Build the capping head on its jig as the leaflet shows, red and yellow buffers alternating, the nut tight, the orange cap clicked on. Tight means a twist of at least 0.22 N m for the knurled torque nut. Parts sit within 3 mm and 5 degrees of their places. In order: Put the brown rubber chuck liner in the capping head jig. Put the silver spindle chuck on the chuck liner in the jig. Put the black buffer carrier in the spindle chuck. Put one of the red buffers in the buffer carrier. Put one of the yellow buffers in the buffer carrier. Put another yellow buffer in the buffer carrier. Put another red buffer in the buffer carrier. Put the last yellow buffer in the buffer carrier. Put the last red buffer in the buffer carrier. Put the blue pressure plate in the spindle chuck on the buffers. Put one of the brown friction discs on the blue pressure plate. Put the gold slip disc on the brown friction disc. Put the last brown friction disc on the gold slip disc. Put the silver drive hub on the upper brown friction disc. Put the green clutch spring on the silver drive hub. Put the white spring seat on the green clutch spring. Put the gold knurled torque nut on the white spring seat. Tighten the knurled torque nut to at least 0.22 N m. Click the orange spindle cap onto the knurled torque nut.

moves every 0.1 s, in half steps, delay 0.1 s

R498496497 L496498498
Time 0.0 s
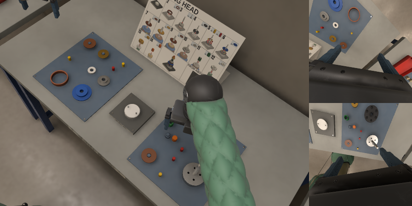C561 R536696334500600500596500472110e548654208 L411697448500600500404500527110e291660413

R505506494498506501500 L498504494
R515518490496514501500 L501516484497498499500
R523526484494522502500 L505534475494496502500
R525524483491530504460 L506550467488494503476
R526522485489536505460 L507560461483490504500
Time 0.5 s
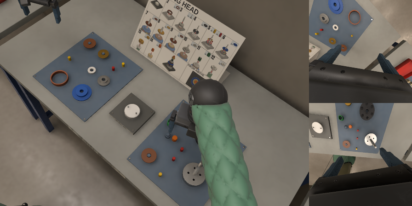C561 R541701331497600495591500458110e547653207 L413705443499600495403500525089e291664414

R526522485489536505460 L506562459482490502500e516532513
R525524483490536507460 L507562457482490502500
R525522483490536507464 L508560456482490502500
R525522483490536507500 L509560457481488504500
R526526485491538508500 L508562458481488504500
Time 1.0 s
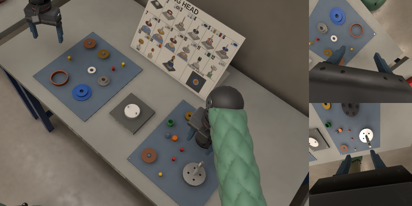C561 R547707328489599488574500433047e545650207 L415720433497598481401500516086e293670416

R524526486492538510500 L508562458482490502500e516544513
R521526485492536510500 L507560457481490501500e515542511
R520526486492536510500 L507560457481488501500
R520528486494536509500 L508558458481488501500
R520528486495536511500 L507556461484492501500
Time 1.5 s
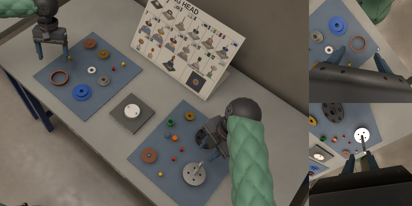C561 R555716324475596488544500410036e544649207 L418738421498593462400500505086e294684420

R518530488496536512500e506504508 L506548467488494501500
R518530488498536511500 L505534475493496500500
R518530488498536511500 L502522482
R517530489498534511500 L498510489
R515532490498534511500
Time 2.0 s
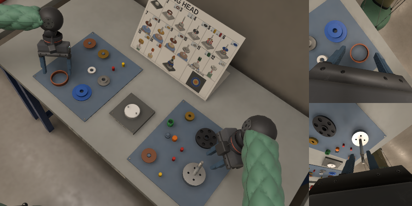C561 R560724322462592495515501401036e544648205 L420747416499590457400500502086e295690421

R515530490498526508500
R513528491501516504500
R508520494501508502500
R502506496 L499496498
hold
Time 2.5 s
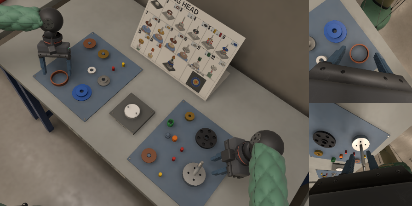C561 R563732320456590501498500400036e544650204 L420748416499590457400500502086e295690421

hold
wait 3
R496494498 L496496498
hold
hold
hold
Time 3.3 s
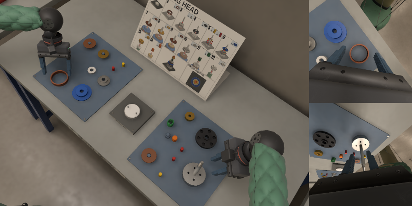C561 R563731320457590501498500400036e544650204 L420747415499590457400500502086e295690421

R498496497 L496516505e509512503
L496536512e509518503
L497544509
L497540502
L499524498
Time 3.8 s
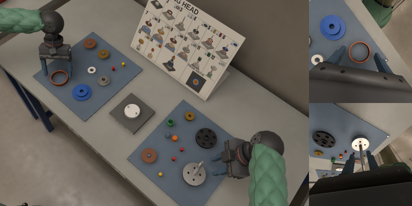C561 R563732320457590501498500400036e543650204 L419755417499590457400500502086e295693421

L499512498
L499502498
hold
L497498499501500497460
L497496499501500497460
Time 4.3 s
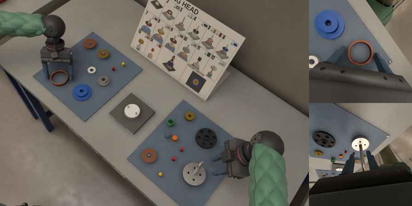C561 R563731320457590501498500400036e543650203 L419758417499590457400500502086e295695421

R497496499 L497496499500500500460
L499496498500500500460
hold
hold
L497500499500500500497
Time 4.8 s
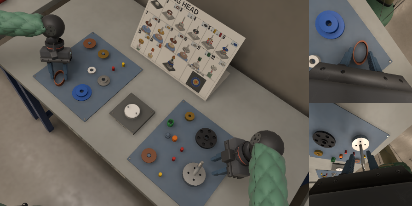C561 R563731320457590501498500400036e544650204 L419757417500590457400501502043e295695421

hold
hold
hold
L501474497
L507450493500498500500
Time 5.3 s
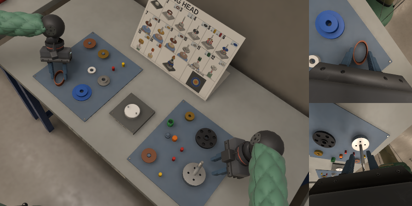C561 R563731320457590501498500400036e544650204 L419756417500590456400501502041e295694421

L532436480500492500500e534466501
L560440467500484500500
L583448458500474500500
L592464454500466500500
L597474451500462500500e576482501
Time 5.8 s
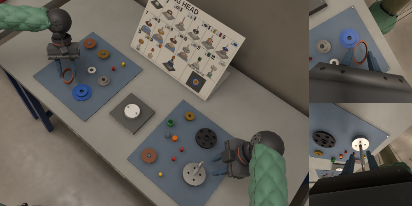C561 R563732320457590501498500400036e544650204 L436743409507590457401500484041e306686421

L598480448500462500500e577478499
L601484446501462497500e580478496
L602490447501462497500e583484494
L600496448502462499500e586486492
L600502448500462500500e587488489
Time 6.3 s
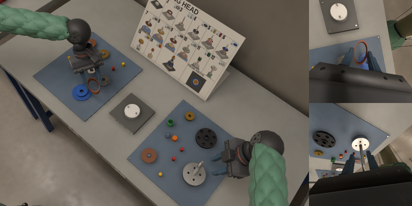C561 R563731320457590501498500400036e544649204 L461740397520590461411500454041e321681421

L600508448499462498500e594484484
L599514449501462497500e591484481
L594518453502466499500e592488478
L588522455502470499500e591494477
L565520468501480497500e574502481
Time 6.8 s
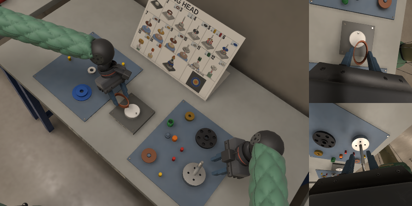C561 R563731320457590501498500400036e544649204 L487744384531590470430499428041e344675416

L540516477
L516508491
hold
hold
L499496498
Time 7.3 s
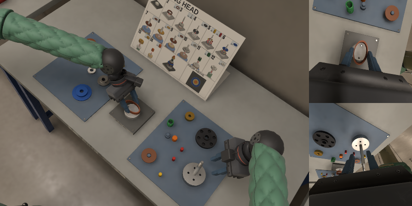C561 R563731320457590501498500400036e543649204 L495747381533590472435500424041e353674414

hold
hold
hold
R473502499 L496500498
R451508499 L494504499
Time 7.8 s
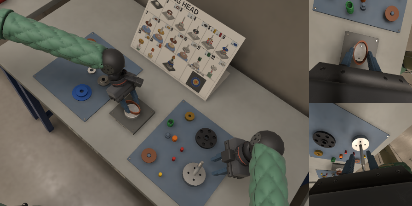C561 R561732320457590501498500400036e543649203 L496747381534590472435500424041e353674414

R447508500 L494508499
R456506499 L497512499
R470504499 L499512498
R483502500 L499508498
R492498498
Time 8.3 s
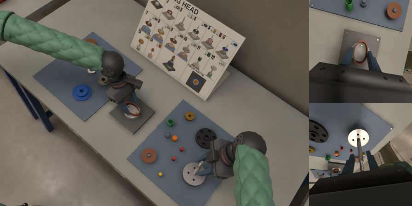C561 R552734320457590501498500400036e542648202 L495751381534590472435500424041e354676414

hold
hold
R497496499500500500464 L497496499501500502531
hold
hold
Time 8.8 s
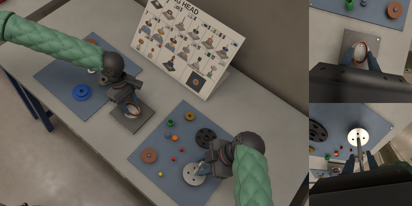C561 R552734320457590501498500400017e542648202 L495751381533590472435500424051e354676414

hold
hold
hold
L499498498
L499504498
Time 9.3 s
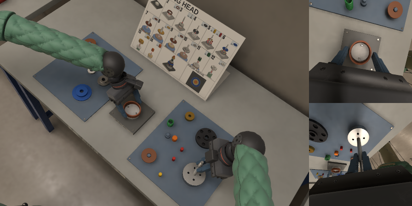C561 R552734320457590501498500400013e542648202 L495751381533590472435500424072e354676414

L497510499
L497514499
L497512499500500500512
L498508497
hold
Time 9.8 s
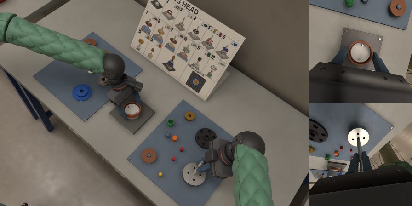C561 R552734320457590501498500400013e542648202 L495754381533590472435500424080e354678414

hold
L497496499
hold
hold
hold
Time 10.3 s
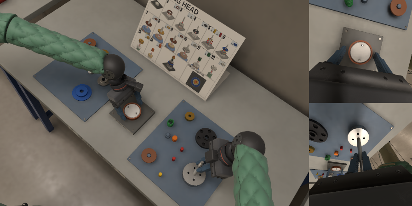C561 R552734320457590501498500400013e542648202 L495754381533590472435500424084e354678414

R496474501 L497482499
R488452508e503494512 L497468499
R467440530500506500500 L492464503
R445442554500512500500 L488468511499500498460
R430452572500518500500 L479470534499500498460e488500503
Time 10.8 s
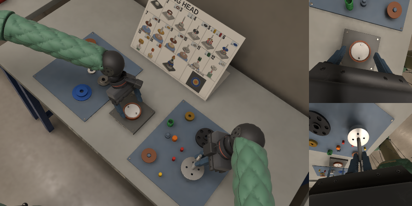C561 R546724326457590503494500400013e542645204 L494748382533590472435500424084e352676415

R427462577500520500500e521498551 L473468552500502500460
R423470579501522502500e520494557 L469468567502504499460
R423474579501524502500e517488561 L466472571500504500478
R420480581503524501500e514482570 L465478580500504500500
R422486580502524499500e509472576 L466484581500504500500
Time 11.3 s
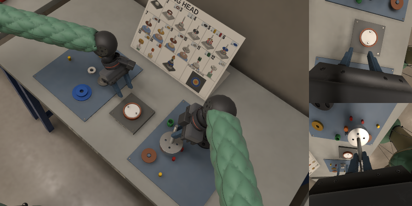C561 R528718345458590510476500403013e544642214 L488742397532590471433500426033e345675416

R422490580500524500500e503466583 L467494579500506500500
R420494581501524502500 L466500581
R421500583501524502500e511486590 L466508581500504500500
R422506580503524501500e507484595 L467512579500506500500
R429514573503522501500 L471516568
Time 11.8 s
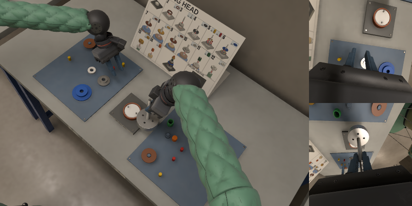C561 R506718369461590520455500411013e543631237 L478743421531590469429500429027e336682419

R433520568500520500500e494474601 L473518560502504499500
R449522549500512500500e509506581 L478516542
R470518530e514516556 L486508526
R486510512 L494502509
hold
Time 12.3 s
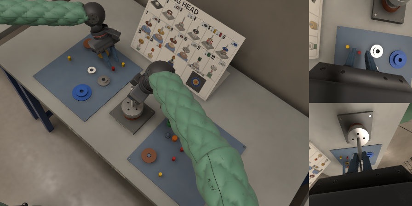C561 R495724381463590523447500415013e543628252 L474747431531590469428500431027e333686421

hold
hold
R499498498
R501502497
R499512496
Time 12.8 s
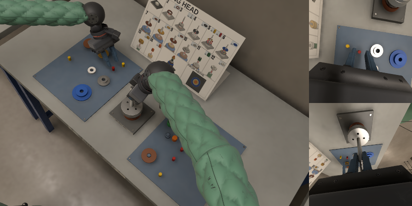C561 R495724381463590523447500415013e542628253 L473747432531590469428500430027e333686421

R498520497
R496524498
R497524499
R498516497
R499506498
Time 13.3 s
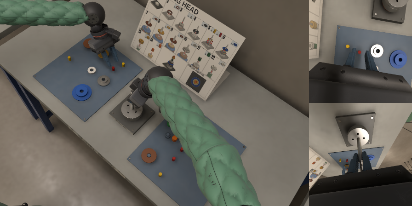C561 R495731381463590523447500415013e544630255 L474747431531590469428500430027e333686421

hold
hold
hold
R496498498500500500517
hold
R498496497
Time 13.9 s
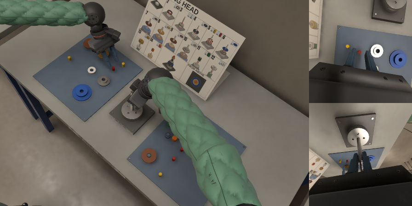C561 R495732381463590523447500415013e544630255 L474747431531590469428500430027e333686421

hold
hold
hold
R507492493
R525486480
R552482467500500500540
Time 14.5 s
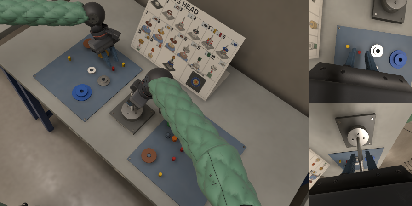C561 R496731380463590523447500415030e545632252 L474747431531590469428500430027e333686421

R578482459500500500540
R593490458500498500540
R598502462500498500540e522550458
R600514466499500498526e521548466
R598520469499500498500e522548475
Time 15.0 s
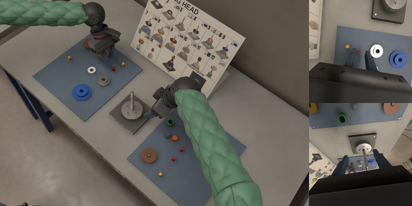C561 R516730371462590523447500415085e550642237 L474747431531590469428501430027e333686421

R598524469e521550481
R599528468499498498500e520550486
R599532468e519548489
R597534468e518544495
R592536468e518544498
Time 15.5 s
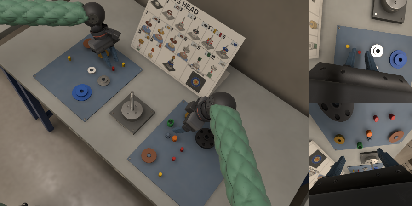C561 R545738363462590523448500415096e555657227 L474747431531590469428501430027e333686421

R589538468499498498500e516542501
R574532474e515538504
R550520481e513530508
R528508488e510520510
hold
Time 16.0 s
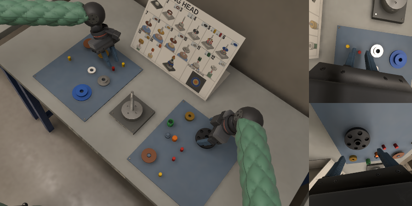C561 R564746357462590522449500414096e556662225 L474747431531590469428500430027e333686421

hold
R496496498
hold
hold
R498516497
R498538497
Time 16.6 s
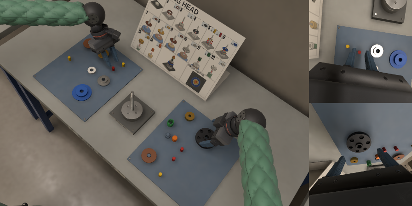C561 R566747356462590522449500414096e556663225 L474747431531590469428500430027e333686421

R498544497
R498538497
R498522497
R496510498
hold
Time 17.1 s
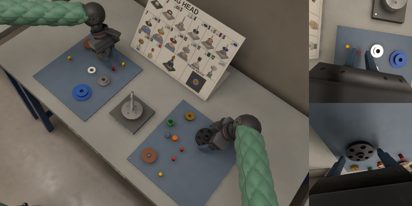C561 R566757356462590522449500414096e558668226 L474747431531590469428500430027e333686421

hold
R499496498502500499477
hold
R498496497500500500500
hold
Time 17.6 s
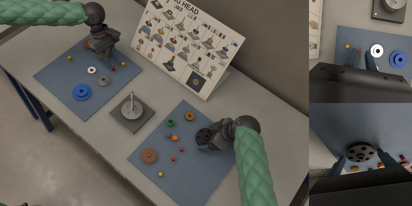C561 R566758356463590523449500414096e558668226 L474747431531590469428500430027e333686421

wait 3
R496496498500500500490
hold
hold
R493472500e502500511
R484446501e498488508
R459426511500502500500e493470512
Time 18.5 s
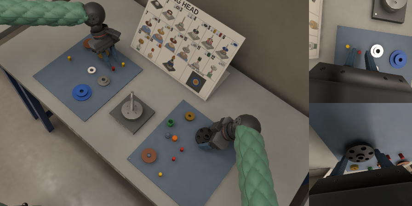C561 R564753357462590522448500414081e557665225 L474747431531590469428500430027e333686421

R434422521500504500500e493468515
R417420528500506500500e491462518
R413426528500508500500
R413428528500510500500
R413432528501510502500
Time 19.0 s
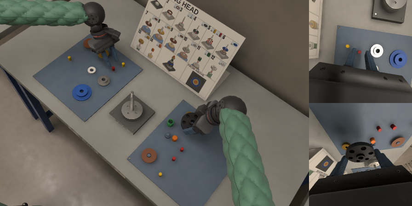C561 R544734364465590524443500418081e553651227 L474747431531590469428500430027e333686421

R409434530501508502500e484452533
R407436530501508502500e478444539
R405438531502508499500
R403442532502510499500
R403448532501510502500
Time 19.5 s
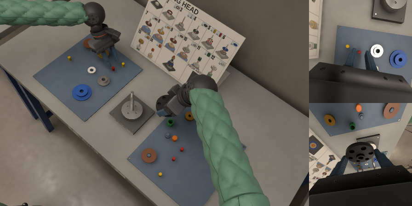C561 R520718372467590528436500423081e545635234 L474747431531590469428500430027e333686421

R403456532501508502500
R403470532501508502500
R406484533500508500500e469446567
R427500524e477462562
R454508514e489482548
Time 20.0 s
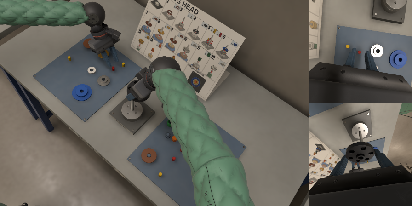C561 R498713380469590529431500427081e537622244 L474747431531590469428500430027e333686421

R479508505
R493500500501500502500
hold
hold
R499500498 L497512499
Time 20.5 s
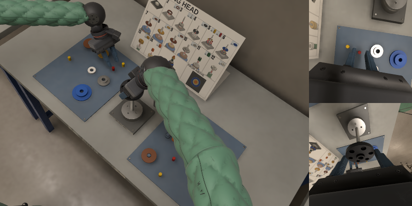C561 R494714381468590530431500427081e535620248 L474747431531590469428500430027e333686421

R499506498 L497528499
R501522497 L497534499
R499538498 L497528499
R498546497 L499518498
R498548497 L498510497500500500472e516508499
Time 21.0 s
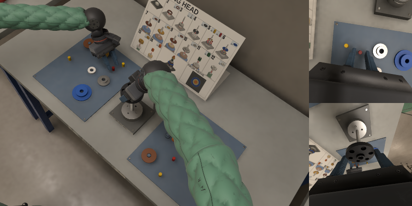C561 R494722381468590530431500427081e537621251 L474755432531590469428500430027e333690421

R498556497 Le516506499
R498566497
R497574499
R497580499
R499570498e511516558
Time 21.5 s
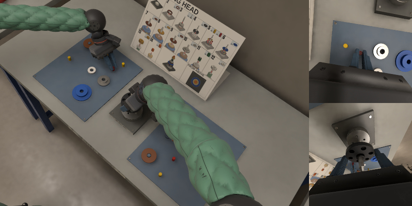C561 R494739381468590530431500427081e539624257 L474755431530590469428500430010e334690421

R498552497e507512549
R498528497e507512534
R498512497e509514523
Re509512516
hold
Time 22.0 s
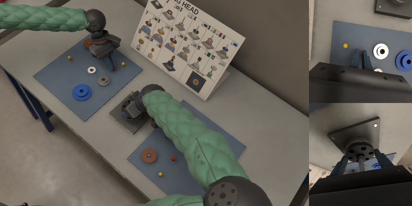C561 R494750381468590530431500427081e540625265 L474755431530590469428500430010e334689421

hold
R497498499500500500513
hold
hold
hold
R499494496 L497494499
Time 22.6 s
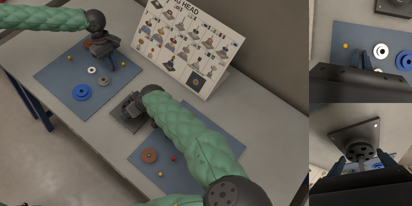C561 R494750381468590530431500427094e540625265 L474755431530590469428500430010e334690421

R507486488 L499478498
R515476480 L502458492
R517460469 L512442468
R518450459500496500460 L521438442
R524452435499488498460 L527444426e534468489
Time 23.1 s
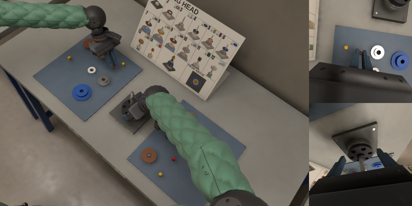C561 R498744376468590530431500427094e541627253 L476747427530590469428500430010e335684420

R532464415499480498460e519540404 L531452421
R535476406500476500462e517546401 L532460420
R535486406500476500500e516550407 L532468423
R533494407499476498500e510548416 L530478424
R534498409497476499500e503540423 L529486422
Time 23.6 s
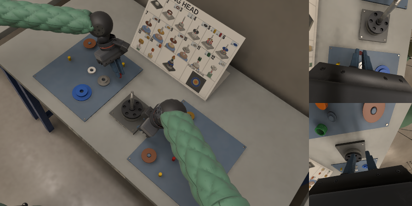C561 R506738357464590525444501417028e544635229 L484737409530590469428500430010e340676417

R535506403497474499500e496534423 L529496422
R539514398499474498500e488524426 L530508424
R537522402499476498500e485516440 L523518438
R537530405497476499500e486512451 L514520457
R528532425497482499500 L505514479
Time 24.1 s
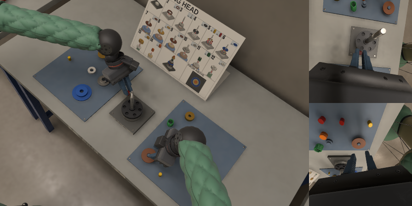C561 R516741332459590517464501407028e540641206 L492738389530590469428500430010e349673415

R520528448499490498500
R511518470499496498500 L499498498
R503506486
hold
R499498498
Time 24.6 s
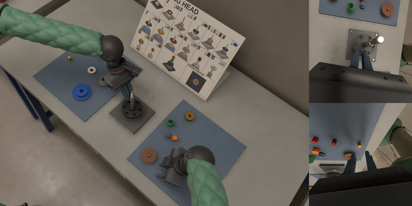C561 R521747320458590512472500404028e537641199 L493740387530590469428500430010e351674415

hold
hold
R499512498 L497498499
R499528498 L497502499
R499534498 L497510499
R499528498 L497516499
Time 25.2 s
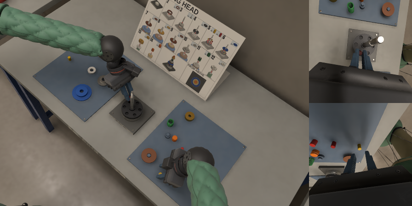C561 R521751320458590512472500404028e539643201 L493741387530590469428500430010e351675415

R498518497 L497518499
R496510498500500500472 L497516499
L498510497
L498506497
R499496498
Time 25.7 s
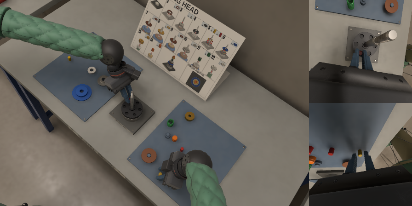C561 R521756320458590512472500404012e540644202 L493746387531590469428500430010e351677415

L497498499
L497498499
hold
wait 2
L499498498500500500510
L499498498500500500508
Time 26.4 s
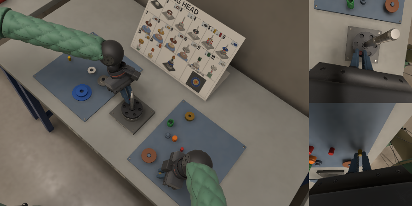C561 R521755320458590512472500404011e540644202 L493746387530590469428500430010e351678415

hold
L497496499
R497486502 L496486501
R495464506 L494470502
R485446525 L490464521
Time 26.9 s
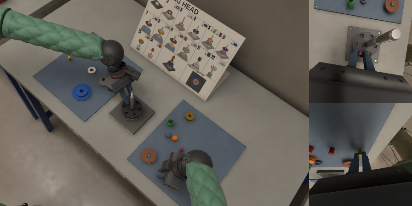C561 R521755320458590512472500404011e540644202 L493746387530590469428500430018e351678415

R471440554500504500500 L486470551
R462446579500506500500e538518559 L484484576500500500510e493514505
R458454591500508500500 L485496588e496520505
R458460591501510502500 L483500589e497528507
R460468583503510501500e546546568 L484504579e502528506
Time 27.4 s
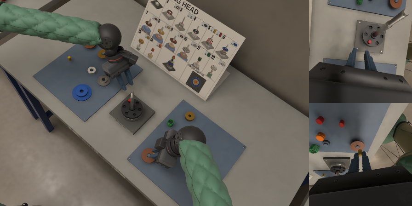C561 R513741338459590513468499405011e546646214 L490741405530590469428500431028e346679417

R461472578503510501500e546546570 L485504573e505524504
R464480571503508501500e547558572 L487506567
R469488565502506499500e545564569 L487508560
R470492562500506500500e532538572 L489510558
R469498565501508502500 L488510557
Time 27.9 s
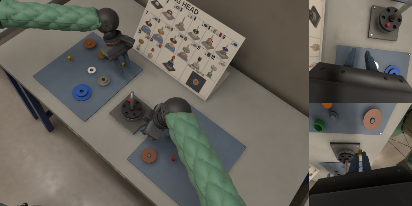C561 R504736358460590517461500408011e555656231 L486743423530590469428500431028e345684418

R468506566503508501500 L487510555
R469512558502506499500 L486510551
R476516543 L490510538
R484516530 L495508525
R492510513 L498502511
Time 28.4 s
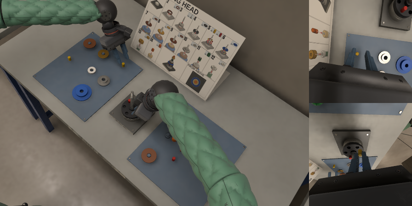C561 R498739372461590518457500410011e554648246 L484747436530590468428500431028e345688419

hold
hold
hold
hold
R499500498 L499514498
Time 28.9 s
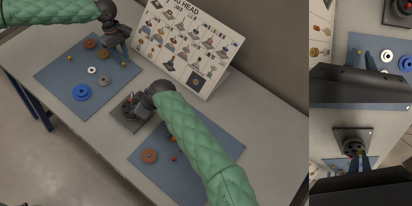C561 R497740374461590519457500410011e554648249 L484747437530590469428500431028e345688419

R499504498 L499528498e519524499
R499510498 L499532498e518520498
R499514498 L497526499e516524499
R499516498 L496520498e516522499
R499516498 L497510499500500500472e516522499
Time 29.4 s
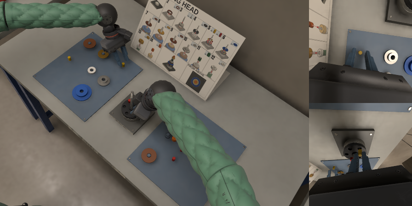C561 R497743374461590519457500410011e554648250 L484754437530590469428500431028e346691419

R498512497 Le518516498
R498508497
hold
hold
hold
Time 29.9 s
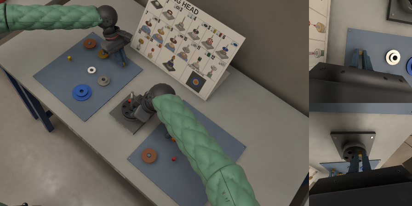C561 R497746374461590519457500410011e554649251 L484755437530590469428500431010e346692419

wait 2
R497498499e496492519
Re486470526
Re477454530
Re474450532
Re474452532
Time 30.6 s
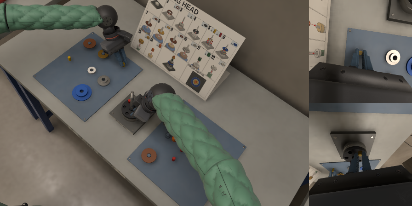C561 R497746374461590519457500410011e551643253 L484756437530590469428500431010e346692419

hold
Re496494519 L498498497
hold
hold
hold
R499498498500502500510
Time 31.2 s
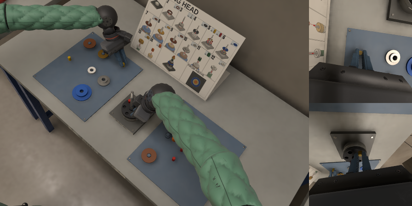C561 R497746374461590519457500410011e547635255 L484756437530590469428500431010e346692419

R499498498500502500507
R499498498500500500500
R496496498
R498490497 L498488497
R502476496 L500466493
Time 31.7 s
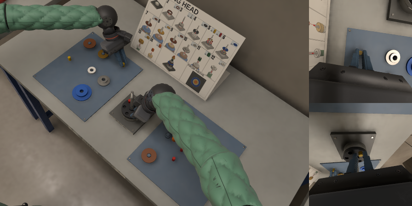C561 R497746374461590519456500410018e547635255 L484756437530590469428500431010e346692419

R514466488500502500500 L506446477500504500500
R534464472500506500500 L513438445500516500500
R552470455500514500511e501508438 L520444423500526500500e540482487
R560476442500524500500e484484434 L523452417500532500500
R557482434499530498500e471470433 L522460419500534500500
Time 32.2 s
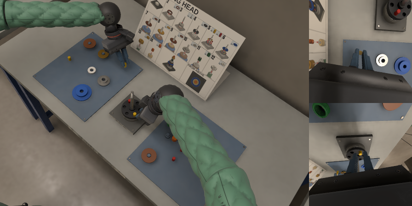C561 R506739367462590522450500414018e545635239 L488743425526590465420500441010e350685417

R556492430499534498500e470472431 L521468418500536500500
R560504425499538498500e467476430 L522470412500538500500
R562514424499538498500e467474440 L526478410500538500500
R562522424499538498500e467476452 L526488407498538501500
R558526429499536498500e469476465 L526500410498536501500
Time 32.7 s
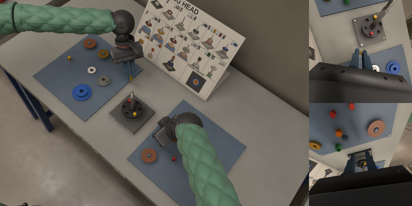C561 R520740350470590532427500432029e537628222 L494736405514590459405500468010e360683414

R554528434499534498500e476480475 L522512415500534500500
R540522448499522498500e490494485 L516520435499522498500
R526514468500510500500e504506495 L509518460499510498500
R513508484e509510503 L502512482
Re511508509 L498502494500500500500
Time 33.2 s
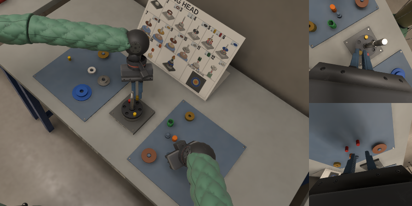C561 R533747336478590538413500451029e530623212 L500740386504590457400500491010e370686410

R498496497499500498500
hold
R497498499
R497514499 L499500498
R498528497 L500502500
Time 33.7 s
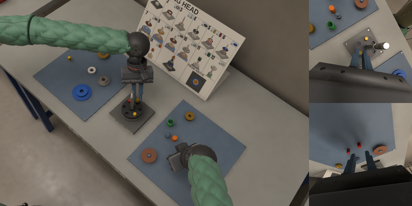C561 R534747335479590538412500452029e529623212 L500740386504590456400500491010e371686410

R498532497 L498510501
R497526499 L497516499
R497518499 L496518498
R497510499500500500471 L497516499
L497510499
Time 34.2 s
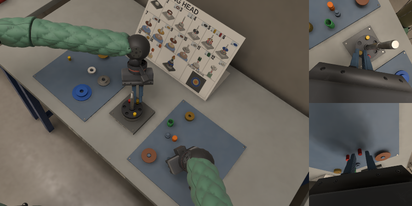C561 R534755335479590538412500452029e533625216 L500745386504590456400500491010e371689410

L498506497
hold
hold
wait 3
L497498499500500500510
L497498499500500500508
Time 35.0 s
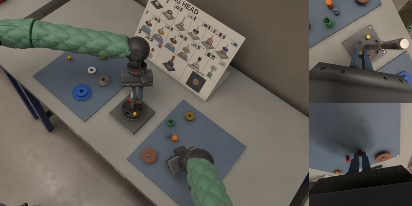C561 R534756335479590538412500452010e533625216 L500746386504590456400500491010e371689410

hold
hold
R496486498 L498488501
R497468499 L498474504
R488452511502496499500 L486466519
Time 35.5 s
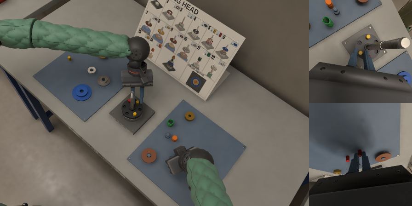C561 R534754335479590538412500452010e532624215 L500746386504590456400500491018e371689410

R474446532500488500500 L471468542502498499500
R462452548500480500500 L449474564500490500510e458494517
R462462550500472500500 L430480572500482500500e436490524
R464468546500468500500 L419484570500476500500e417492528
R466470545500468500500 L413486564500474500500e410496528
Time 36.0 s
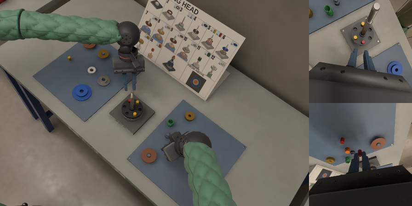C561 R527743345473590534422500438010e536628218 L488739400508590457402500482028e354685416

R464472546500468500500 L409490562500474500500e403500525
R462476548501468502500 L406494562500474500500e405502521
R462480548501468502500 L407498559500474500500e409502516
R462482548500468500500 L407500559500474500500e410506513
R462484550502468499500 L407504559500474500500e412508509
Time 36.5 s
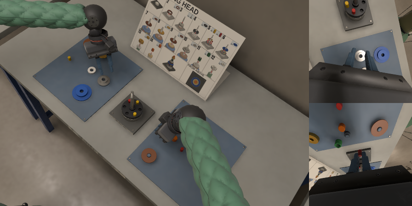C561 R517737358464590524443500417010e545637230 L464738417518590461409500459028e326683421

R459488550501466502500 L405508560500474500500e410510506
R459492550501468502500 L407510559500474500500e415512503
R462498550500468500500 L409514558500474500500e420510499
R463504549502470499500 L411520558500476500500e426516498
R463512545501472502500 L415524556500478500500e432520496
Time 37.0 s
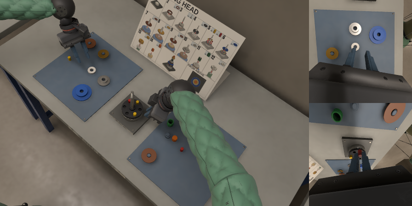C561 R507736372459590512471500404010e550640250 L440742433527590466422500438028e300684421

R470516538501480502500 L430524546500484500500e449520496
R478516527500488500500 L449518532500492500500
R486508515 L472508516
R492504503
L497496499
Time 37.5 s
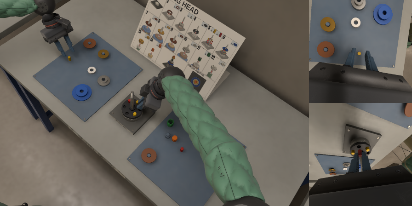C561 R502740379457590507483500401010e550641261 L426747442531590469428500431028e289687419

hold
hold
R497498499 L497514499
R499502498 L497530499
R499510498 L497536499
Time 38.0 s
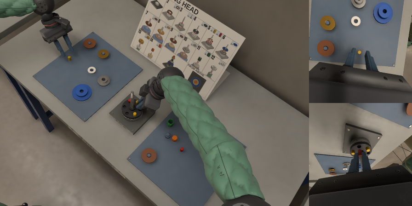C561 R501741379457590507483500401010e550641261 L426749442530590469428500431028e289689420

R499516498 L497528499
R499518498 L499518498
R499516498 L499510498500498500471
R498510497
R496506498
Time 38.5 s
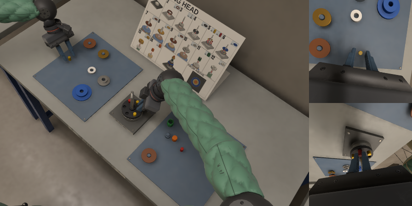C561 R502745380457590507483500401010e550642263 L427755442530590469428500430028e290691420

hold
R499498498
hold
hold
hold
hold
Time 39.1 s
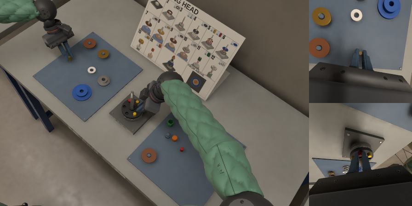C561 R502746379457590507483500401010e551642263 L426756442531590469428500430010e290691420

R497496499502500499510
R497496499500500500508
R498496497500500500500
hold
R499488498 L497488499
R503474498e495492511 L499472498e513490501
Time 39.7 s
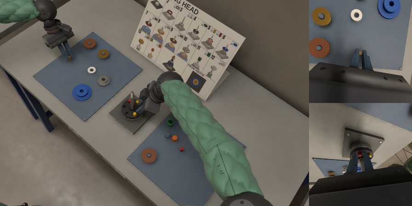C561 R502746379457590507483500401018e551643263 L426755442531590469428500430010e290691420

R517466493500498500500 L510460486
R535468483500492500500 L531460464
R542476476500482500510 L549468447
R539484476500470500500 L558472439e555486506
R530488477500464500500 L561476437e559484505
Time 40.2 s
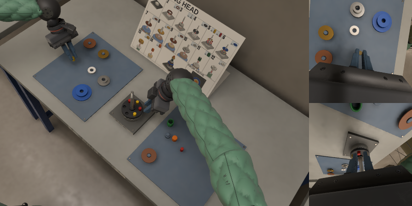C561 R509740376456590504493500400018e552644257 L434747435530590469428500430010e294687420

R523488477499464498500 L559478438
R521488474499462498500 L561478434
R520492472500462500500 L561480434
R524494471500462500500 L562482431e570488500
R524496471500464500500 L563484433
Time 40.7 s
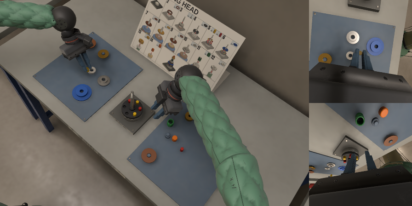C561 R517738369458590487530501405028e555650256 L453742416530590469428500430010e311680421

R521496471499464498500 L562484435
R520498472499464498500 L561488434
R520498472499462498500 L561488434e576492494
R521500471500462500500 L561488434
R521500471500462500500 L563490433
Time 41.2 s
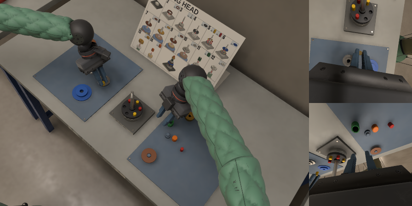C561 R523738362465590474561500420028e556652255 L471739399530590469428500430010e328676419

R521504471500464500500 L563494433
R521504474499464498500 L561496437e577496486
R521504474499462498500 L553500442e572496485
R520504472499462498500 L540502453e558508489
R520506472500464500500 L529506468
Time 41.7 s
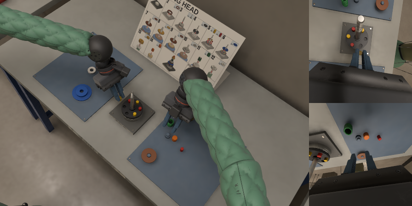C561 R530741355477590464584500446028e557655254 L486740383530590469428500430010e344673416

R521506474500464500500 L515504483
R521508474500462500500 L504500492
R521508474499462498500
R521508474499462498500
R522508475500464500500
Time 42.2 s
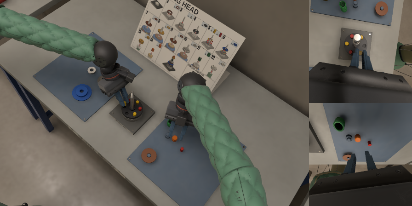C561 R536744349490590458597500477028e558658251 L488741381531590469428500430010e347674416

R524510474500466500500
R524510474499472498500
R522510475499484498500
R515506483502492499500
R508502490
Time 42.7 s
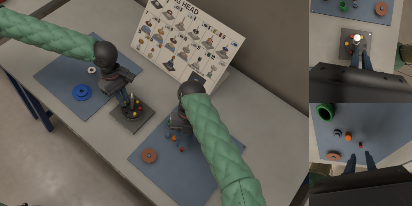C561 R542747343499590456600500497028e560662247 L488741381531590469428500430010e347674416

hold
hold
hold
R496512498 L497498499
R495528496 L497502499
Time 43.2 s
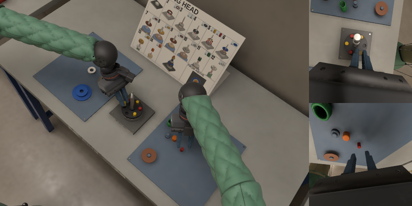C561 R542747343499590457600500498028e560664245 L488741381531590469428500430010e347674416

R496532498 L497510499
R499526498500500500500 L497516499
R499516498 L497518499
R498508497500500500472 L497516499
R496502498 L499512498
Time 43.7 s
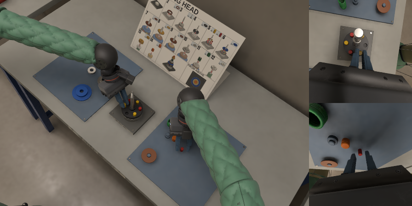C561 R542755343499590457600500498028e561665247 L488745381531590469428500430010e347676416

L499506498
hold
L497498499
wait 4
L498498497500502500510
L498498497500502500508
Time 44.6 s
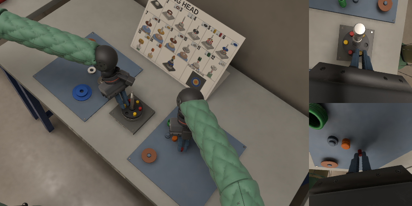C561 R542755343499590457600500498010e561665247 L488746381531590469428500430010e347678416

hold
L497496499
R497482499 L496488501
R496458501 L495476503
R486440505500494500500 L484468509e494490499
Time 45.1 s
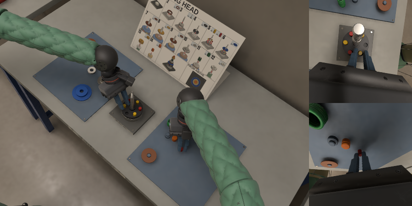C561 R542753343499590457600500498010e560664247 L488745382530590468428500431018e347677416

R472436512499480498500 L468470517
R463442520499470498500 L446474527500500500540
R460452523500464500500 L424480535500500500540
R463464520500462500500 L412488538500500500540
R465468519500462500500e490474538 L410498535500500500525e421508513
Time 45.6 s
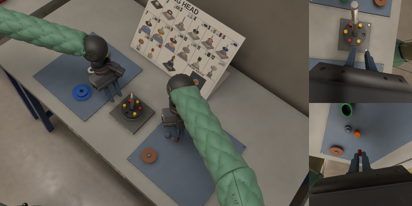C561 R535740347509590458598500521010e556654253 L475739388530590469428500431048e331675419

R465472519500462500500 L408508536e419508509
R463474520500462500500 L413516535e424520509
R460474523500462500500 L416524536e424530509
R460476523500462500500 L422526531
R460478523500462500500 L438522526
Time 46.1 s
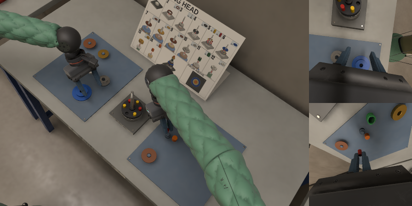C561 R525733353524590463585500553007e553646260 L453744398531590469428500431062e309678420

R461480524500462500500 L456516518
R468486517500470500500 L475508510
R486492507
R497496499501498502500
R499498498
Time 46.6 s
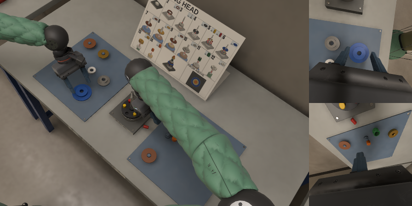C561 R518730358532590470569500572000e551642264 L445747401530590468428500431062e303680420

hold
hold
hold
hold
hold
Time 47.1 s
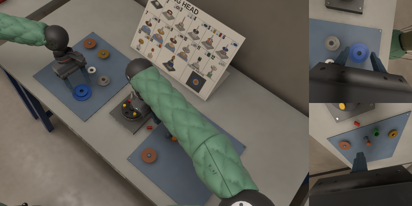C561 R518730358531590470569500572000e551642264 L445747401530590469428500431062e303680420

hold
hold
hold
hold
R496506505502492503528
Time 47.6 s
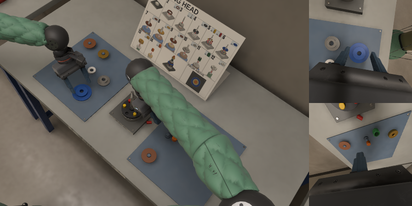C561 R518730358531590470569500572000e551642264 L445747401530590469428500431062e303680420

R496516512506482505500
R496522515510474510500
R494520516512468514500
R494520516510466515500
R494520516509464516500
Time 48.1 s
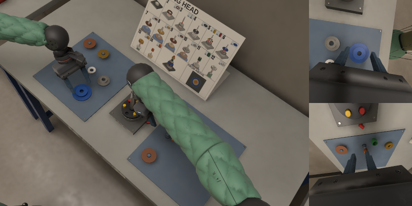C561 R517736362528594482553500585028e554648262 L445747401530590469428500431062e303680420

R496522515509466516500
R496522515509466516500
R494522516507466517500
R495520518504466517500
R495520518504466517500
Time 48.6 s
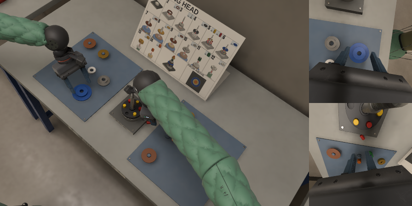C561 R517743367515599496521501598028e559659257 L445747401530590469428500431062e303680420

R494522516504466517500e512536504
R495520513502468518500
R496520512501470516500
R496518512501478512500
R495518511500486507500
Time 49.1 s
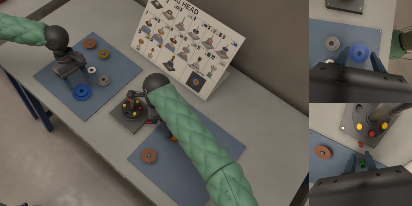C561 R516749371502600500493500600028e561667256 L445747401530590469428500431062e303680420

R495510506
hold
hold
hold
R499500498500502500488
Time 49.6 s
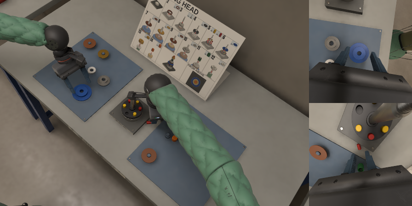C561 R516751372500600500491500600028e561667257 L445747401530590469428500431062e303680420

R498504497
R498506497500504500500
R497508495500504500500
R497508495500504500500
R497508495
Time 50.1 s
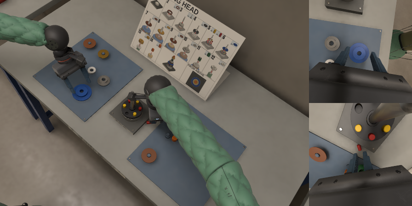C561 R515754371500600500494500600016e561668257 L445747401530590469428500431062e303680420

R498508497500502500500
R497508499
R497508499
R497508499
R498506497
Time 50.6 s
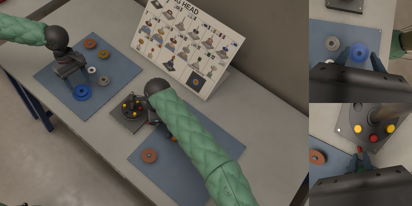C561 R515757371500600500494500600016e561668258 L445747401530590469428500431062e303680420

R498506497
R499506498
R497506499
R497506499
R499506498
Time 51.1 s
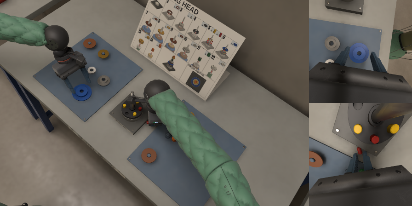C561 R515759371500600500494500600016e562668259 L445747401530590469428500431062e303680420

R499502498
hold
R498498497500500500484
hold
R499496498
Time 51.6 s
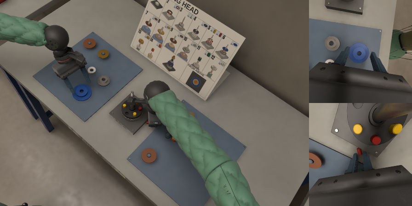C561 R515760371500600500494500600011e562669259 L445747401530590469428500431062e303680420

hold
hold
hold
R501472497
R510450493
R534438482e505514468
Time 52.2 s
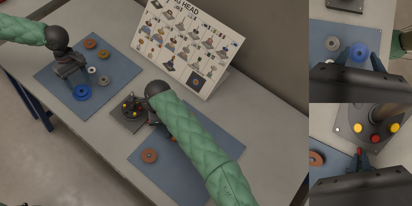C561 R516755371500600500494500600011e562668257 L445747401530590468428500431062e303680420

R558442472e509534450
R578456466e509546443
R588474462e509556446
R592488461
R594498460
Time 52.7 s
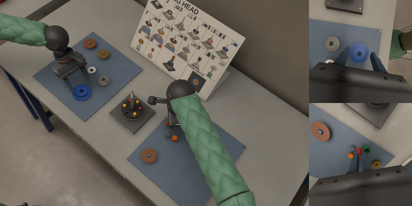C561 R537746363499600500494500600011e564684239 L445747401530590469428500431062e303680420

R591514460
R582526464
R563534472
R538538481
R518530490
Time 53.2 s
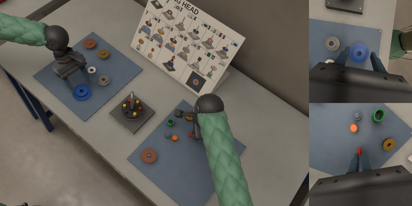C561 R555753355499600500495500600011e565699229 L445747401530590469428500431062e303680420

R505520494501500497500
R501512497
R498510497
R496506498
R496504498500500500510
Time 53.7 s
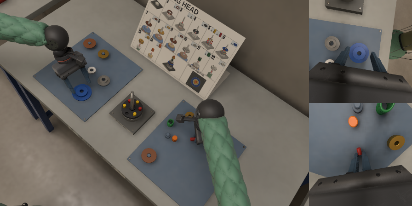C561 R557758354500600500495500600011e565703228 L445747401530590469428500431062e303680420

R499500498
hold
hold
R496496498501500502500
R494494499500500510500
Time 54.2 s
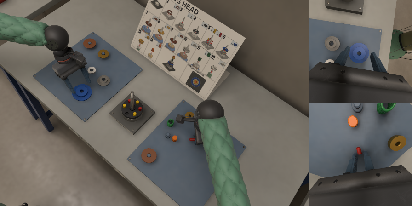C561 R557759354500600500495500600021e565703228 L445747401530590469428500431062e303680420

R493492497499500520500
R493492497499500530500
R491492497498500536500
R492492498499500537500
R491492497498500540500
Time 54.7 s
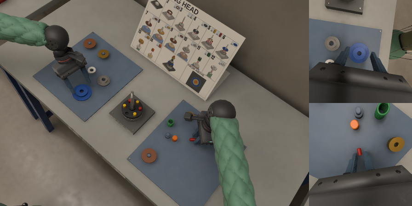C561 R555758354474596498494500600021e565702228 L445747401530590469428500431062e303680420

R491492497498500540500
R491492497498500540500
R491494497498500540500e504472527
R492494498499500537500e504476531
R492496498499500534500
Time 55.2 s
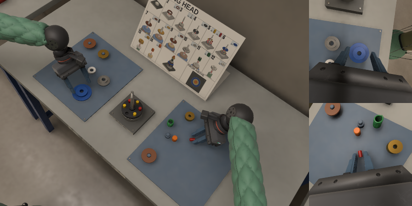C561 R554757354441581497494500600021e565699231 L445747401530590469428500431062e303680420

R492496498499500530500
hold
hold
hold
R498496497500500500479
hold
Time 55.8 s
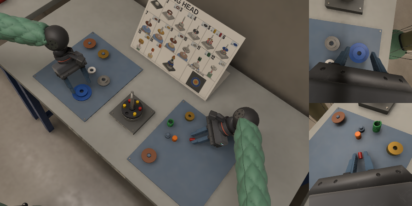C561 R553757354431572496494500600021e565698233 L445747401530590469428500431062e303680420

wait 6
R498496497
hold
hold
R498490497500500493500
R498486497500500486500
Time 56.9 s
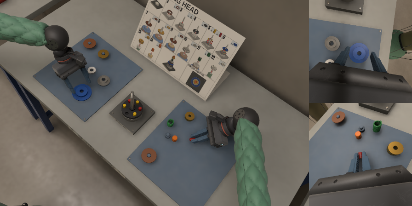C561 R553757354431572496494500600011e565698233 L445747401530590469428500431062e303680420

R495484496500500476500
R495486496502500467500
R496490498502500464500
R499492498502500464500
R499492498502500464500
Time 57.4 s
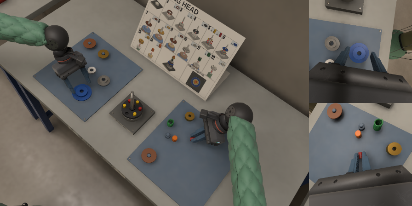C561 R553755354452588497495500600011e565702229 L445747401530590469428500431062e303680420

R496492498501500463500
R496494498502500464500
R496496498502500464500
R496496498501500463500
R496496498501500463500
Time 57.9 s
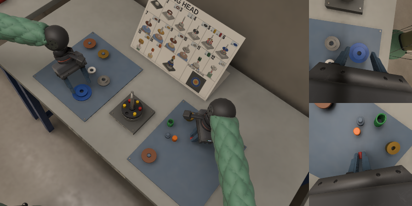C561 R553754354483599499495500600011e565703228 L445747401530590469428500431062e303680420

R497496499502500464500
R499498498502500464500
R498496497501500463500
R496496498501500463500
R496496498502500464500
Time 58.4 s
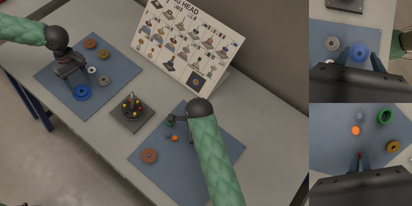C561 R553754354516599501495500600011e565700229 L445747401530590469428500431062e303680420

R499498498502500464500
R498498497502500464500
R496498498501500466500
R497498499501500466500
R499498498501500463500e502454538
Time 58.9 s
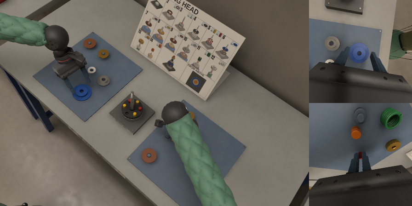C561 R552755354547588502495500600011e565693234 L445747401530590469428500431062e303680420

R498498497501498463500
R498500497502500464500
R499500498502500472500
R497502499500500483500
R499502498500500493500
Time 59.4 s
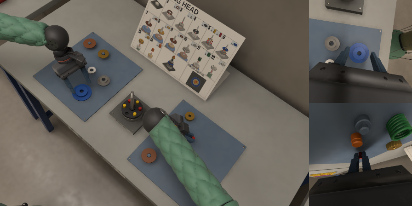C561 R552756354569572504494500600011e565686240 L445747401530590469428500431062e303680420

R499500498
R498500497
R498500497500500500515
hold
hold
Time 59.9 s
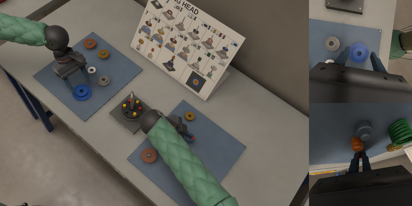C561 R552757354572570504494500600021e565684242 L445747401530590469428500431062e303680420

hold
hold
hold
R501494497500500510500
R501494497499500520500
R502492496499500527500
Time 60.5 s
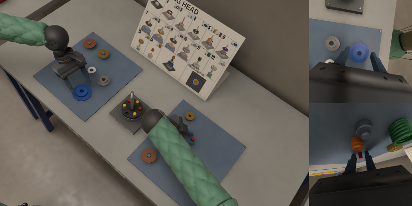C561 R553757354566575504494500600026e565687238 L445747401530590469428500431062e303680420

R502492496499500530500
R503490498499500530500
R503492498499500527500
R501494497499500520500
R498496497499500513500
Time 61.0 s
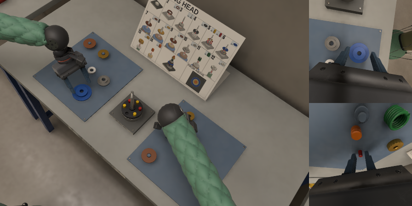C561 R554756354546589503494500600026e565696232 L445747401530590469428500431062e303680420

hold
R499494498
hold
R499496498500500500474
hold
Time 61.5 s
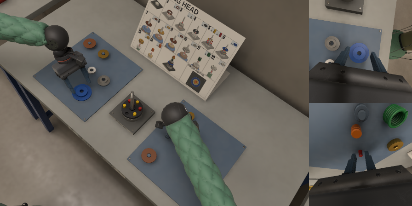C561 R554756353543590502494500600017e565697231 L445747401530590469428500431062e303680420

hold
hold
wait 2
R498480497
R497464495
R483454485
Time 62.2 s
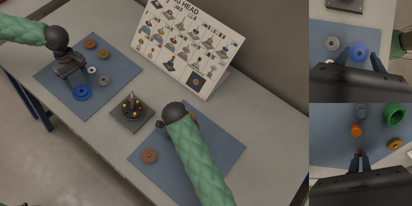C561 R554752353543590502494500600011e565697231 L445747401530590469428500431062e303680420

R464452476
R438446480
R418446490e500436529
R404452505500498500500e496402551
R399462516e492386566
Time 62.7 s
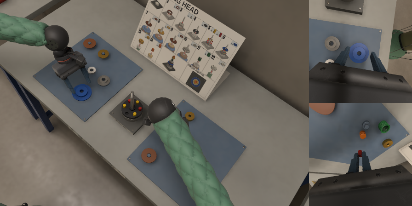C561 R537740350544590503494500600011e564689234 L445747401530590469428500431062e303680420

R399468526500498500500e486374582
R399476530498498501500e480378591
R398482536e473382603
R403488542501498502500e467396607
R405496548501496502500e461408616
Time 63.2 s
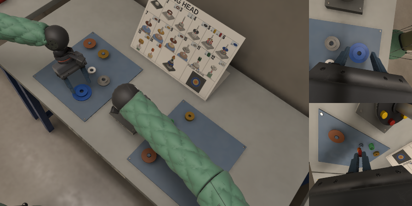C561 R511735359544590503492500600011e558658257 L445747401530590468428500431062e303680420

R410504552e458424623
R417514556e458440623
R432522556501498502500e460460615
R451524546
R472518529
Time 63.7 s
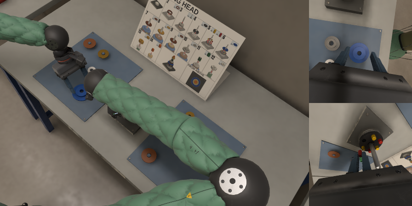C561 R492739373544590504491501600011e548643284 L445747401530590468428500431062e303680420

R487508513
hold
hold
hold
hold
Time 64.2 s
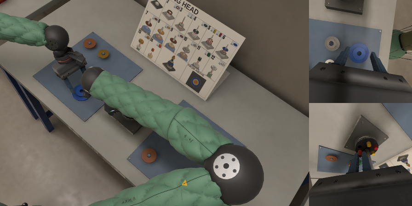C561 R491740374543590504490500600011e547642287 L445747401530590469428500431062e303680420

R497498499
R497498499
R498498501
hold
hold
hold
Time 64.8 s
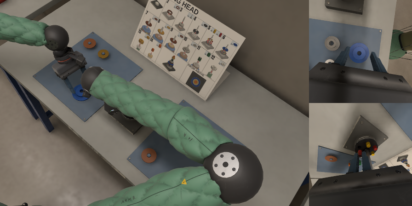C561 R491741375543590504490500600011e546642287 L445747401530590469428500431062e303680420

R496498498 L497514499
R496502498 L496532501
R496510498 L494540499
R497516499 L496532501
R499518498 L497520499
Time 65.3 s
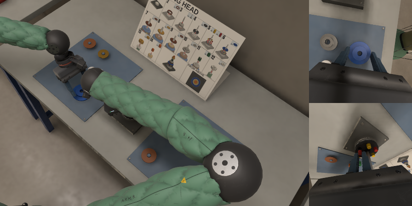C561 R491743375543590504490500600011e546643289 L444755402530590468428500431062e303684421

R498516497 L499510498500500500479
R498512497
R499508498
hold
hold
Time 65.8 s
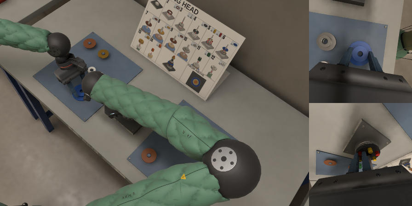C561 R491746375544590504490500600011e546644290 L445756401530590468428500431046e303685421

L497498499500500500494
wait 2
R497500499500500500510
R497500499500500500508
hold
R499498498
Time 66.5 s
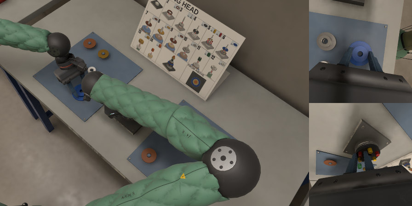C561 R491747375544590504490500600018e546644290 L445756402530590468428500431046e303685421

R496488498
R493474497e499500503
R483468490500504500500
R470476474500508500500
R466486465500518500500
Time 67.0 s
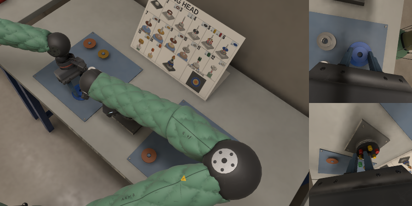C561 R488742372543590503493500600019e546642289 L445756402530590468428500431044e303685421

R477490467500530500500
R490490471500536500540
R498492472500538500540e497502509
R499494474500538500540e500506507
R501494473498538501522e500504507
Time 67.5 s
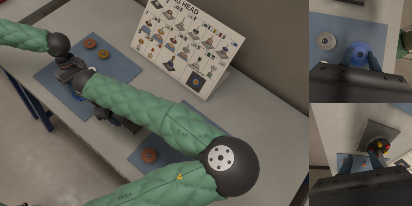C561 R485741365542590490524499597067e544640289 L445756402530590468428500431044e303685421

R501492473498538501500e501502504
R502492474500538500500e501504502
R504494473499538498500e503506498
R506494474499538498500
R507494476500538500500
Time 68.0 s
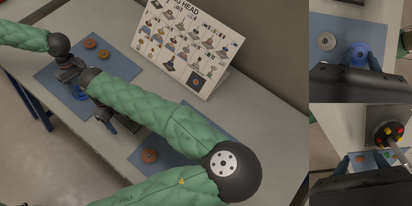C561 R487740358536590475556500583070e545640286 L445756402530590468428500431044e303685421

R507494476500538500500
R507494476500538500500
R507494476500540500500
R510494476500540500500e513516484
R510496476500538500500e515520483
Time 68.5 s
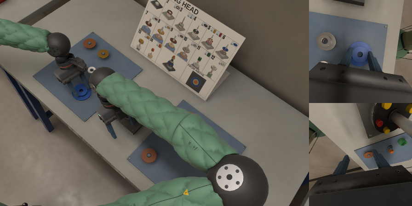C561 R490739352525590465582500558070e548642279 L444756402530590468428500431044e303685421

R510498476500538500500e514518481
R511496478500538500500e513518479
R511496478499538498500e513518477
R511498478500536500500
R513498479500536500500
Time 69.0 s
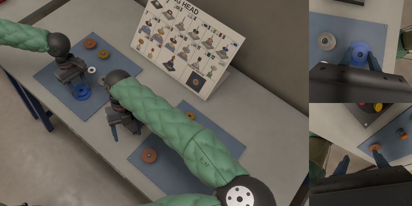C561 R493740347513590459596500529070e552646272 L445756402530590468428500431044e303685421

R514496478500538500500
R514498478499538498500
R514500478500538500500
R514500481500538500500
R516500481500538500500
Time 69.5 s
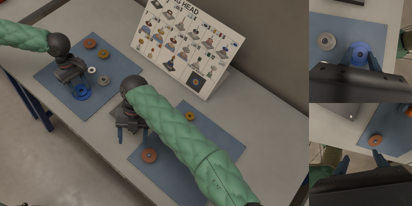C561 R497740341496590457600500491070e556654257 L445756402530590468428500431044e303685421

R516500481500536500500e515538465
R516502481500538500500e516544463
R518504483500538500500e514544464
R517504486500536500500e511542466
R517506486499538498500e511546466
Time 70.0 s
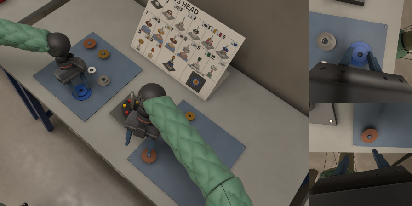C561 R503741337481590461591501458070e561666244 L445756402530590468428500431044e303685421

R518508488499538498500
R519510489500536500500
R519512492500536500500
R521514495500530500500
R522516500500518500500
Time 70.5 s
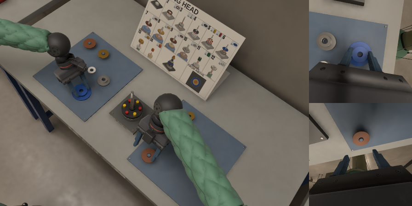C561 R508745335470590469572500431070e564684233 L445756401530590468428500431044e303685421

R516514501500508500500
R506506501
hold
hold
hold
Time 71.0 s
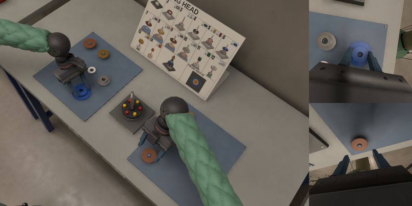C561 R511747336468590470570500428070e564686232 L444756402530590468428500431044e303685421

hold
R499496496
hold
hold
R498496497
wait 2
L499472498
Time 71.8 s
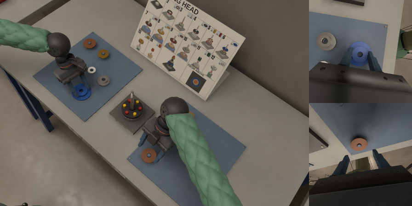C561 R511747336469590470570500428070e564687231 L445756402530590468428500431044e303685421

L504444495e512474497
L521420488502500499500e525460495
L537412480e543462495
L554406476e559460494
L563412472
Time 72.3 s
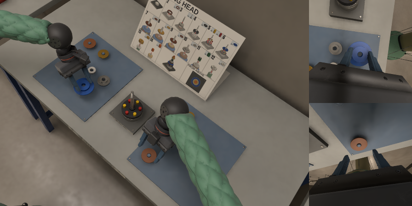C561 R511747336469590470570500428070e564687231 L452737398530590469428500431044e310675419

L566420469
R498496497 L570420467
L573428465e585468486
L578432461e590468482
L581440462e593476480
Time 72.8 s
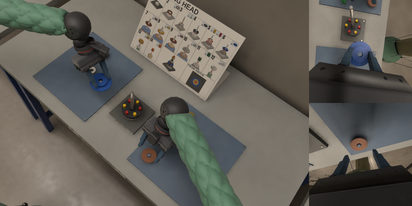C561 R511747336469590470570500428070e564687231 L472718390530590469428500431044e329664416

L585450461e599486478
L587466460e601494477
L582486461e596502478
L560504471e574510484
L534510482
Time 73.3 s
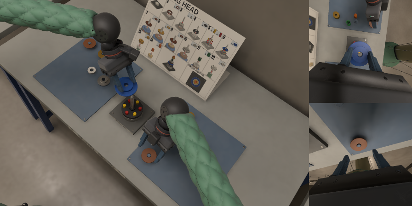C561 R511747336468590470570500428070e564687232 L494712380530590469428500431044e351660410

L512506492
hold
L497498499
hold
hold
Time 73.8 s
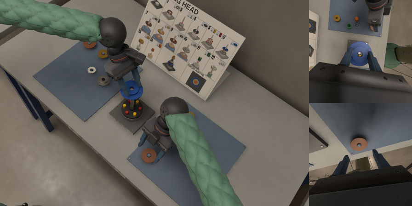C561 R511747336469590470570500428070e564687232 L496713379530590469428500431044e353661410

hold
R499514498 L499498498
R499530498 L499502498
R499536498 L499516498
R499532498 L498530497
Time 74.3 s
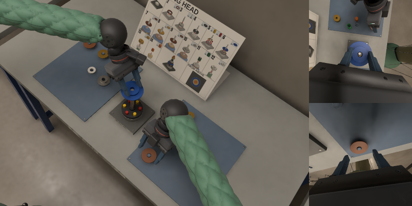C561 R511753336468590470570500428070e564687232 L496715379530590469428500431044e353662410

R499522498 L498540497
R499510498500500500478 L496544498
L497546499
R498498497 L497548499e515530504
L498558497e515532504
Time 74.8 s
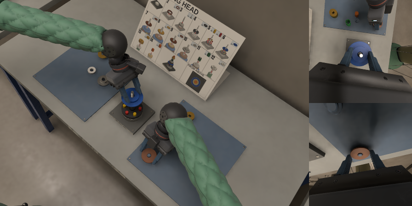C561 R511756336468590469570500428055e564687233 L496728379530590469428500431044e354668412

L498566497e516540506
R499496498502500499493 L497558499
R499496498502500499504 L497542499
L497522499
L496508498
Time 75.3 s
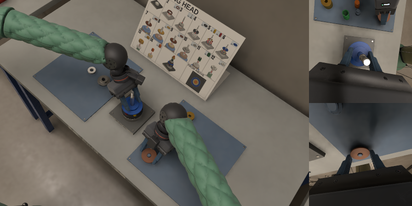C561 R511756336469590470570500428055e564688233 L496742379530590469428500431044e355675413

L497500499
hold
hold
hold
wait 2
L498498497500500500516
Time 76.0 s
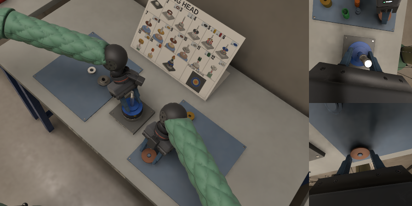C561 R511756336469590470570500428055e564688233 L496742379530590469428500431044e355675413

hold
hold
L497496499
R498484497 L490490507
R498464497 L479480519
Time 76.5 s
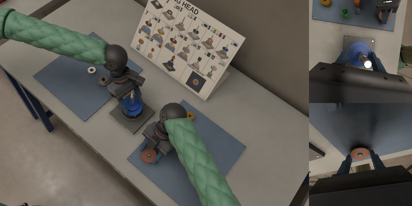C561 R511756336469590470570500428055e564688232 L496742380530590469428500431060e354675414

R495440506500502500500e496464515 L468476541
R489420520499504498500e493434529 L460478569500500500503
R484410533499508498500e488410540 L453484588
R480412545498512501500 L451488599
R477416555499516503500 L452494603e463522513
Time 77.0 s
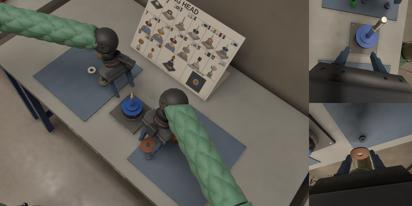C561 R508736343467590471566500425055e562671238 L485738399530590468428500431063e342676417

R475422559500516500500 L454500599e471522510
R474426561502516499500 L454504602e471528510
R471430568500516500500 L454506602e475532510
R468438573501516502500 L452510603e480532509
R465446580501516502500 L452516603e484536509
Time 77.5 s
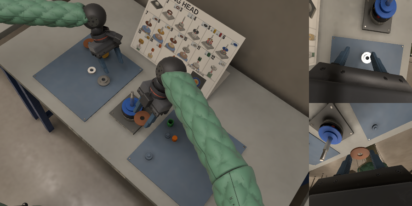C561 R501718360463590476554499416055e554649253 L473740426530590468428500431063e332681420

R467464579502514499500 L453522598e488538508
R468484577502512499500 L457528590e495538506
R472500565501510502500 L461524578e498532504
R482512541501506502500 L473520550
R491510518 L485510527
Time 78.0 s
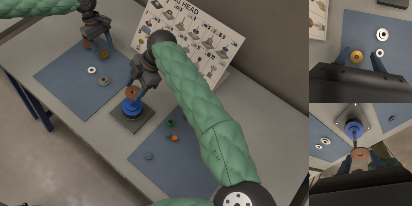C561 R494715379461590480545500411055e548639269 L463747448530590468428499431063e327688421

R496502505
R496498498 L496496501
L497496499
hold
hold
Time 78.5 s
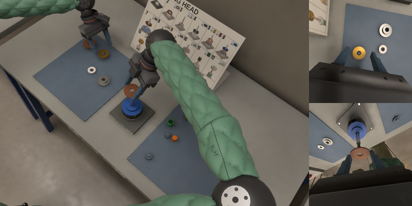C561 R493716380461590480545500411055e547638270 L462747450530590469428500431063e327689422

R500500500 L499514498
R499504498 L499528498
R499520498 L499536498
R499538498 L499530498
R499548498 L498520497
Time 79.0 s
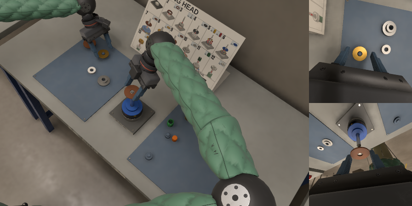C561 R494721380461590480545500411055e548640272 L462754450530590468428500431063e327693422

R496552498 L496510498502500499478
R496556498
R498562497
R499560498 L499496498
R499548498
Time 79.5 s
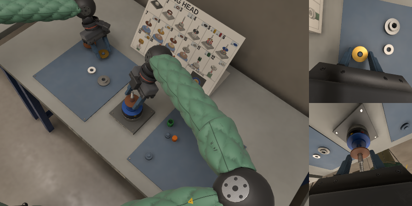C561 R494737380461590480545500411055e550644276 L462756450530590469428500431047e327694422

R498530497 L499496498500500500493
R496512498 L496496498500500500504
hold
hold
hold
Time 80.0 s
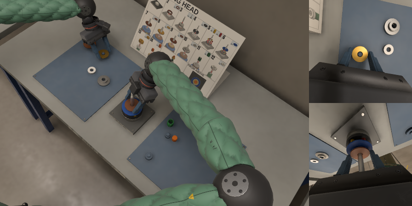C561 R494741380461590480545500411055e550645277 L462756450530590469428500431047e327694422

hold
hold
R498498497499500498512 L499496498
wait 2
R497496499
R504490502 L497484499e516500499
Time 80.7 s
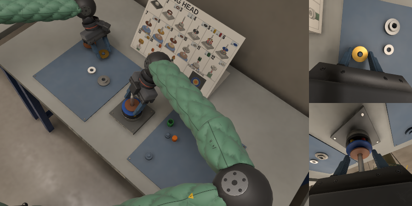C561 R494742380461590480545500411067e550645277 L462756450530590469428500431047e327694422

R513484505 L497462499e515488497
R521476505 L504442485e517480496
R523472499 L514430464e518476495
R535474488500504500473 L524428443e524470493
R556482479500510500500 L532428430e530468491
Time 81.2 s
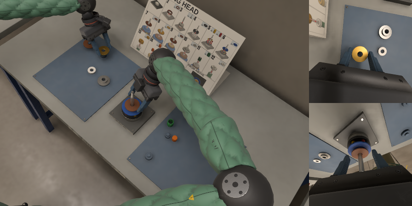C561 R498738381461590480545500411067e550645276 L464746446530590469428500431047e327687421

R573496472500514500500 L535436420e532470490
R579504470500516500500 L536440417e532474490
R577516471500516500500 L534446419e535478491
R574524474499516498500 L536448417e538476488
R568530475499514498500 L537448416e544474487
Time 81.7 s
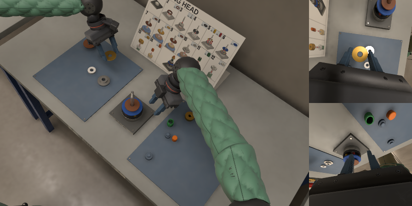C561 R517738374458590485534500406040e556653261 L474730426530590469428500431047e332676419

R560534478501514497500 L538450414e543474485
R545530484502510499500 L537454412e546478486
R529522490 L538456411e549478483
R515512494 L539460408e555480482
R505504497499500498500 L540464410e554480480
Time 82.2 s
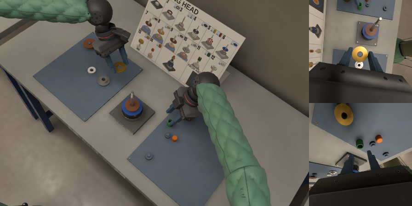C561 R532747370457590490524500403040e560661253 L486717401530590469428500431047e343665414

L538470411e554484480
R496494498 L536482415e557490480
L530496431e548498484
L518510459
L505514479
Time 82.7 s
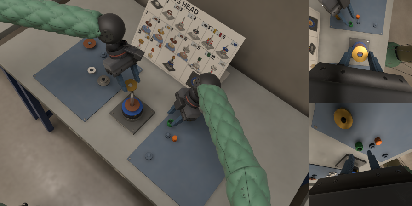C561 R532747370458590489524500403040e559661254 L495713382530590469428500431047e352660410

L498506494
hold
hold
hold
L499500498
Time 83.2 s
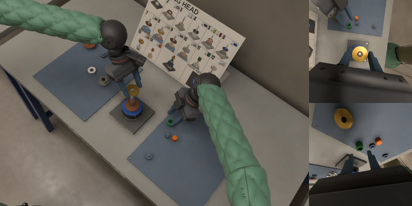C561 R532747370458590489524500403040e559661254 L496715379530590469428500431047e353661410

L497506499
L497522499
L497536499
L496544498
L496548498
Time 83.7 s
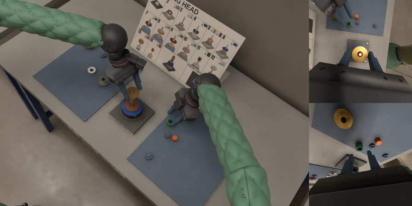C561 R532747370458590489524500403040e559661254 L496722379530590469428500431047e354665411

L497556499e515536507
L497560499e516536506
L499552498e518536505
L498548497e515534504
L499528498
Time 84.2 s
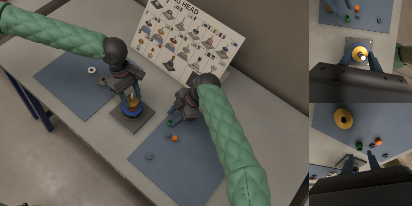C561 R532747370458590489524500403040e559661254 L496737379530590469428500431047e355671413

L497510499
hold
hold
hold
L497500499500500500513
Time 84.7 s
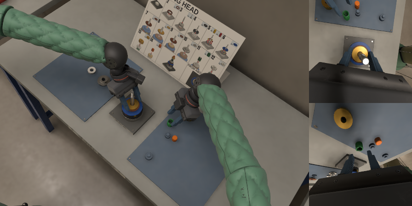C561 R532747370458590489524500403040e559661254 L496740379530590469428500431047e355672413

hold
hold
hold
L494494499
L485484510
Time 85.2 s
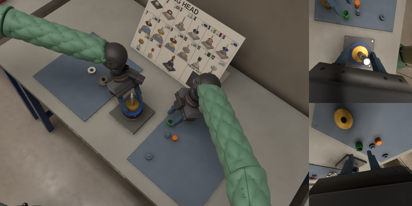C561 R532747370458590489524500403040e559661254 L496740379530590469428500431060e355672413

L474476525500500500510
L459474550
L448478569
L442484586e449520518
L444492589e457520515
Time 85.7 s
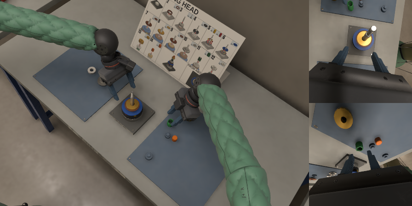C561 R532747370458590489524500403040e559661254 L487735391530590469428500431070e345672415

L443496594e457524515
L446498591e459530514
L443500594e465528512
L443504594e468526510
L445506596e472528509
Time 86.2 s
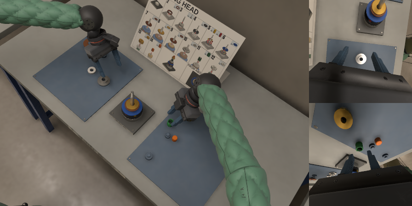C561 R532747370458590489524500403040e559661253 L471736419530590469428500431070e328677419

L446510595e477532509
L446514595e481534508
L447516592e486534507
L445520593e490532507
L447524592
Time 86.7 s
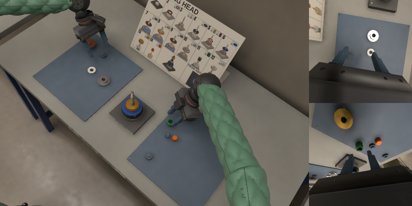C561 R532747370458590489524500403040e559661253 L457740444530590468428500431070e320683421

L449526588
L454526578
L464522556
L476516536
L489504515
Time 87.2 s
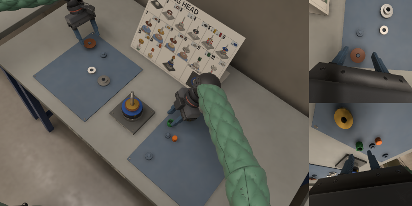C561 R532747370458590489524500403040e559661253 L447747463530590468428500431070e316690422

L493498505
L497496499
Le519502499
hold
hold
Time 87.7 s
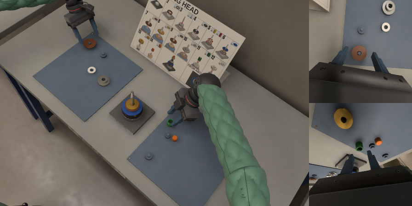C561 R532747370458590489524500403040e559662253 L446747463530590469428500431070e316689422

L497514499
L497532499
L496538498
L496532498
L497520499
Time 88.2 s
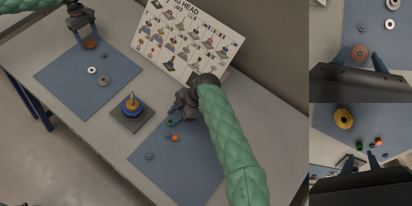C561 R532747370458590489524500403040e559662253 L446755464530590469428500431070e316693423

L499510498
hold
hold
L497496499500500500479
hold
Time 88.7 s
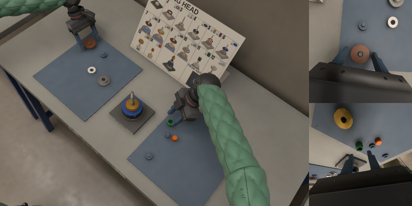C561 R532747370458590489524500403040e559662253 L446756463530590469428500431070e316694423

hold
hold
hold
L498498497500500500493
L496498498500500500504
L497498499
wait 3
L498474497e513494498
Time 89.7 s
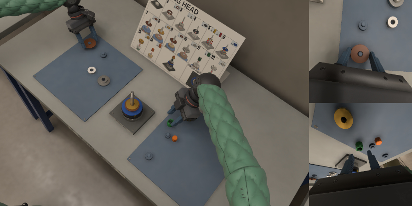C561 R532747370458590489524500403040e559662253 L446756464530590468428499431054e317694423

L502448492e515480497
R498496497 L514430471e519474496
L529430446e523470494
L538434428
L542440420
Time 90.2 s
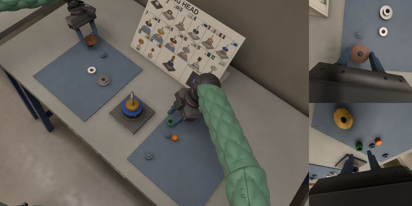C561 R532747370458590489524500403040e560662253 L449745458530590469428500431054e317687422

L546446415499500498500
L548448414e539474493
L550450410e545470491
L550450410
L550454410
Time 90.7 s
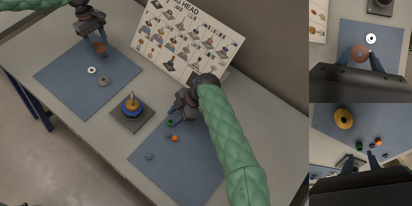C561 R532747370458590489524500403040e559661253 L462731436530590469428500431054e323677420

L548458411
L550458407e557478488
L550460407e558474485
L552460406e561474483
L549466408e561480483
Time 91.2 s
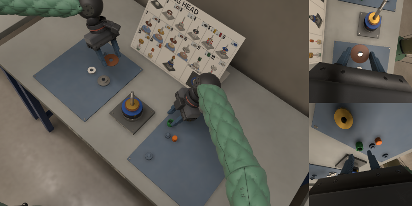C561 R532747370458590489524500403040e559661253 L478719410530590469428500431054e336667416

L551468405e567482481
L550474407e566484479
L550482410
L546490418
L532504437
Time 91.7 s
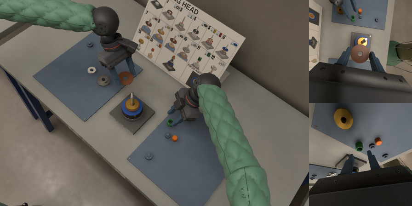C561 R532747370458590489524500403040e559661254 L492713386530590469428500431054e350660410

L517514464
L504512485
hold
hold
hold
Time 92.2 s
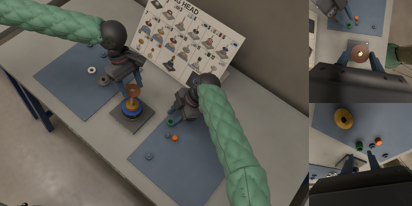C561 R532747370458590489524500403040e559661254 L496716379530590468428500431054e353661410

L497500499
L497504499
L497520499
L497534499
L497544499e515526504
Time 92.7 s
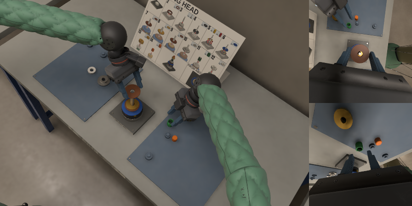C561 R532747370458590489524500403040e559661254 L496718379530590468428500431054e353662410

L497548499
L497552499
L499556498
L496554498
L496546498
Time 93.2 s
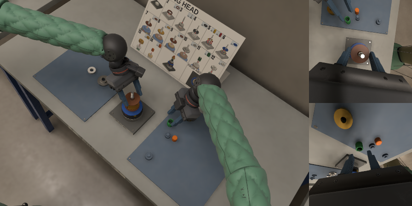C561 R532747370458590489524500403040e559661254 L496734380530590468428500431054e354670412

L499526498
L499512498
hold
hold
hold
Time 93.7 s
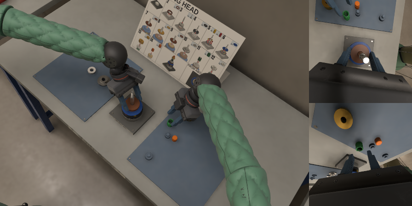C561 R532747370458590489524500403040e559661254 L496739380530590468428500431054e355672413

L497498499500500500512
hold
hold
hold
hold
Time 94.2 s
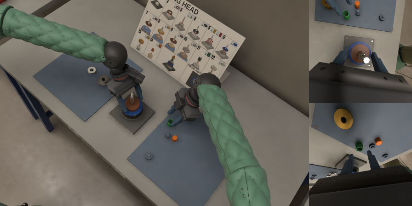C561 R532747370458590489524500403040e559661254 L496739380530590468428500431066e355672413

hold
L492492503e506500498
L483482514e496498501
L472478526
L462486540
L452500554500500500479
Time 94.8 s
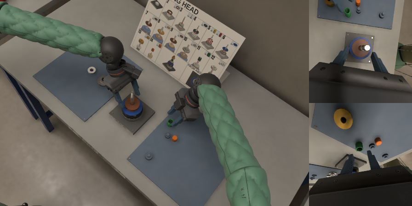C561 R532747370458590489524500403040e559661254 L491737385530590469428500431066e349671414

L441518569
L434528577e449534521
L430530579e448534519
L430528579e446536517
L435526576e451534514
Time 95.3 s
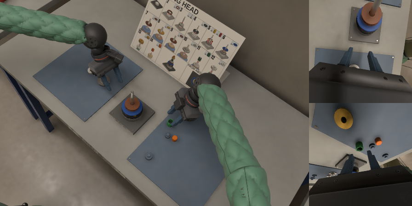C561 R532747370458590489524500403040e559661253 L474744405530590468428500431045e332677419

L445518564
L457512547
L476506526
L491500511
hold
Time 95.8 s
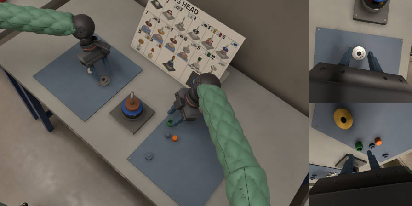C561 R532747370458590489524500403040e559661253 L465747416530590468428500431045e323681421

hold
L496512498
L496528498
L497534499
L499530498
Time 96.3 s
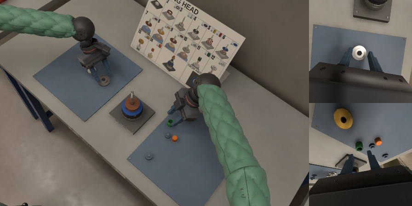C561 R532747370458590489524500403040e559661253 L465752416530590469428500431045e323682421

L499520498
L499510498
hold
hold
L497496499500500500479
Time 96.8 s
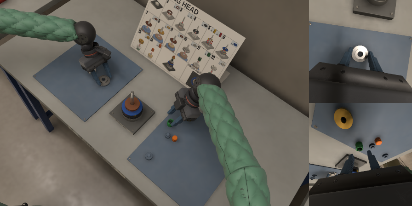C561 R532747370458590489524500403040e559661253 L465756416530590468428500431045e324686421

hold
hold
hold
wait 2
L498496497502500499493
L496496498502500499504
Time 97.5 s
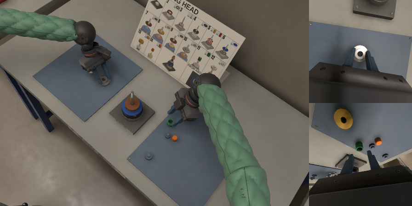C561 R532747370458590489524500403040e559661253 L465756416530590468428500431030e324685421

L497496499
hold
hold
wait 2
L499474498e513494498
L501450494e514480495
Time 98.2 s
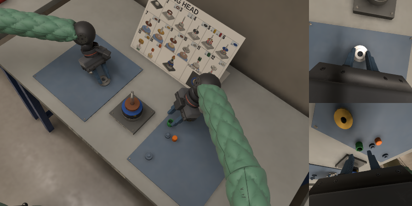C561 R532747370458590489524500403040e559661253 L465756416530590469428500431030e324685421

L509424484e517470493
L517414472e528466491
L527404462e538460488
L534410455e544464487
L538414450e550466485
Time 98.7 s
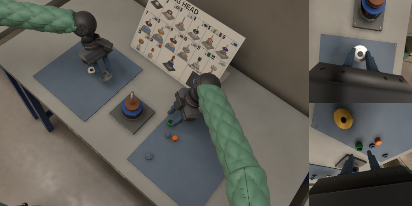C561 R532747370458590489524500403040e559661253 L470735410530590469428500431030e328672418

L542420447e554466483
L544424443e555468482
L546428440e560472481
L549438433e566474479
L552448431e569478477
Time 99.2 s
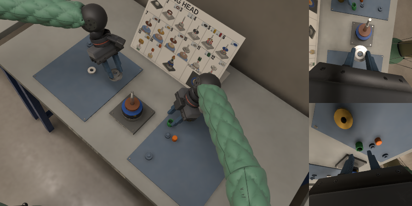C561 R532747370458590489524500403040e559661254 L481718397530590469428500431030e338663414

L553468432e567488478
L551488436e569498480
L537502451
L520510469
L505508487
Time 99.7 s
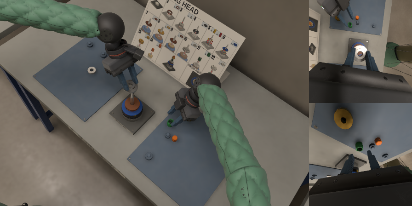C561 R532747370458590489524500403040e559661254 L495711381530590469428500431030e352657409

hold
hold
hold
R499512498 L499498498
R499528498 L499504498
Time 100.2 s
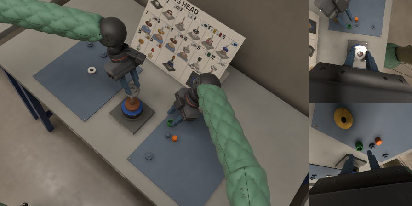C561 R532747370458590489524500403040e559661254 L496713379530590469428500431030e353658409

R498534497 L497520499
R498528497 L497534499
R499518498 L497542499
R499510498500500500478 L496546498e516530506
L496552498e516532506
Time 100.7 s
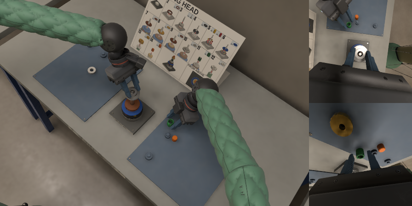C561 R532755370458590489524500403040e560663255 L496720379530590469428500431030e353662410

L497552499e515534507
R496496498 L497550499
L498540497
L498526497
L497510499
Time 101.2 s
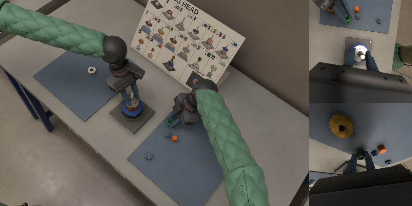C561 R532756370458590489524500403024e560663256 L496734379530590469428500431030e354667412

R498496497500500500493 L497502499
R498496497500500500504
hold
hold
hold
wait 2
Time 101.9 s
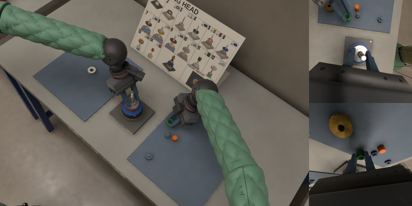C561 R532756370458590489525500403023e560663256 L496735379530590469428500431030e354668412

L499498498500500500513
hold
hold
L496498498
R497484499 L489492505
R497460499 L478480517
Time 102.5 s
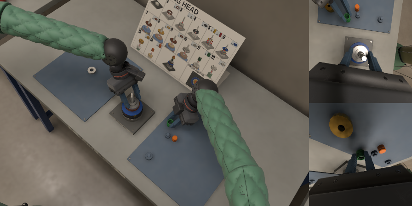C561 R532756370458590489525500403023e560663256 L496736379530590469428500431043e354669412

R485432503 L461480539500498500504
R466412507 L443496558e454516517
R447402512 L430512575500500500500e444526521
R441404516 L426522580e441536523
R435410518 L426526582e440538522
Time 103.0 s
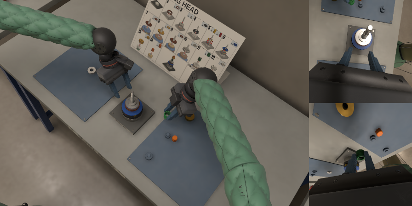C561 R525736372458590489524500403023e557654255 L483735394530590469428500430047e338671417

R430416519 L426528580e445536518
R426418519 L426526582e441536516
R421420520 L424526581e442540515
R421430520 L424526581e446540513
R424448520 L428522576e452530508
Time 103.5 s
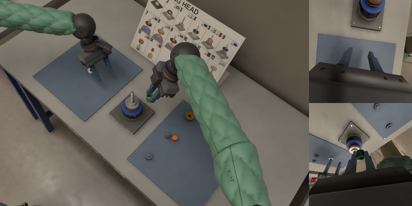C561 R506715377458590489524499403023e550640261 L464743415530590469428500430047e320678420

R440472515 L440518565
R462500509 L458512545
R485512503 L476504526
R494508499
hold
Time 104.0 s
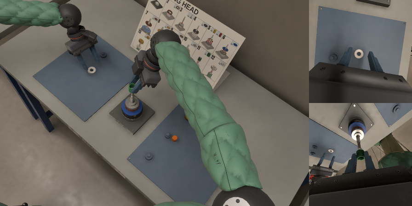C561 R495713380458590489524499403023e547637265 L452747429530590469428500430047e312682421

hold
hold
hold
R499500498 L497518499
R499506498 L497538499
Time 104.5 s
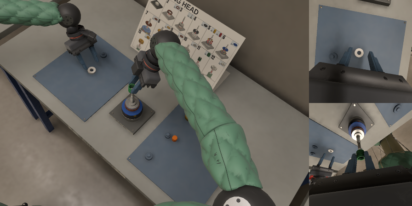C561 R495713380458590489525500403023e547637265 L452747428530590469428500430047e311682421

R499524498 L499546498
R499540498 L499538498e515526504
R499550498 L499526498e511516502
R499552498502502499500 L496512498500500500480
R498550497
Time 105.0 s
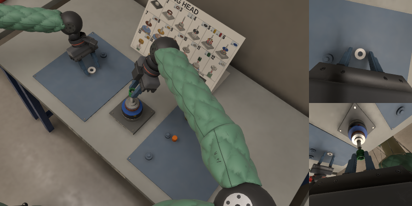C561 R495721380458590489525499403023e548639267 L452757429530590469428500430047e312686422

R496544498
R496528498
R499512498
hold
hold
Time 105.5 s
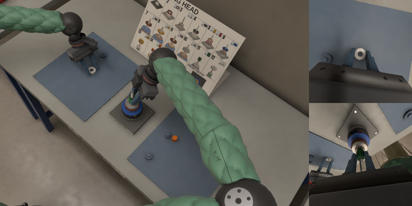C561 R495731380458590490524500403023e550642269 L452758428530590469428500430031e312686422

hold
R499498498500500500514
hold
hold
hold
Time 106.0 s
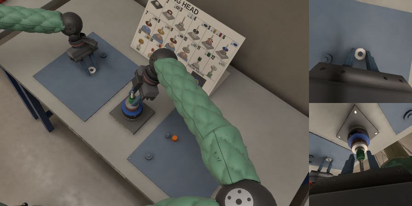C561 R495731380457590490524500403037e550642269 L452758428530590469428500430031e312686422

R506490501 L497488499
R522480504 L499472498
R542476505501494497515 L504452492
R559482505501484494500 L515438480
R562494501502476492500 L526434468e531476496
R553504500503470491500 L534436457e537472494
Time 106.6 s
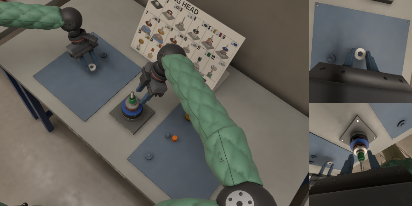C561 R506728382461591487531500405052e551643269 L454748426530590469428500430031e314681421

R547508497504464488500 L539436451e546470493
R542512493505462487500 L542440447e548472492
R539512493507464488500 L542444447
R542514493508464490500 L545446445
R542516493509464489500 L546446444
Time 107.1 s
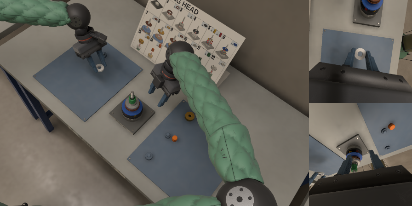C561 R518732381475595481559500420052e551645270 L465733413530590469428500430031e324671418

R539518493509464489500 L546448444
R539518493508464490500 L546452444e556478486
R539516493509464492500 L546452444e558478485
R540518495512464492500 L549454440e561478483
R540518495512464492500 L549458440
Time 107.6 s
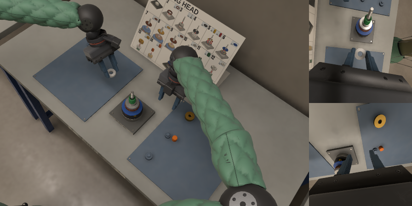C561 R529737380489598483583500444052e554650267 L479720399530590469428500430031e337663414

R539518493510464493500 L549462440
R540516495511464495500 L552464438
R538516496511464495500 L546474444
R540518495514464495500 L541486450e558496482
R540518495514464495500 L529500461
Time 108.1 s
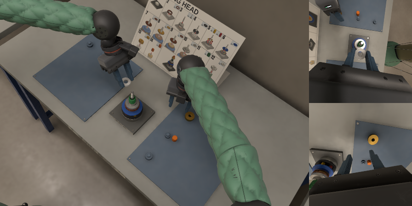C561 R541743379498600491597500474052e558657260 L492713383530590469428499430031e350657409

R540516495512466497500 L517510476
R538514496509474499500e513538491 L503512491
R535514498506484498500
R525510497503492498500 L497498499
R511502498
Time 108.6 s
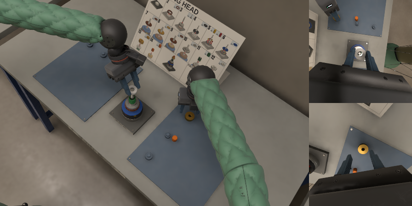C561 R550748378500600499600500497052e561665255 L496715379530590469428500430031e353658409

R501496497500500500500
hold
hold
hold
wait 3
R497516499 L496500498
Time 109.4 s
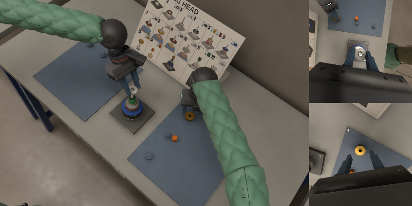C561 R552748378500600500600500498052e561666254 L496715379530590469428500430031e353658408

R496536501 L496506498
R497544499 L497522499
R497536499 L497536499
R498524497 L499544498
R498508497500500500460 L499540498e515526504
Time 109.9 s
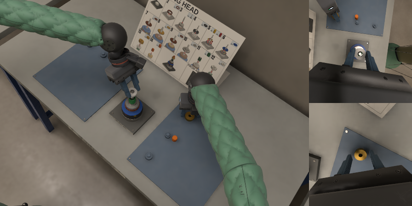C561 R552757379500600500600500498052e561667257 L496720379530590469428500430031e353661409

R498500497500500500460 L496526498
R499498498500500500460 L496510498
R497496499500500500463
hold
hold
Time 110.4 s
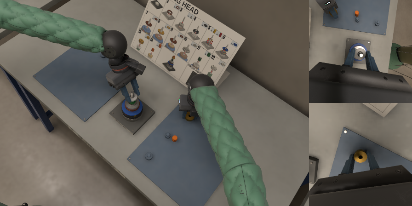C561 R552759379500600499600500498037e561667257 L496726379530590469428500430031e354663410

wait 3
L497498499500500500516
hold
hold
R498496497
R496482498 L494492502
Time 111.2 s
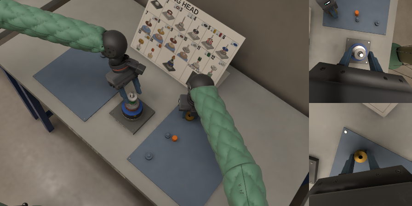C561 R552759379500600499600500498037e561667257 L496726380530590469428500430047e354663410

R493458497 L485482510
R480432499502494499500 L474476522
R457416501502482499500 L462474533
R441416502500472500500 L452476540502500499523
R433426502498464501500e491476518 L443480548e457508515
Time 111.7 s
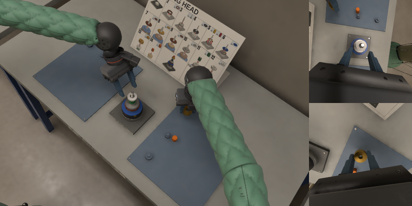C561 R544743379500600500600500510037e560662255 L489722386530590469428500430047e345662412

R432434503498462501500 L437484553500500500500e451510514
R431438501500462500500 L434486555e445514516
R429440503500462500500 L433490551e450518515
R425440500500460500500 L433494551e449518513
R423442501500460500500 L436498548e453522513
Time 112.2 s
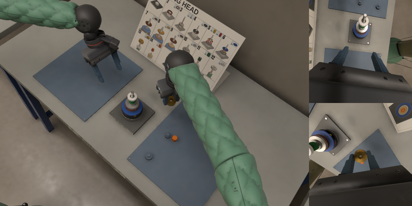C561 R526727380501600500590500544037e557655258 L472719401530590469428500430070e328663416

R423446501500462500500 L444500543e461520510
R422448503500462500500 L456502535e471516508
R421454501498462501500 L470502523e486512505
R419458502498464501500 L483500511
R418468500501466502500 L491498504
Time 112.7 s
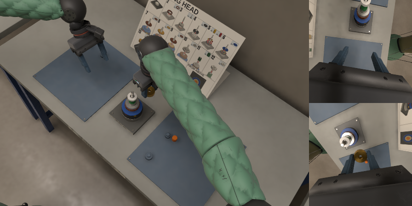C561 R505715380501600499569500572037e553646264 L462720409530590469428500430070e319665417

R431484501501474502500
R454504500500486500500
R476512500 L499496498
hold
hold
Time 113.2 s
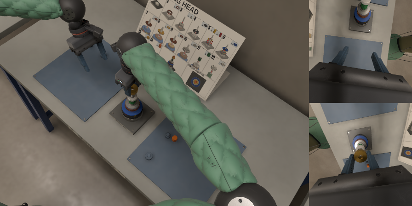C561 R495716381500600500560500580037e550643268 L462720409530590469428500430070e319665417

hold
R496496498
hold
hold
R497500499
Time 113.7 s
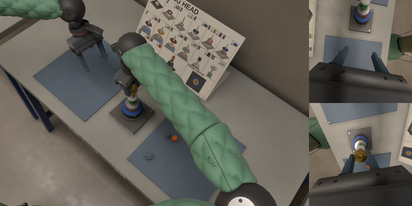C561 R495716381500600500560500580037e550643268 L462720409530590469428500430070e319665417

R497504499
R496514498
R496522498
R497526499
R496524498
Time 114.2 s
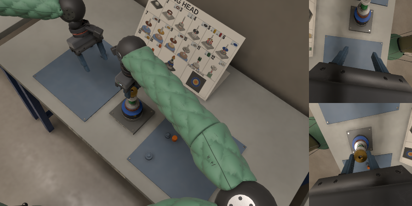C561 R495720381500600500560500580037e551643269 L462720409530590469428500430070e319665417

R496516498
R497508499
hold
hold
hold
R496500498500544500500e498498511
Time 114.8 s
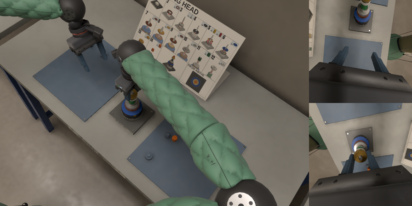C561 R495723381500600500560500580037e551644270 L462720409530590469428500430070e319665417

R496500498500590500500
R496500498500610500500
R496500498500612500500
R496500498500614500500
R496500498500612500500e476464514
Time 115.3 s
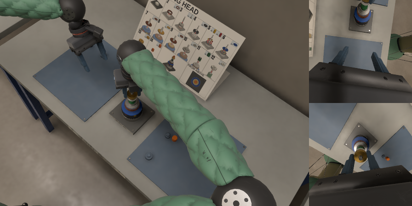C561 R495723381500600500600500500037e546636270 L462720409530590469428500430070e319665417

R496500498500614500500
R496500498500614500500
R496500498500614500500
R494500499500614500500
R494500499500616500500
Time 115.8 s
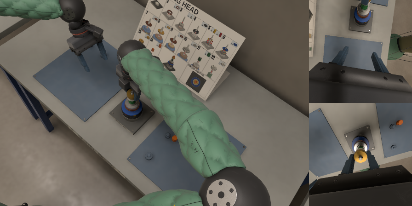C561 R495724381500600500559500419037e539626270 L462720409530590469428500430070e319665417

R494500499500612500500
R496500498500612500500
R496500498502612499500
R496500498502612499500
R496500498500604500510
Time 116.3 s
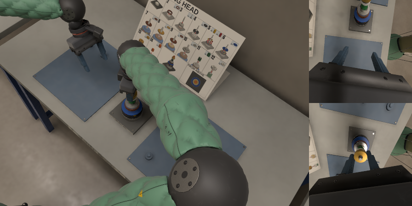C561 R495724381500600500453500412037e521606273 L462720409530590469428500430070e319665417

R496500498500568500509
R496500498500526500500
hold
R499496498500494500500
R498494497500456500500
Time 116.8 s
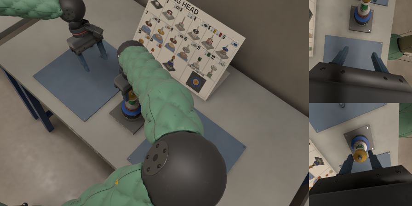C561 R495724381500600500430500429046e515602274 L462720409530590469428500430070e319665417

R496494498500414500500e563554503
R499498498500394500500
R498498501500388500500
R497498499500390500500
R496496498500390500500
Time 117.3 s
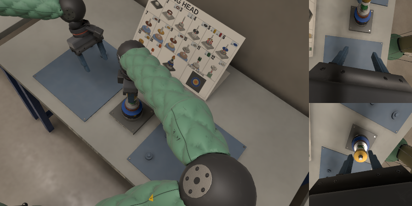C561 R495724381500600500514500401046e532617271 L462720409530590469428500430070e319665417

R496496498500392500500
R497498499500392500500
R497498499500388500500
R499498498500390500500
R499496498500388500500
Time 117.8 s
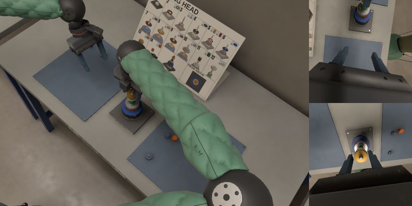C561 R495724381500600500591500459046e544632270 L462720409530590469428500430070e319665417

R496496498500390500500
R496498498500390500500
R496498498500388500500
R499498498500388500500
R497496499500388500500
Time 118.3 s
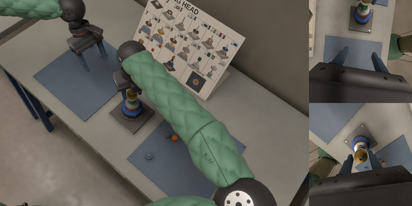C561 R495724381500600500583500556046e550642270 L462720409530590469428500430070e319665417

R497496499500388500500e517538518
R497496499500390500500
R499498498500390500500
R496498498500390500500
R496496498500390500500e512530514
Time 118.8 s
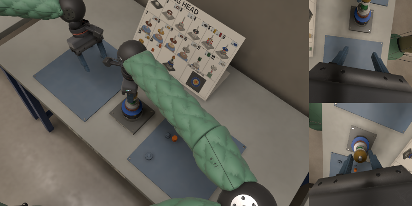C561 R495724381500600500506500600046e553649270 L462720409530590469428500430070e319665417

R498496497500388500500
R499498498500390500500
R497498499500388500500
R497496499502390499500e509526513
R496496498500392500500
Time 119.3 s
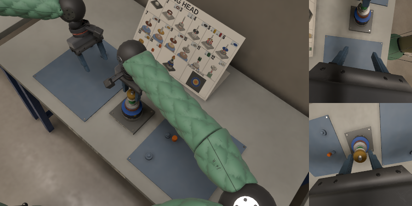C561 R495724381500600500418500557046e556655271 L462720409530590469428500430070e319665417

R498496497500390500500
R499496498500396500500e506520513
R497498499500432500500
R497498499
hold
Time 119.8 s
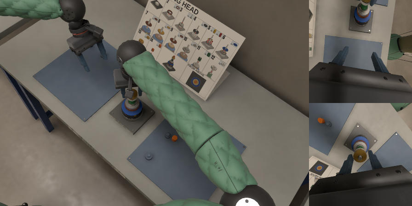C561 R495724381500600500402500481046e558660272 L462720409530590469428500430070e319665417

R498496497500500500460
R496496498500500500460
R497496499500500500460
hold
R497498499500500500490
R496498498500500500490
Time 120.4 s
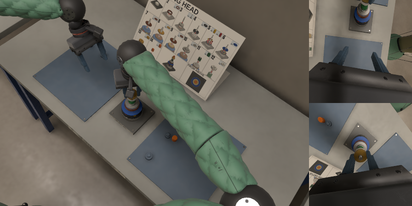C561 R495724381500600499402500481035e558660272 L462720409530590469428500430070e319665417

R496498498500500500490
R496498498500500500490
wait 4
R496498498500546500500
R496498498500592500500e495488506
R496498498502612499500
R496498498500610500500
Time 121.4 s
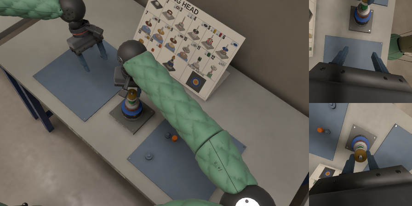C561 R495724381500600500401500513035e557659271 L462720409530590469428500430070e319665417

R496498498500612500500e492482510
R496498498500610500500
R496498498500614500500
R496498498500612500500e489480512
R496498498500614500500
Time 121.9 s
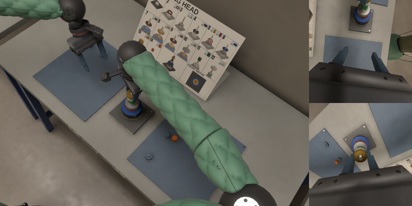C561 R495724381500600500468500595035e555652270 L462720409530590469428500430070e319665417

R496498498498610501500
R494498499498610501500e486476512
R494498499498610501500
R494498499500614500500
R496498498501612502500
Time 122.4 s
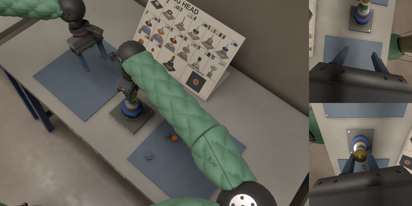C561 R495724381501600500563500578035e551644270 L462720409530590469428500430070e319665417

R496498498501614502500e483472511
R497498499499612503500
R496498501499614503500
R494498499501610502500
R494498499501614502500e475464513
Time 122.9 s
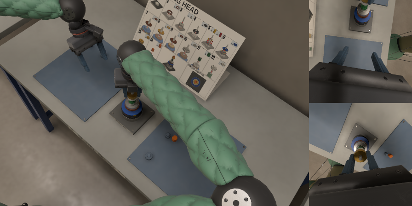C561 R495724381501600500600499497035e547636270 L462720409530590469428500430070e319665417

R496498501501610502500
R497498499501612502500
R496498501501612502500
R497498499501612502500
R497498499500612500500
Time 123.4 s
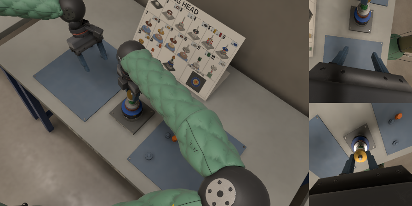C561 R495724381500600499540499408035e535621271 L462720409530590469428500430070e319665417

R497498499500610500500
R497498499502610499500
R496498498502612499500
R496498498500602500511
R496496498500566500500
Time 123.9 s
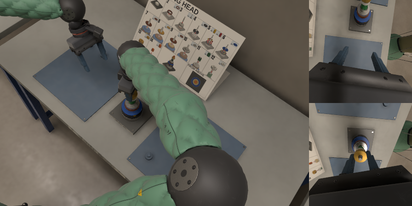C561 R495724381500600500452500412035e523608273 L462720409530590469428500430070e319665417

hold
R499498498502504499500
R499498498502492499500
R497496499500454500500
R497496499500412500500
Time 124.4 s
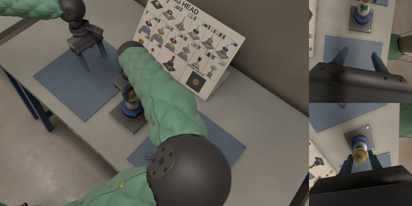C561 R495724381500600500430500429046e517603274 L462720409530590469428500430070e319665417

R499498498500392500500
R498498497500388500500
R498496497500390500500
R497496499500388500500
R497496499500388500500
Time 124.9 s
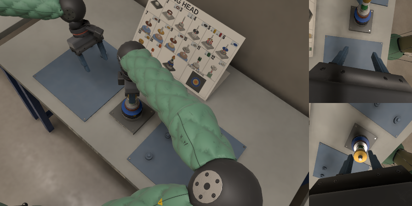C561 R495724381500600500524500403046e537623270 L462720409530590469428500430070e319665417

R497498499500386500500
R498498497500388500500
R498496497500388500500
R496496498500388500500
R497498499500388500500
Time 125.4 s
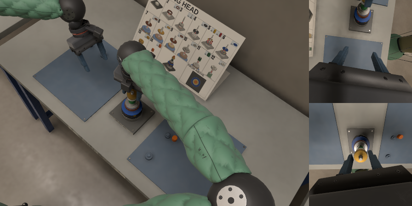C561 R495724381500600500593500462046e545634269 L462720409530590469428500430070e319665417

R497498499500386500500
R499498498500388500500
R499496498500388500500
R496496498500390500500
R496496498502388499500e516536516
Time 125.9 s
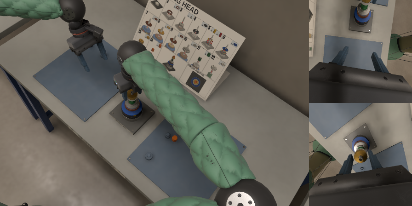C561 R495724381500600500573501569046e552645270 L462720409530590469428500430070e319665417

R497498499502388499500
R499498498500386500500
R497496499500388500500e510528515
R496496498500388500500
R499498498500386500500
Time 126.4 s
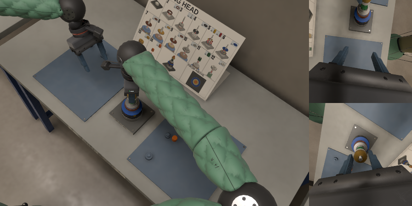C561 R495724381500600500489500599046e555652271 L462720409530590469428500430070e319665417

R499498498500386500500e509526516
R496496498500388500500
R496496498500386500500
R497496499500388500500e508522512
R499498498500386500500
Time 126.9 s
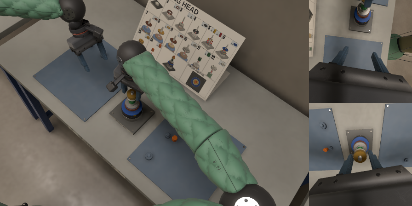C561 R494724381500600500409500542046e557657271 L462720409530590469428500430070e319665417

R499498498500398500500
R496496498500432500500
hold
hold
R497496499500500500460
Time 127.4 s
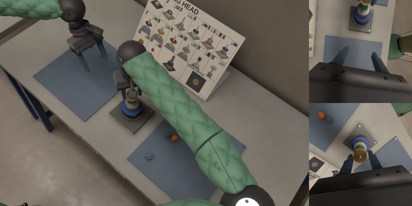C561 R494724381500600500404500471046e558660272 L462720409530590469428500430070e319665417

R499496498500500500460
R499498498500500500460
R499498498500500500460
R496498498500500500490
R496498498502500499490
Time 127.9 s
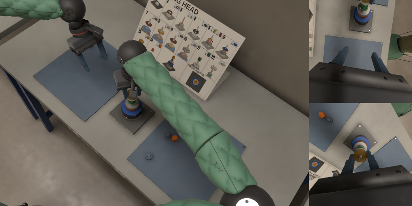C561 R495724381500600499404500471037e558661272 L462720409530590469428500430070e319665417

R496498498502500499490
hold
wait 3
R497498499500546500500e500500510
R497498499500592500500
R496498498500614500500e494486509
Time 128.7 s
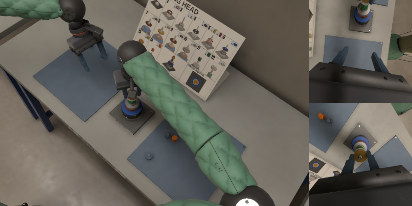C561 R495724381500600500400500492037e558660272 L462720409530590469428500430070e319665417

R496498498502614499500
R496498498500612500500
R496498498499612498500e491482511
R494498499499614498500
R496498498500612500500
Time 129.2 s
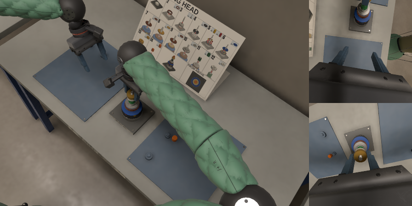C561 R495724381500600500443500582037e556654271 L462720409530590469428500430070e319665417

R496498498500612500500e490478510
R496498498500614500500
R496498498498614501500
R496498498498614501500e486474512
R496498498500610500500
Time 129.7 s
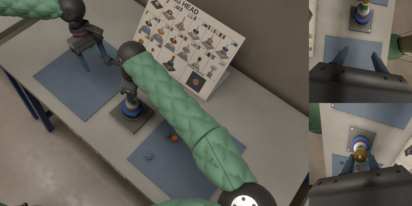C561 R495724381500600500542500591037e553648270 L462720409530590469428500430070e319665417

R497498499500612500500
R496498498500614500490e482468512
R496498498500614500490
R496498498500612500490
R496498498500612500500e476464514
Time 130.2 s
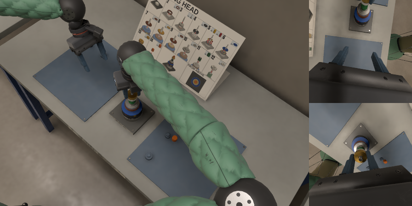C561 R495724381500600500599500511035e548638270 L462720409530590469428500430070e319665417

R496498498500614500500
R496498498500614500500
R496498498498614501500
R494498499500614500500
R493498497500612500500
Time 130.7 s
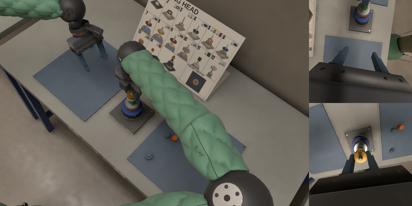C561 R495724381500600500560500420035e539625270 L462720409530590469428500430070e319665417

R493498497500612500500
R494498499501612502500
R494498499501614502500
R494498499500612500500
R494498499500604500511
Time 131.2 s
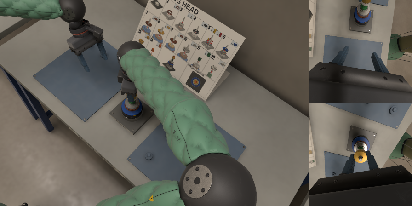C561 R495724381500600500462500408035e524609272 L462720409530590469428500430070e319665417

R494498499500568500500
hold
hold
R501496497500492500500
R499496498500454500500
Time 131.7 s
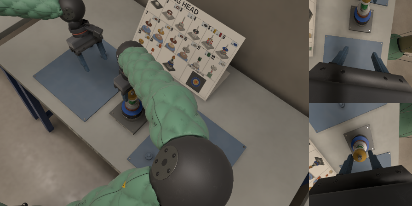C561 R494725381500600500429500430046e519605273 L462720409530590469428500430070e319665417

R496496498500412500500
R499498498500392500500
R499498498500388500500
R497498499500390500500
R494496499500390500500
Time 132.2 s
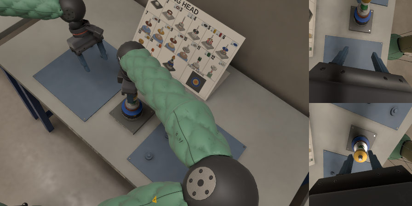C561 R495725381500600500495500400046e532617271 L462720409530590469428500430070e319665417

R496496498500388500500
R499496498500386500500
R499498498500388500500
R497498499500390500500
R497498499500386500500
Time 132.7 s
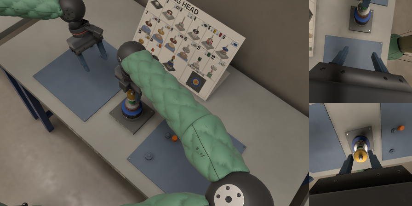C561 R495725381500600500588500452046e546635269 L462720409530590469428500430070e319665417

R497496499500386500500
R498496497499386498500
R496498498499388498500e521540517
R496498498500388500500
R499498498500388500500
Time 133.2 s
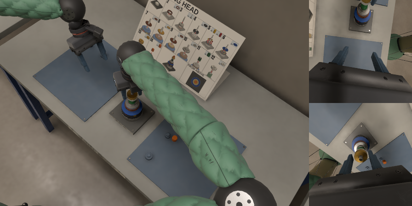C561 R494725381500600500586500552046e552645270 L462720409530590469428500430070e319665417

R499496498500386500500
R497496499500386500500e513532515
R497498499500388500500
R497498499500388500500
R496496498500388500500e511526512
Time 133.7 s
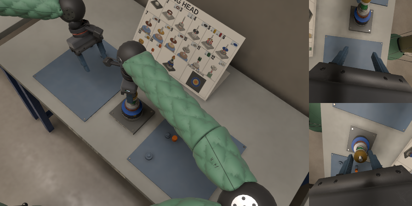C561 R495725381500600500499500600046e555652271 L462720409530590469428500430070e319665417

R496496498500388500500
R498498497500388500500
R499496498500386500500e509524513
R499496498500388500500
R497496499500386500500
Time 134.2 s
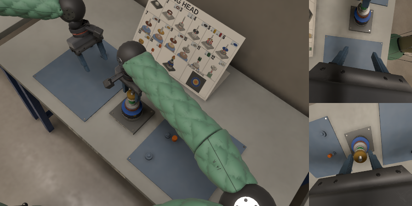C561 R495724381500600500413500550046e557658272 L462720409530590469428500430070e319664417

R496498498500388500500e506522513
R496496498500398500500
R497496499500434500500
hold
R499498498500496500500
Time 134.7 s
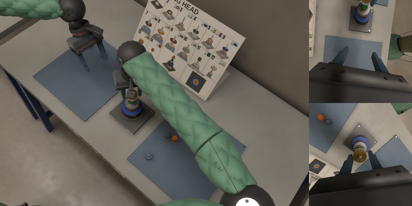C561 R495724381500600500404500472046e558661272 L462720409530590469428500430070e319665417

R499498498500500500460
R499496498500500500460
R496496498500500500460
R496496498500500500463
hold
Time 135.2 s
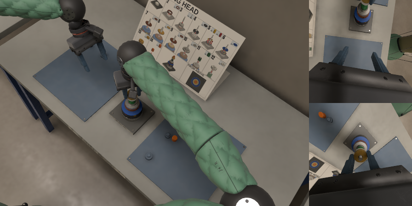C561 R495725381500600499404500471037e558661272 L462720409530590469428500430070e319665417

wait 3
R496496498500546500500
R496496498500592500500e496492508
R496496498502612499500
R496496498500612500500
R496496498500612500500e492482510
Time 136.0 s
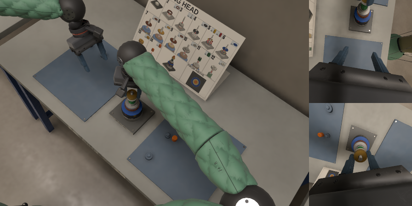C561 R495725381500600500405500533037e557658271 L462720409530590469428500430070e319665417

R496498498500616500500
R496498498500616500500
R496498498500614500500e490480510
R496498498500614500500
R497498499500616500500e489480512
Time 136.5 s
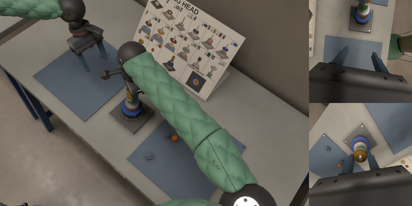C561 R495725381500600500481500598037e555652270 L462720409530590469428500430070e319665417

R494498499500612500500
R496498498500612500500
R496498498500612500500e485474510
R497498499498616501500
R497498499498614501500
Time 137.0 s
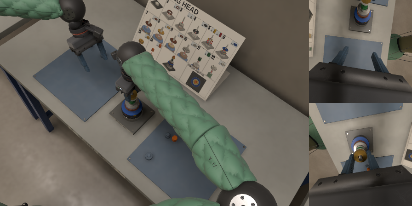C561 R495725381501600500574499567037e551645270 L462720409530590469428500430070e319665417

R496498498500614500500e482468512
R496498498500612500500
R497498499501616502500
R497498499501614502500
R496496501500614500500
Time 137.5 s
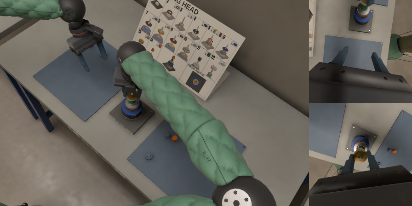C561 R495725381500600500595500470037e546635270 L462720409530590469428500430070e319665417

R496496501500614500500e471458518
R497496499500612500500
R496496498501612502500
R496496498500614500500
R497496499500610500500
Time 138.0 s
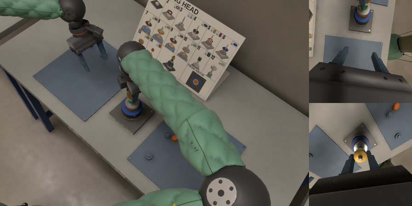C561 R495725381500600500523500403037e536621271 L462720409530590469428500430070e319665417

R497496499500614500500
R496496498499612498500
R498496497499604498510
R498496497499566498509
hold
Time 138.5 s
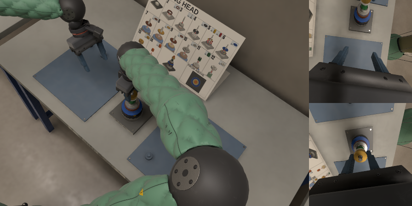C561 R495725381500600500437500423037e523608273 L462720409530590469428500430070e319665417

hold
R499496498500492500500
R497496499500454500500
R497498499500412500500
R499498498500390500500
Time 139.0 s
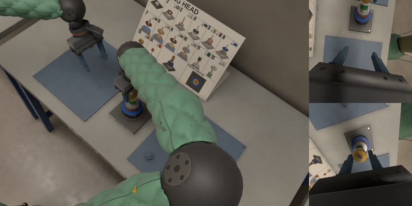C561 R494725381500600500438500421046e524609273 L462720409530590469428500430070e319665417

R499498498500388500500
R496496498500388500500
R496496498500388500500
R496496498500388500500
R497498499500388500500
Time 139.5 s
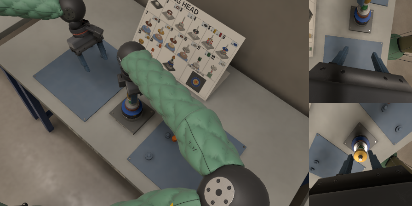C561 R495725381500600500544500410046e542629270 L462720409530590469428500430070e319665417

R497498499500388500500
R499498498500390500500
R498496497500386500500
R496496498500388500500
R497498499499386498500
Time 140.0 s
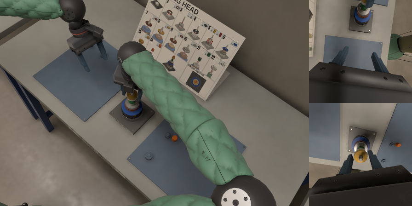C561 R495725381500600500600500493046e549640270 L462720409530590469428500430070e319665417

R497498499500388500500e519540516
R497498499500386500500
R499496498500386500500
R496496498500386500500e515532514
R496496498500386500500
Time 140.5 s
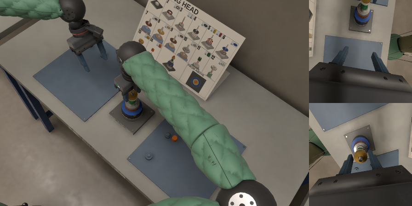C561 R495725381500600500566500575046e552647270 L462720409530590469428500430070e319665417

R497498499500390500500
R499498498500386500500e512528514
R499496498500386500500
R498496497500388500500
R496496498500386500500e510526510
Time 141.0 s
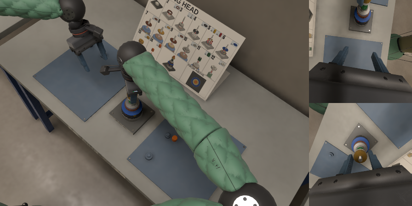C561 R495725381500600499459501591046e556655271 L462720409530590469428500430070e319665417

R497498499500386500500
R497498499501388502500
R497496499501386502500e508522512
R498496497500388500500
R499498498500396500500
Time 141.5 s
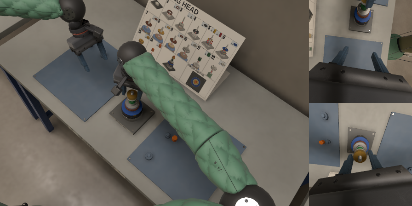C561 R495725381500600500401500511046e558661272 L462720409530590469428500430070e319664417

R497496499500432500500
R497496499
hold
R498496497502500499460
R498496497502500499460
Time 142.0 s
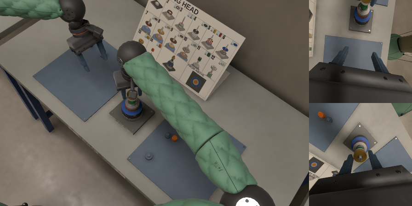C561 R495725381500600500404500471046e558661272 L462720409530590469428500430070e319664417

R497496499500500500460
R497498499500500500490
R497498499500500500490
R496498498500502500490
hold
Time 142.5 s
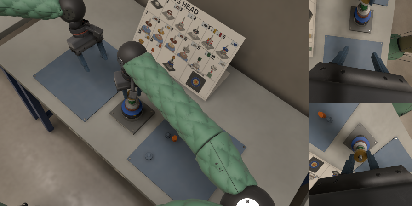C561 R495725381500600500404500471037e558661272 L462720409530590469428500430070e319664417

hold
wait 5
R496498498500544500500e500504510
R496498498500590500500
R496498498500608500500
R496498498500612500500e492484510
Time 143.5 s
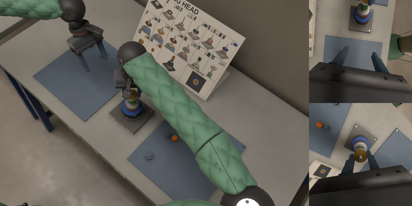C561 R495725381500600500401500512037e558660271 L462720409530590469428500430070e319665417

R496498498500610500500
R496498498500610500500
R496498498500610500500e489480512
R494498499500612500500
R496498498498612501500e491482511
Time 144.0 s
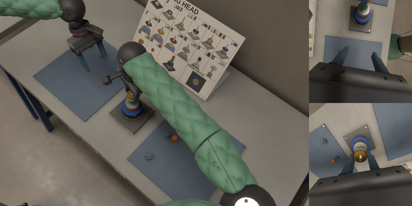C561 R495725381500600500457500590037e556654271 L462720409530590469428500430070e319665417

R496498498498612501500
R496498498500610500500
R494498499500612500500e487476513
R494498499498612501500
R496498498498612501500
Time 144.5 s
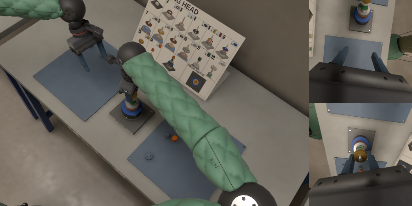C561 R495725381501600500554499584037e553648270 L462720409530590469428500430070e319665417

R496498498500610500500e485474510
R496498498500610500500
R497498499500610500500
R494498499500608500500
R494498499500586500500
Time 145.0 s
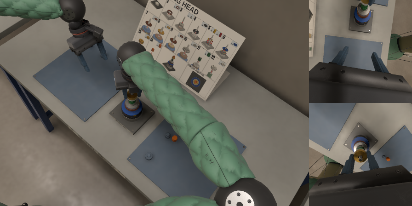C561 R495725381500600500600500509037e549641270 L462720409530590469428500430070e319665417

R496498498500568500500e489484512
R497498499501558502500
R497498499501556502500
R496498498500554500500
R494496499500554500500
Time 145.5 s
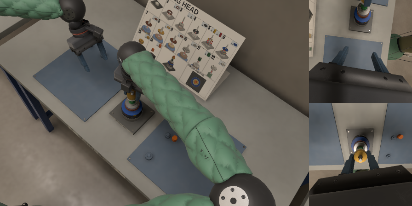C561 R495725381500600500582500443037e545633270 L462720409530590469428500430070e319665417

R496496498500554500500
R496496498500554500500
R496496498500554500500
R496496498500554500500
R496496498500554500500
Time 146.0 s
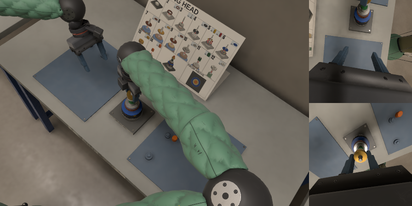C561 R495725381500600500546500411037e540627270 L462720409530590469428500430070e319665417

R497496499500554500500
R497496499500554500500
R496496498500552500500e484484519
R496496498500540500500e497498517
R496496498500528500500e506510515
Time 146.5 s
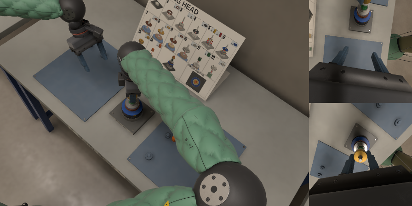C561 R495725381500600500501500400037e536622270 L462720409530590469428500430070e319665417

R496496498500522500500e511516517
R496496498500520500500e511518517
R496496498500520500500
R496496498500520500500
R494496499500520500500
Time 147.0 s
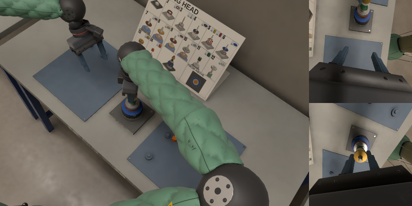C561 R495725381500600500483500401037e537623270 L462720409530590469428500430070e319665417

R496496498500520500500
R497496499500498500500
hold
hold
hold
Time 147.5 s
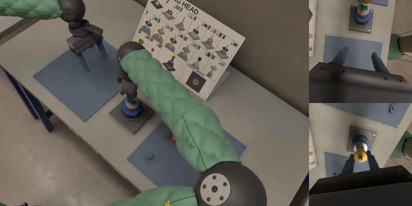C561 R495725381500600500479500402037e537622271 L462720409530590469428500430070e319665417

hold
R498496497500500500514
hold
hold
hold
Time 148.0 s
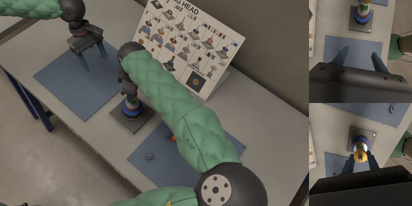C561 R495725381500600500479500402051e537623270 L462720409530590469428500430070e319665417

hold
R499478498
R502456496
R520460484502498503500
R543482468503496508484
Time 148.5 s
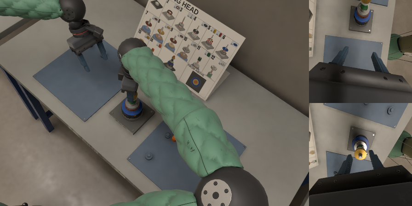C561 R496720380500600500479500402051e537622268 L462720409530590469428500430070e319665417

R563510454503494515500
R574532449503490522500
R578550447504488527500
R576556448504488527500
R572558449504488527500
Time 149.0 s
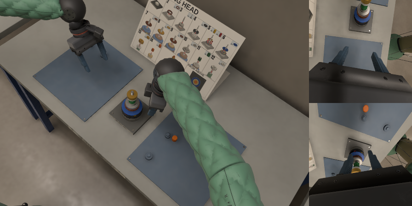C561 R516729367479598503488500401035e555652243 L462720409530590469428500430070e319665417

R568558451503488525500e545642445
R567560452501488526500
R562560455500490524500
R550550463500492517500
R532534473
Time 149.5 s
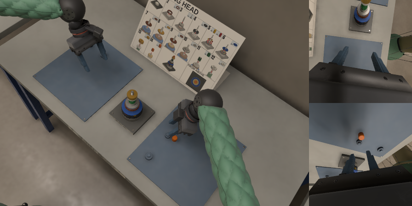C561 R532744357458591502497500400035e563684230 L462720409530590469428500430070e318665417

R515514483
R503502491
hold
R498496494500500500500
hold
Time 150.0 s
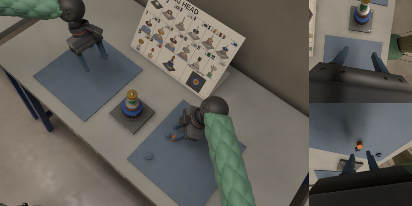C561 R535747355457590501498500400035e564696227 L462720409530590469428500430070e318665417

R500498493
R500512493
R498528494
R498536494
R498534494
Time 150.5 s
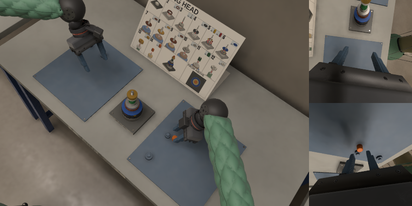C561 R536752354457590501498500400035e564697227 L462720409530590469428500430070e318665417

R498522494500500500500
R497512492
R498502494
hold
hold
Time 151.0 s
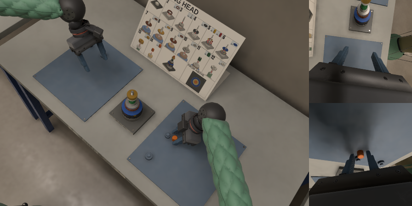C561 R536757354457590501498500400035e564697228 L462720409530590469428500430070e318665417

R498496494500500500465
hold
hold
hold
hold
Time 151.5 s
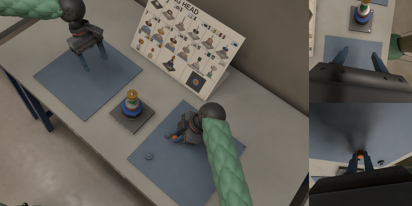C561 R536757355457590501499500400019e564697228 L462720409530590469428500430070e318665417

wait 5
R499496491
hold
hold
R497470495
R492444498500502500500
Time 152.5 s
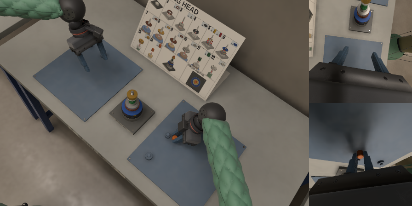C561 R536756354456590501498500400019e564698227 L462720409530590469428500430070e318665417

R474422511500510500500
R454414524500520500500
R437412536500528500500
R429416541500534500500
R427424542501534502500
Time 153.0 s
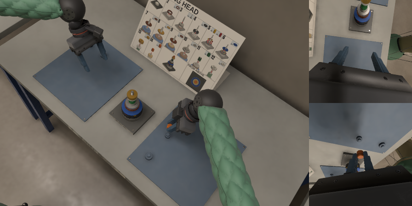C561 R525736361458590507482500402019e562676232 L462720409530590469428500430070e318665417

R426428544501536502500e482412537
R423430548503536501500e478410542
R420432550503536501500
R421440547501534502500
R424448545501530502500
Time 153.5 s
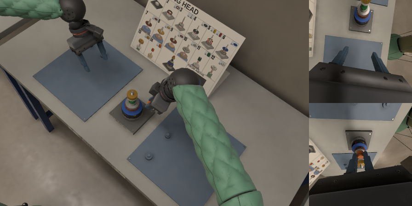C561 R505719373462590521452500412019e554650241 L462720409530590469428500430070e318665417

R443470534503518501500
R463488523500508500500
R482496510
R492496503
hold
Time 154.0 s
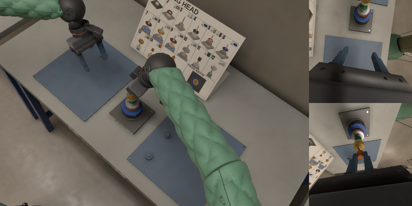C561 R495714380465590525442500418019e550641247 L462720409530590469428500430070e319665417

hold
R499498498
R497502499
R497510499
R499516498
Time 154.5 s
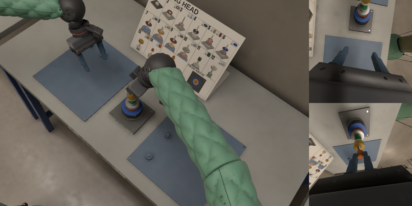C561 R495715381465590525442500418019e550641248 L462720409530590469428500430070e319665417

R499518498
R498520497502502499500
R498522497
R498510497
R498506497
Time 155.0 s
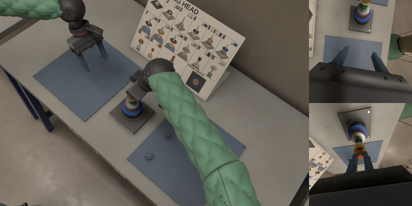C561 R495719381465590526442501419019e551642248 L462720409530590469428500430070e319665417

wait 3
R498502497
R498500497
R498496497
R498494497
R498492497
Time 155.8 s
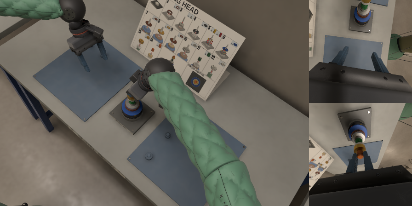C561 R495719381465590526442500419019e550642248 L462720409530590469428500430070e319665417

hold
hold
R496496498
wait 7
R498496497500500500513
hold
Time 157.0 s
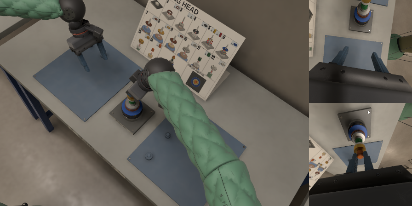C561 R495719381465590526442501419019e550641248 L462720409530590469428500430070e319665417

hold
R497498499
R497498499
R502488496
R508470490
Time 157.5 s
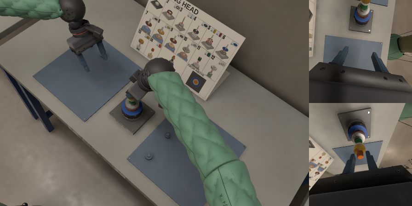C561 R495719380465590526442500419032e550642247 L462720409530590469428500430070e319665417

R519464482
R532468473500500500538
R549468462
R562464453
R564464449
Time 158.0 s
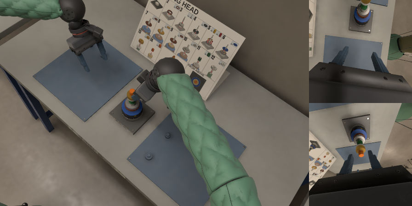C561 R504711374465590526442500419066e553650235 L462720409530590469428500430070e319665417

R564464449
R552472459
R534484472
R516492484
R504496492
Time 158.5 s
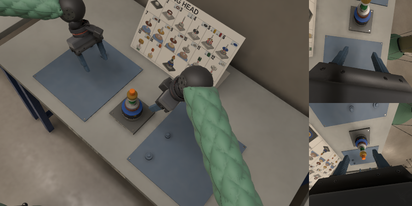C561 R518704364465590526442500419070e556662225 L462720409530590469428500430070e318665417

hold
hold
hold
hold
hold
hold
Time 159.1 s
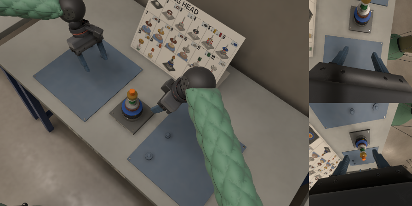C561 R518704364465590526442500419070e556662225 L462720409530590469428500430070e319665417

hold
hold
hold
hold
hold
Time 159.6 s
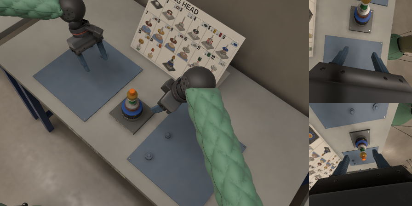C561 R518704364465590525442500419070e556661225 L462720409530590469428500430070e318665417

done
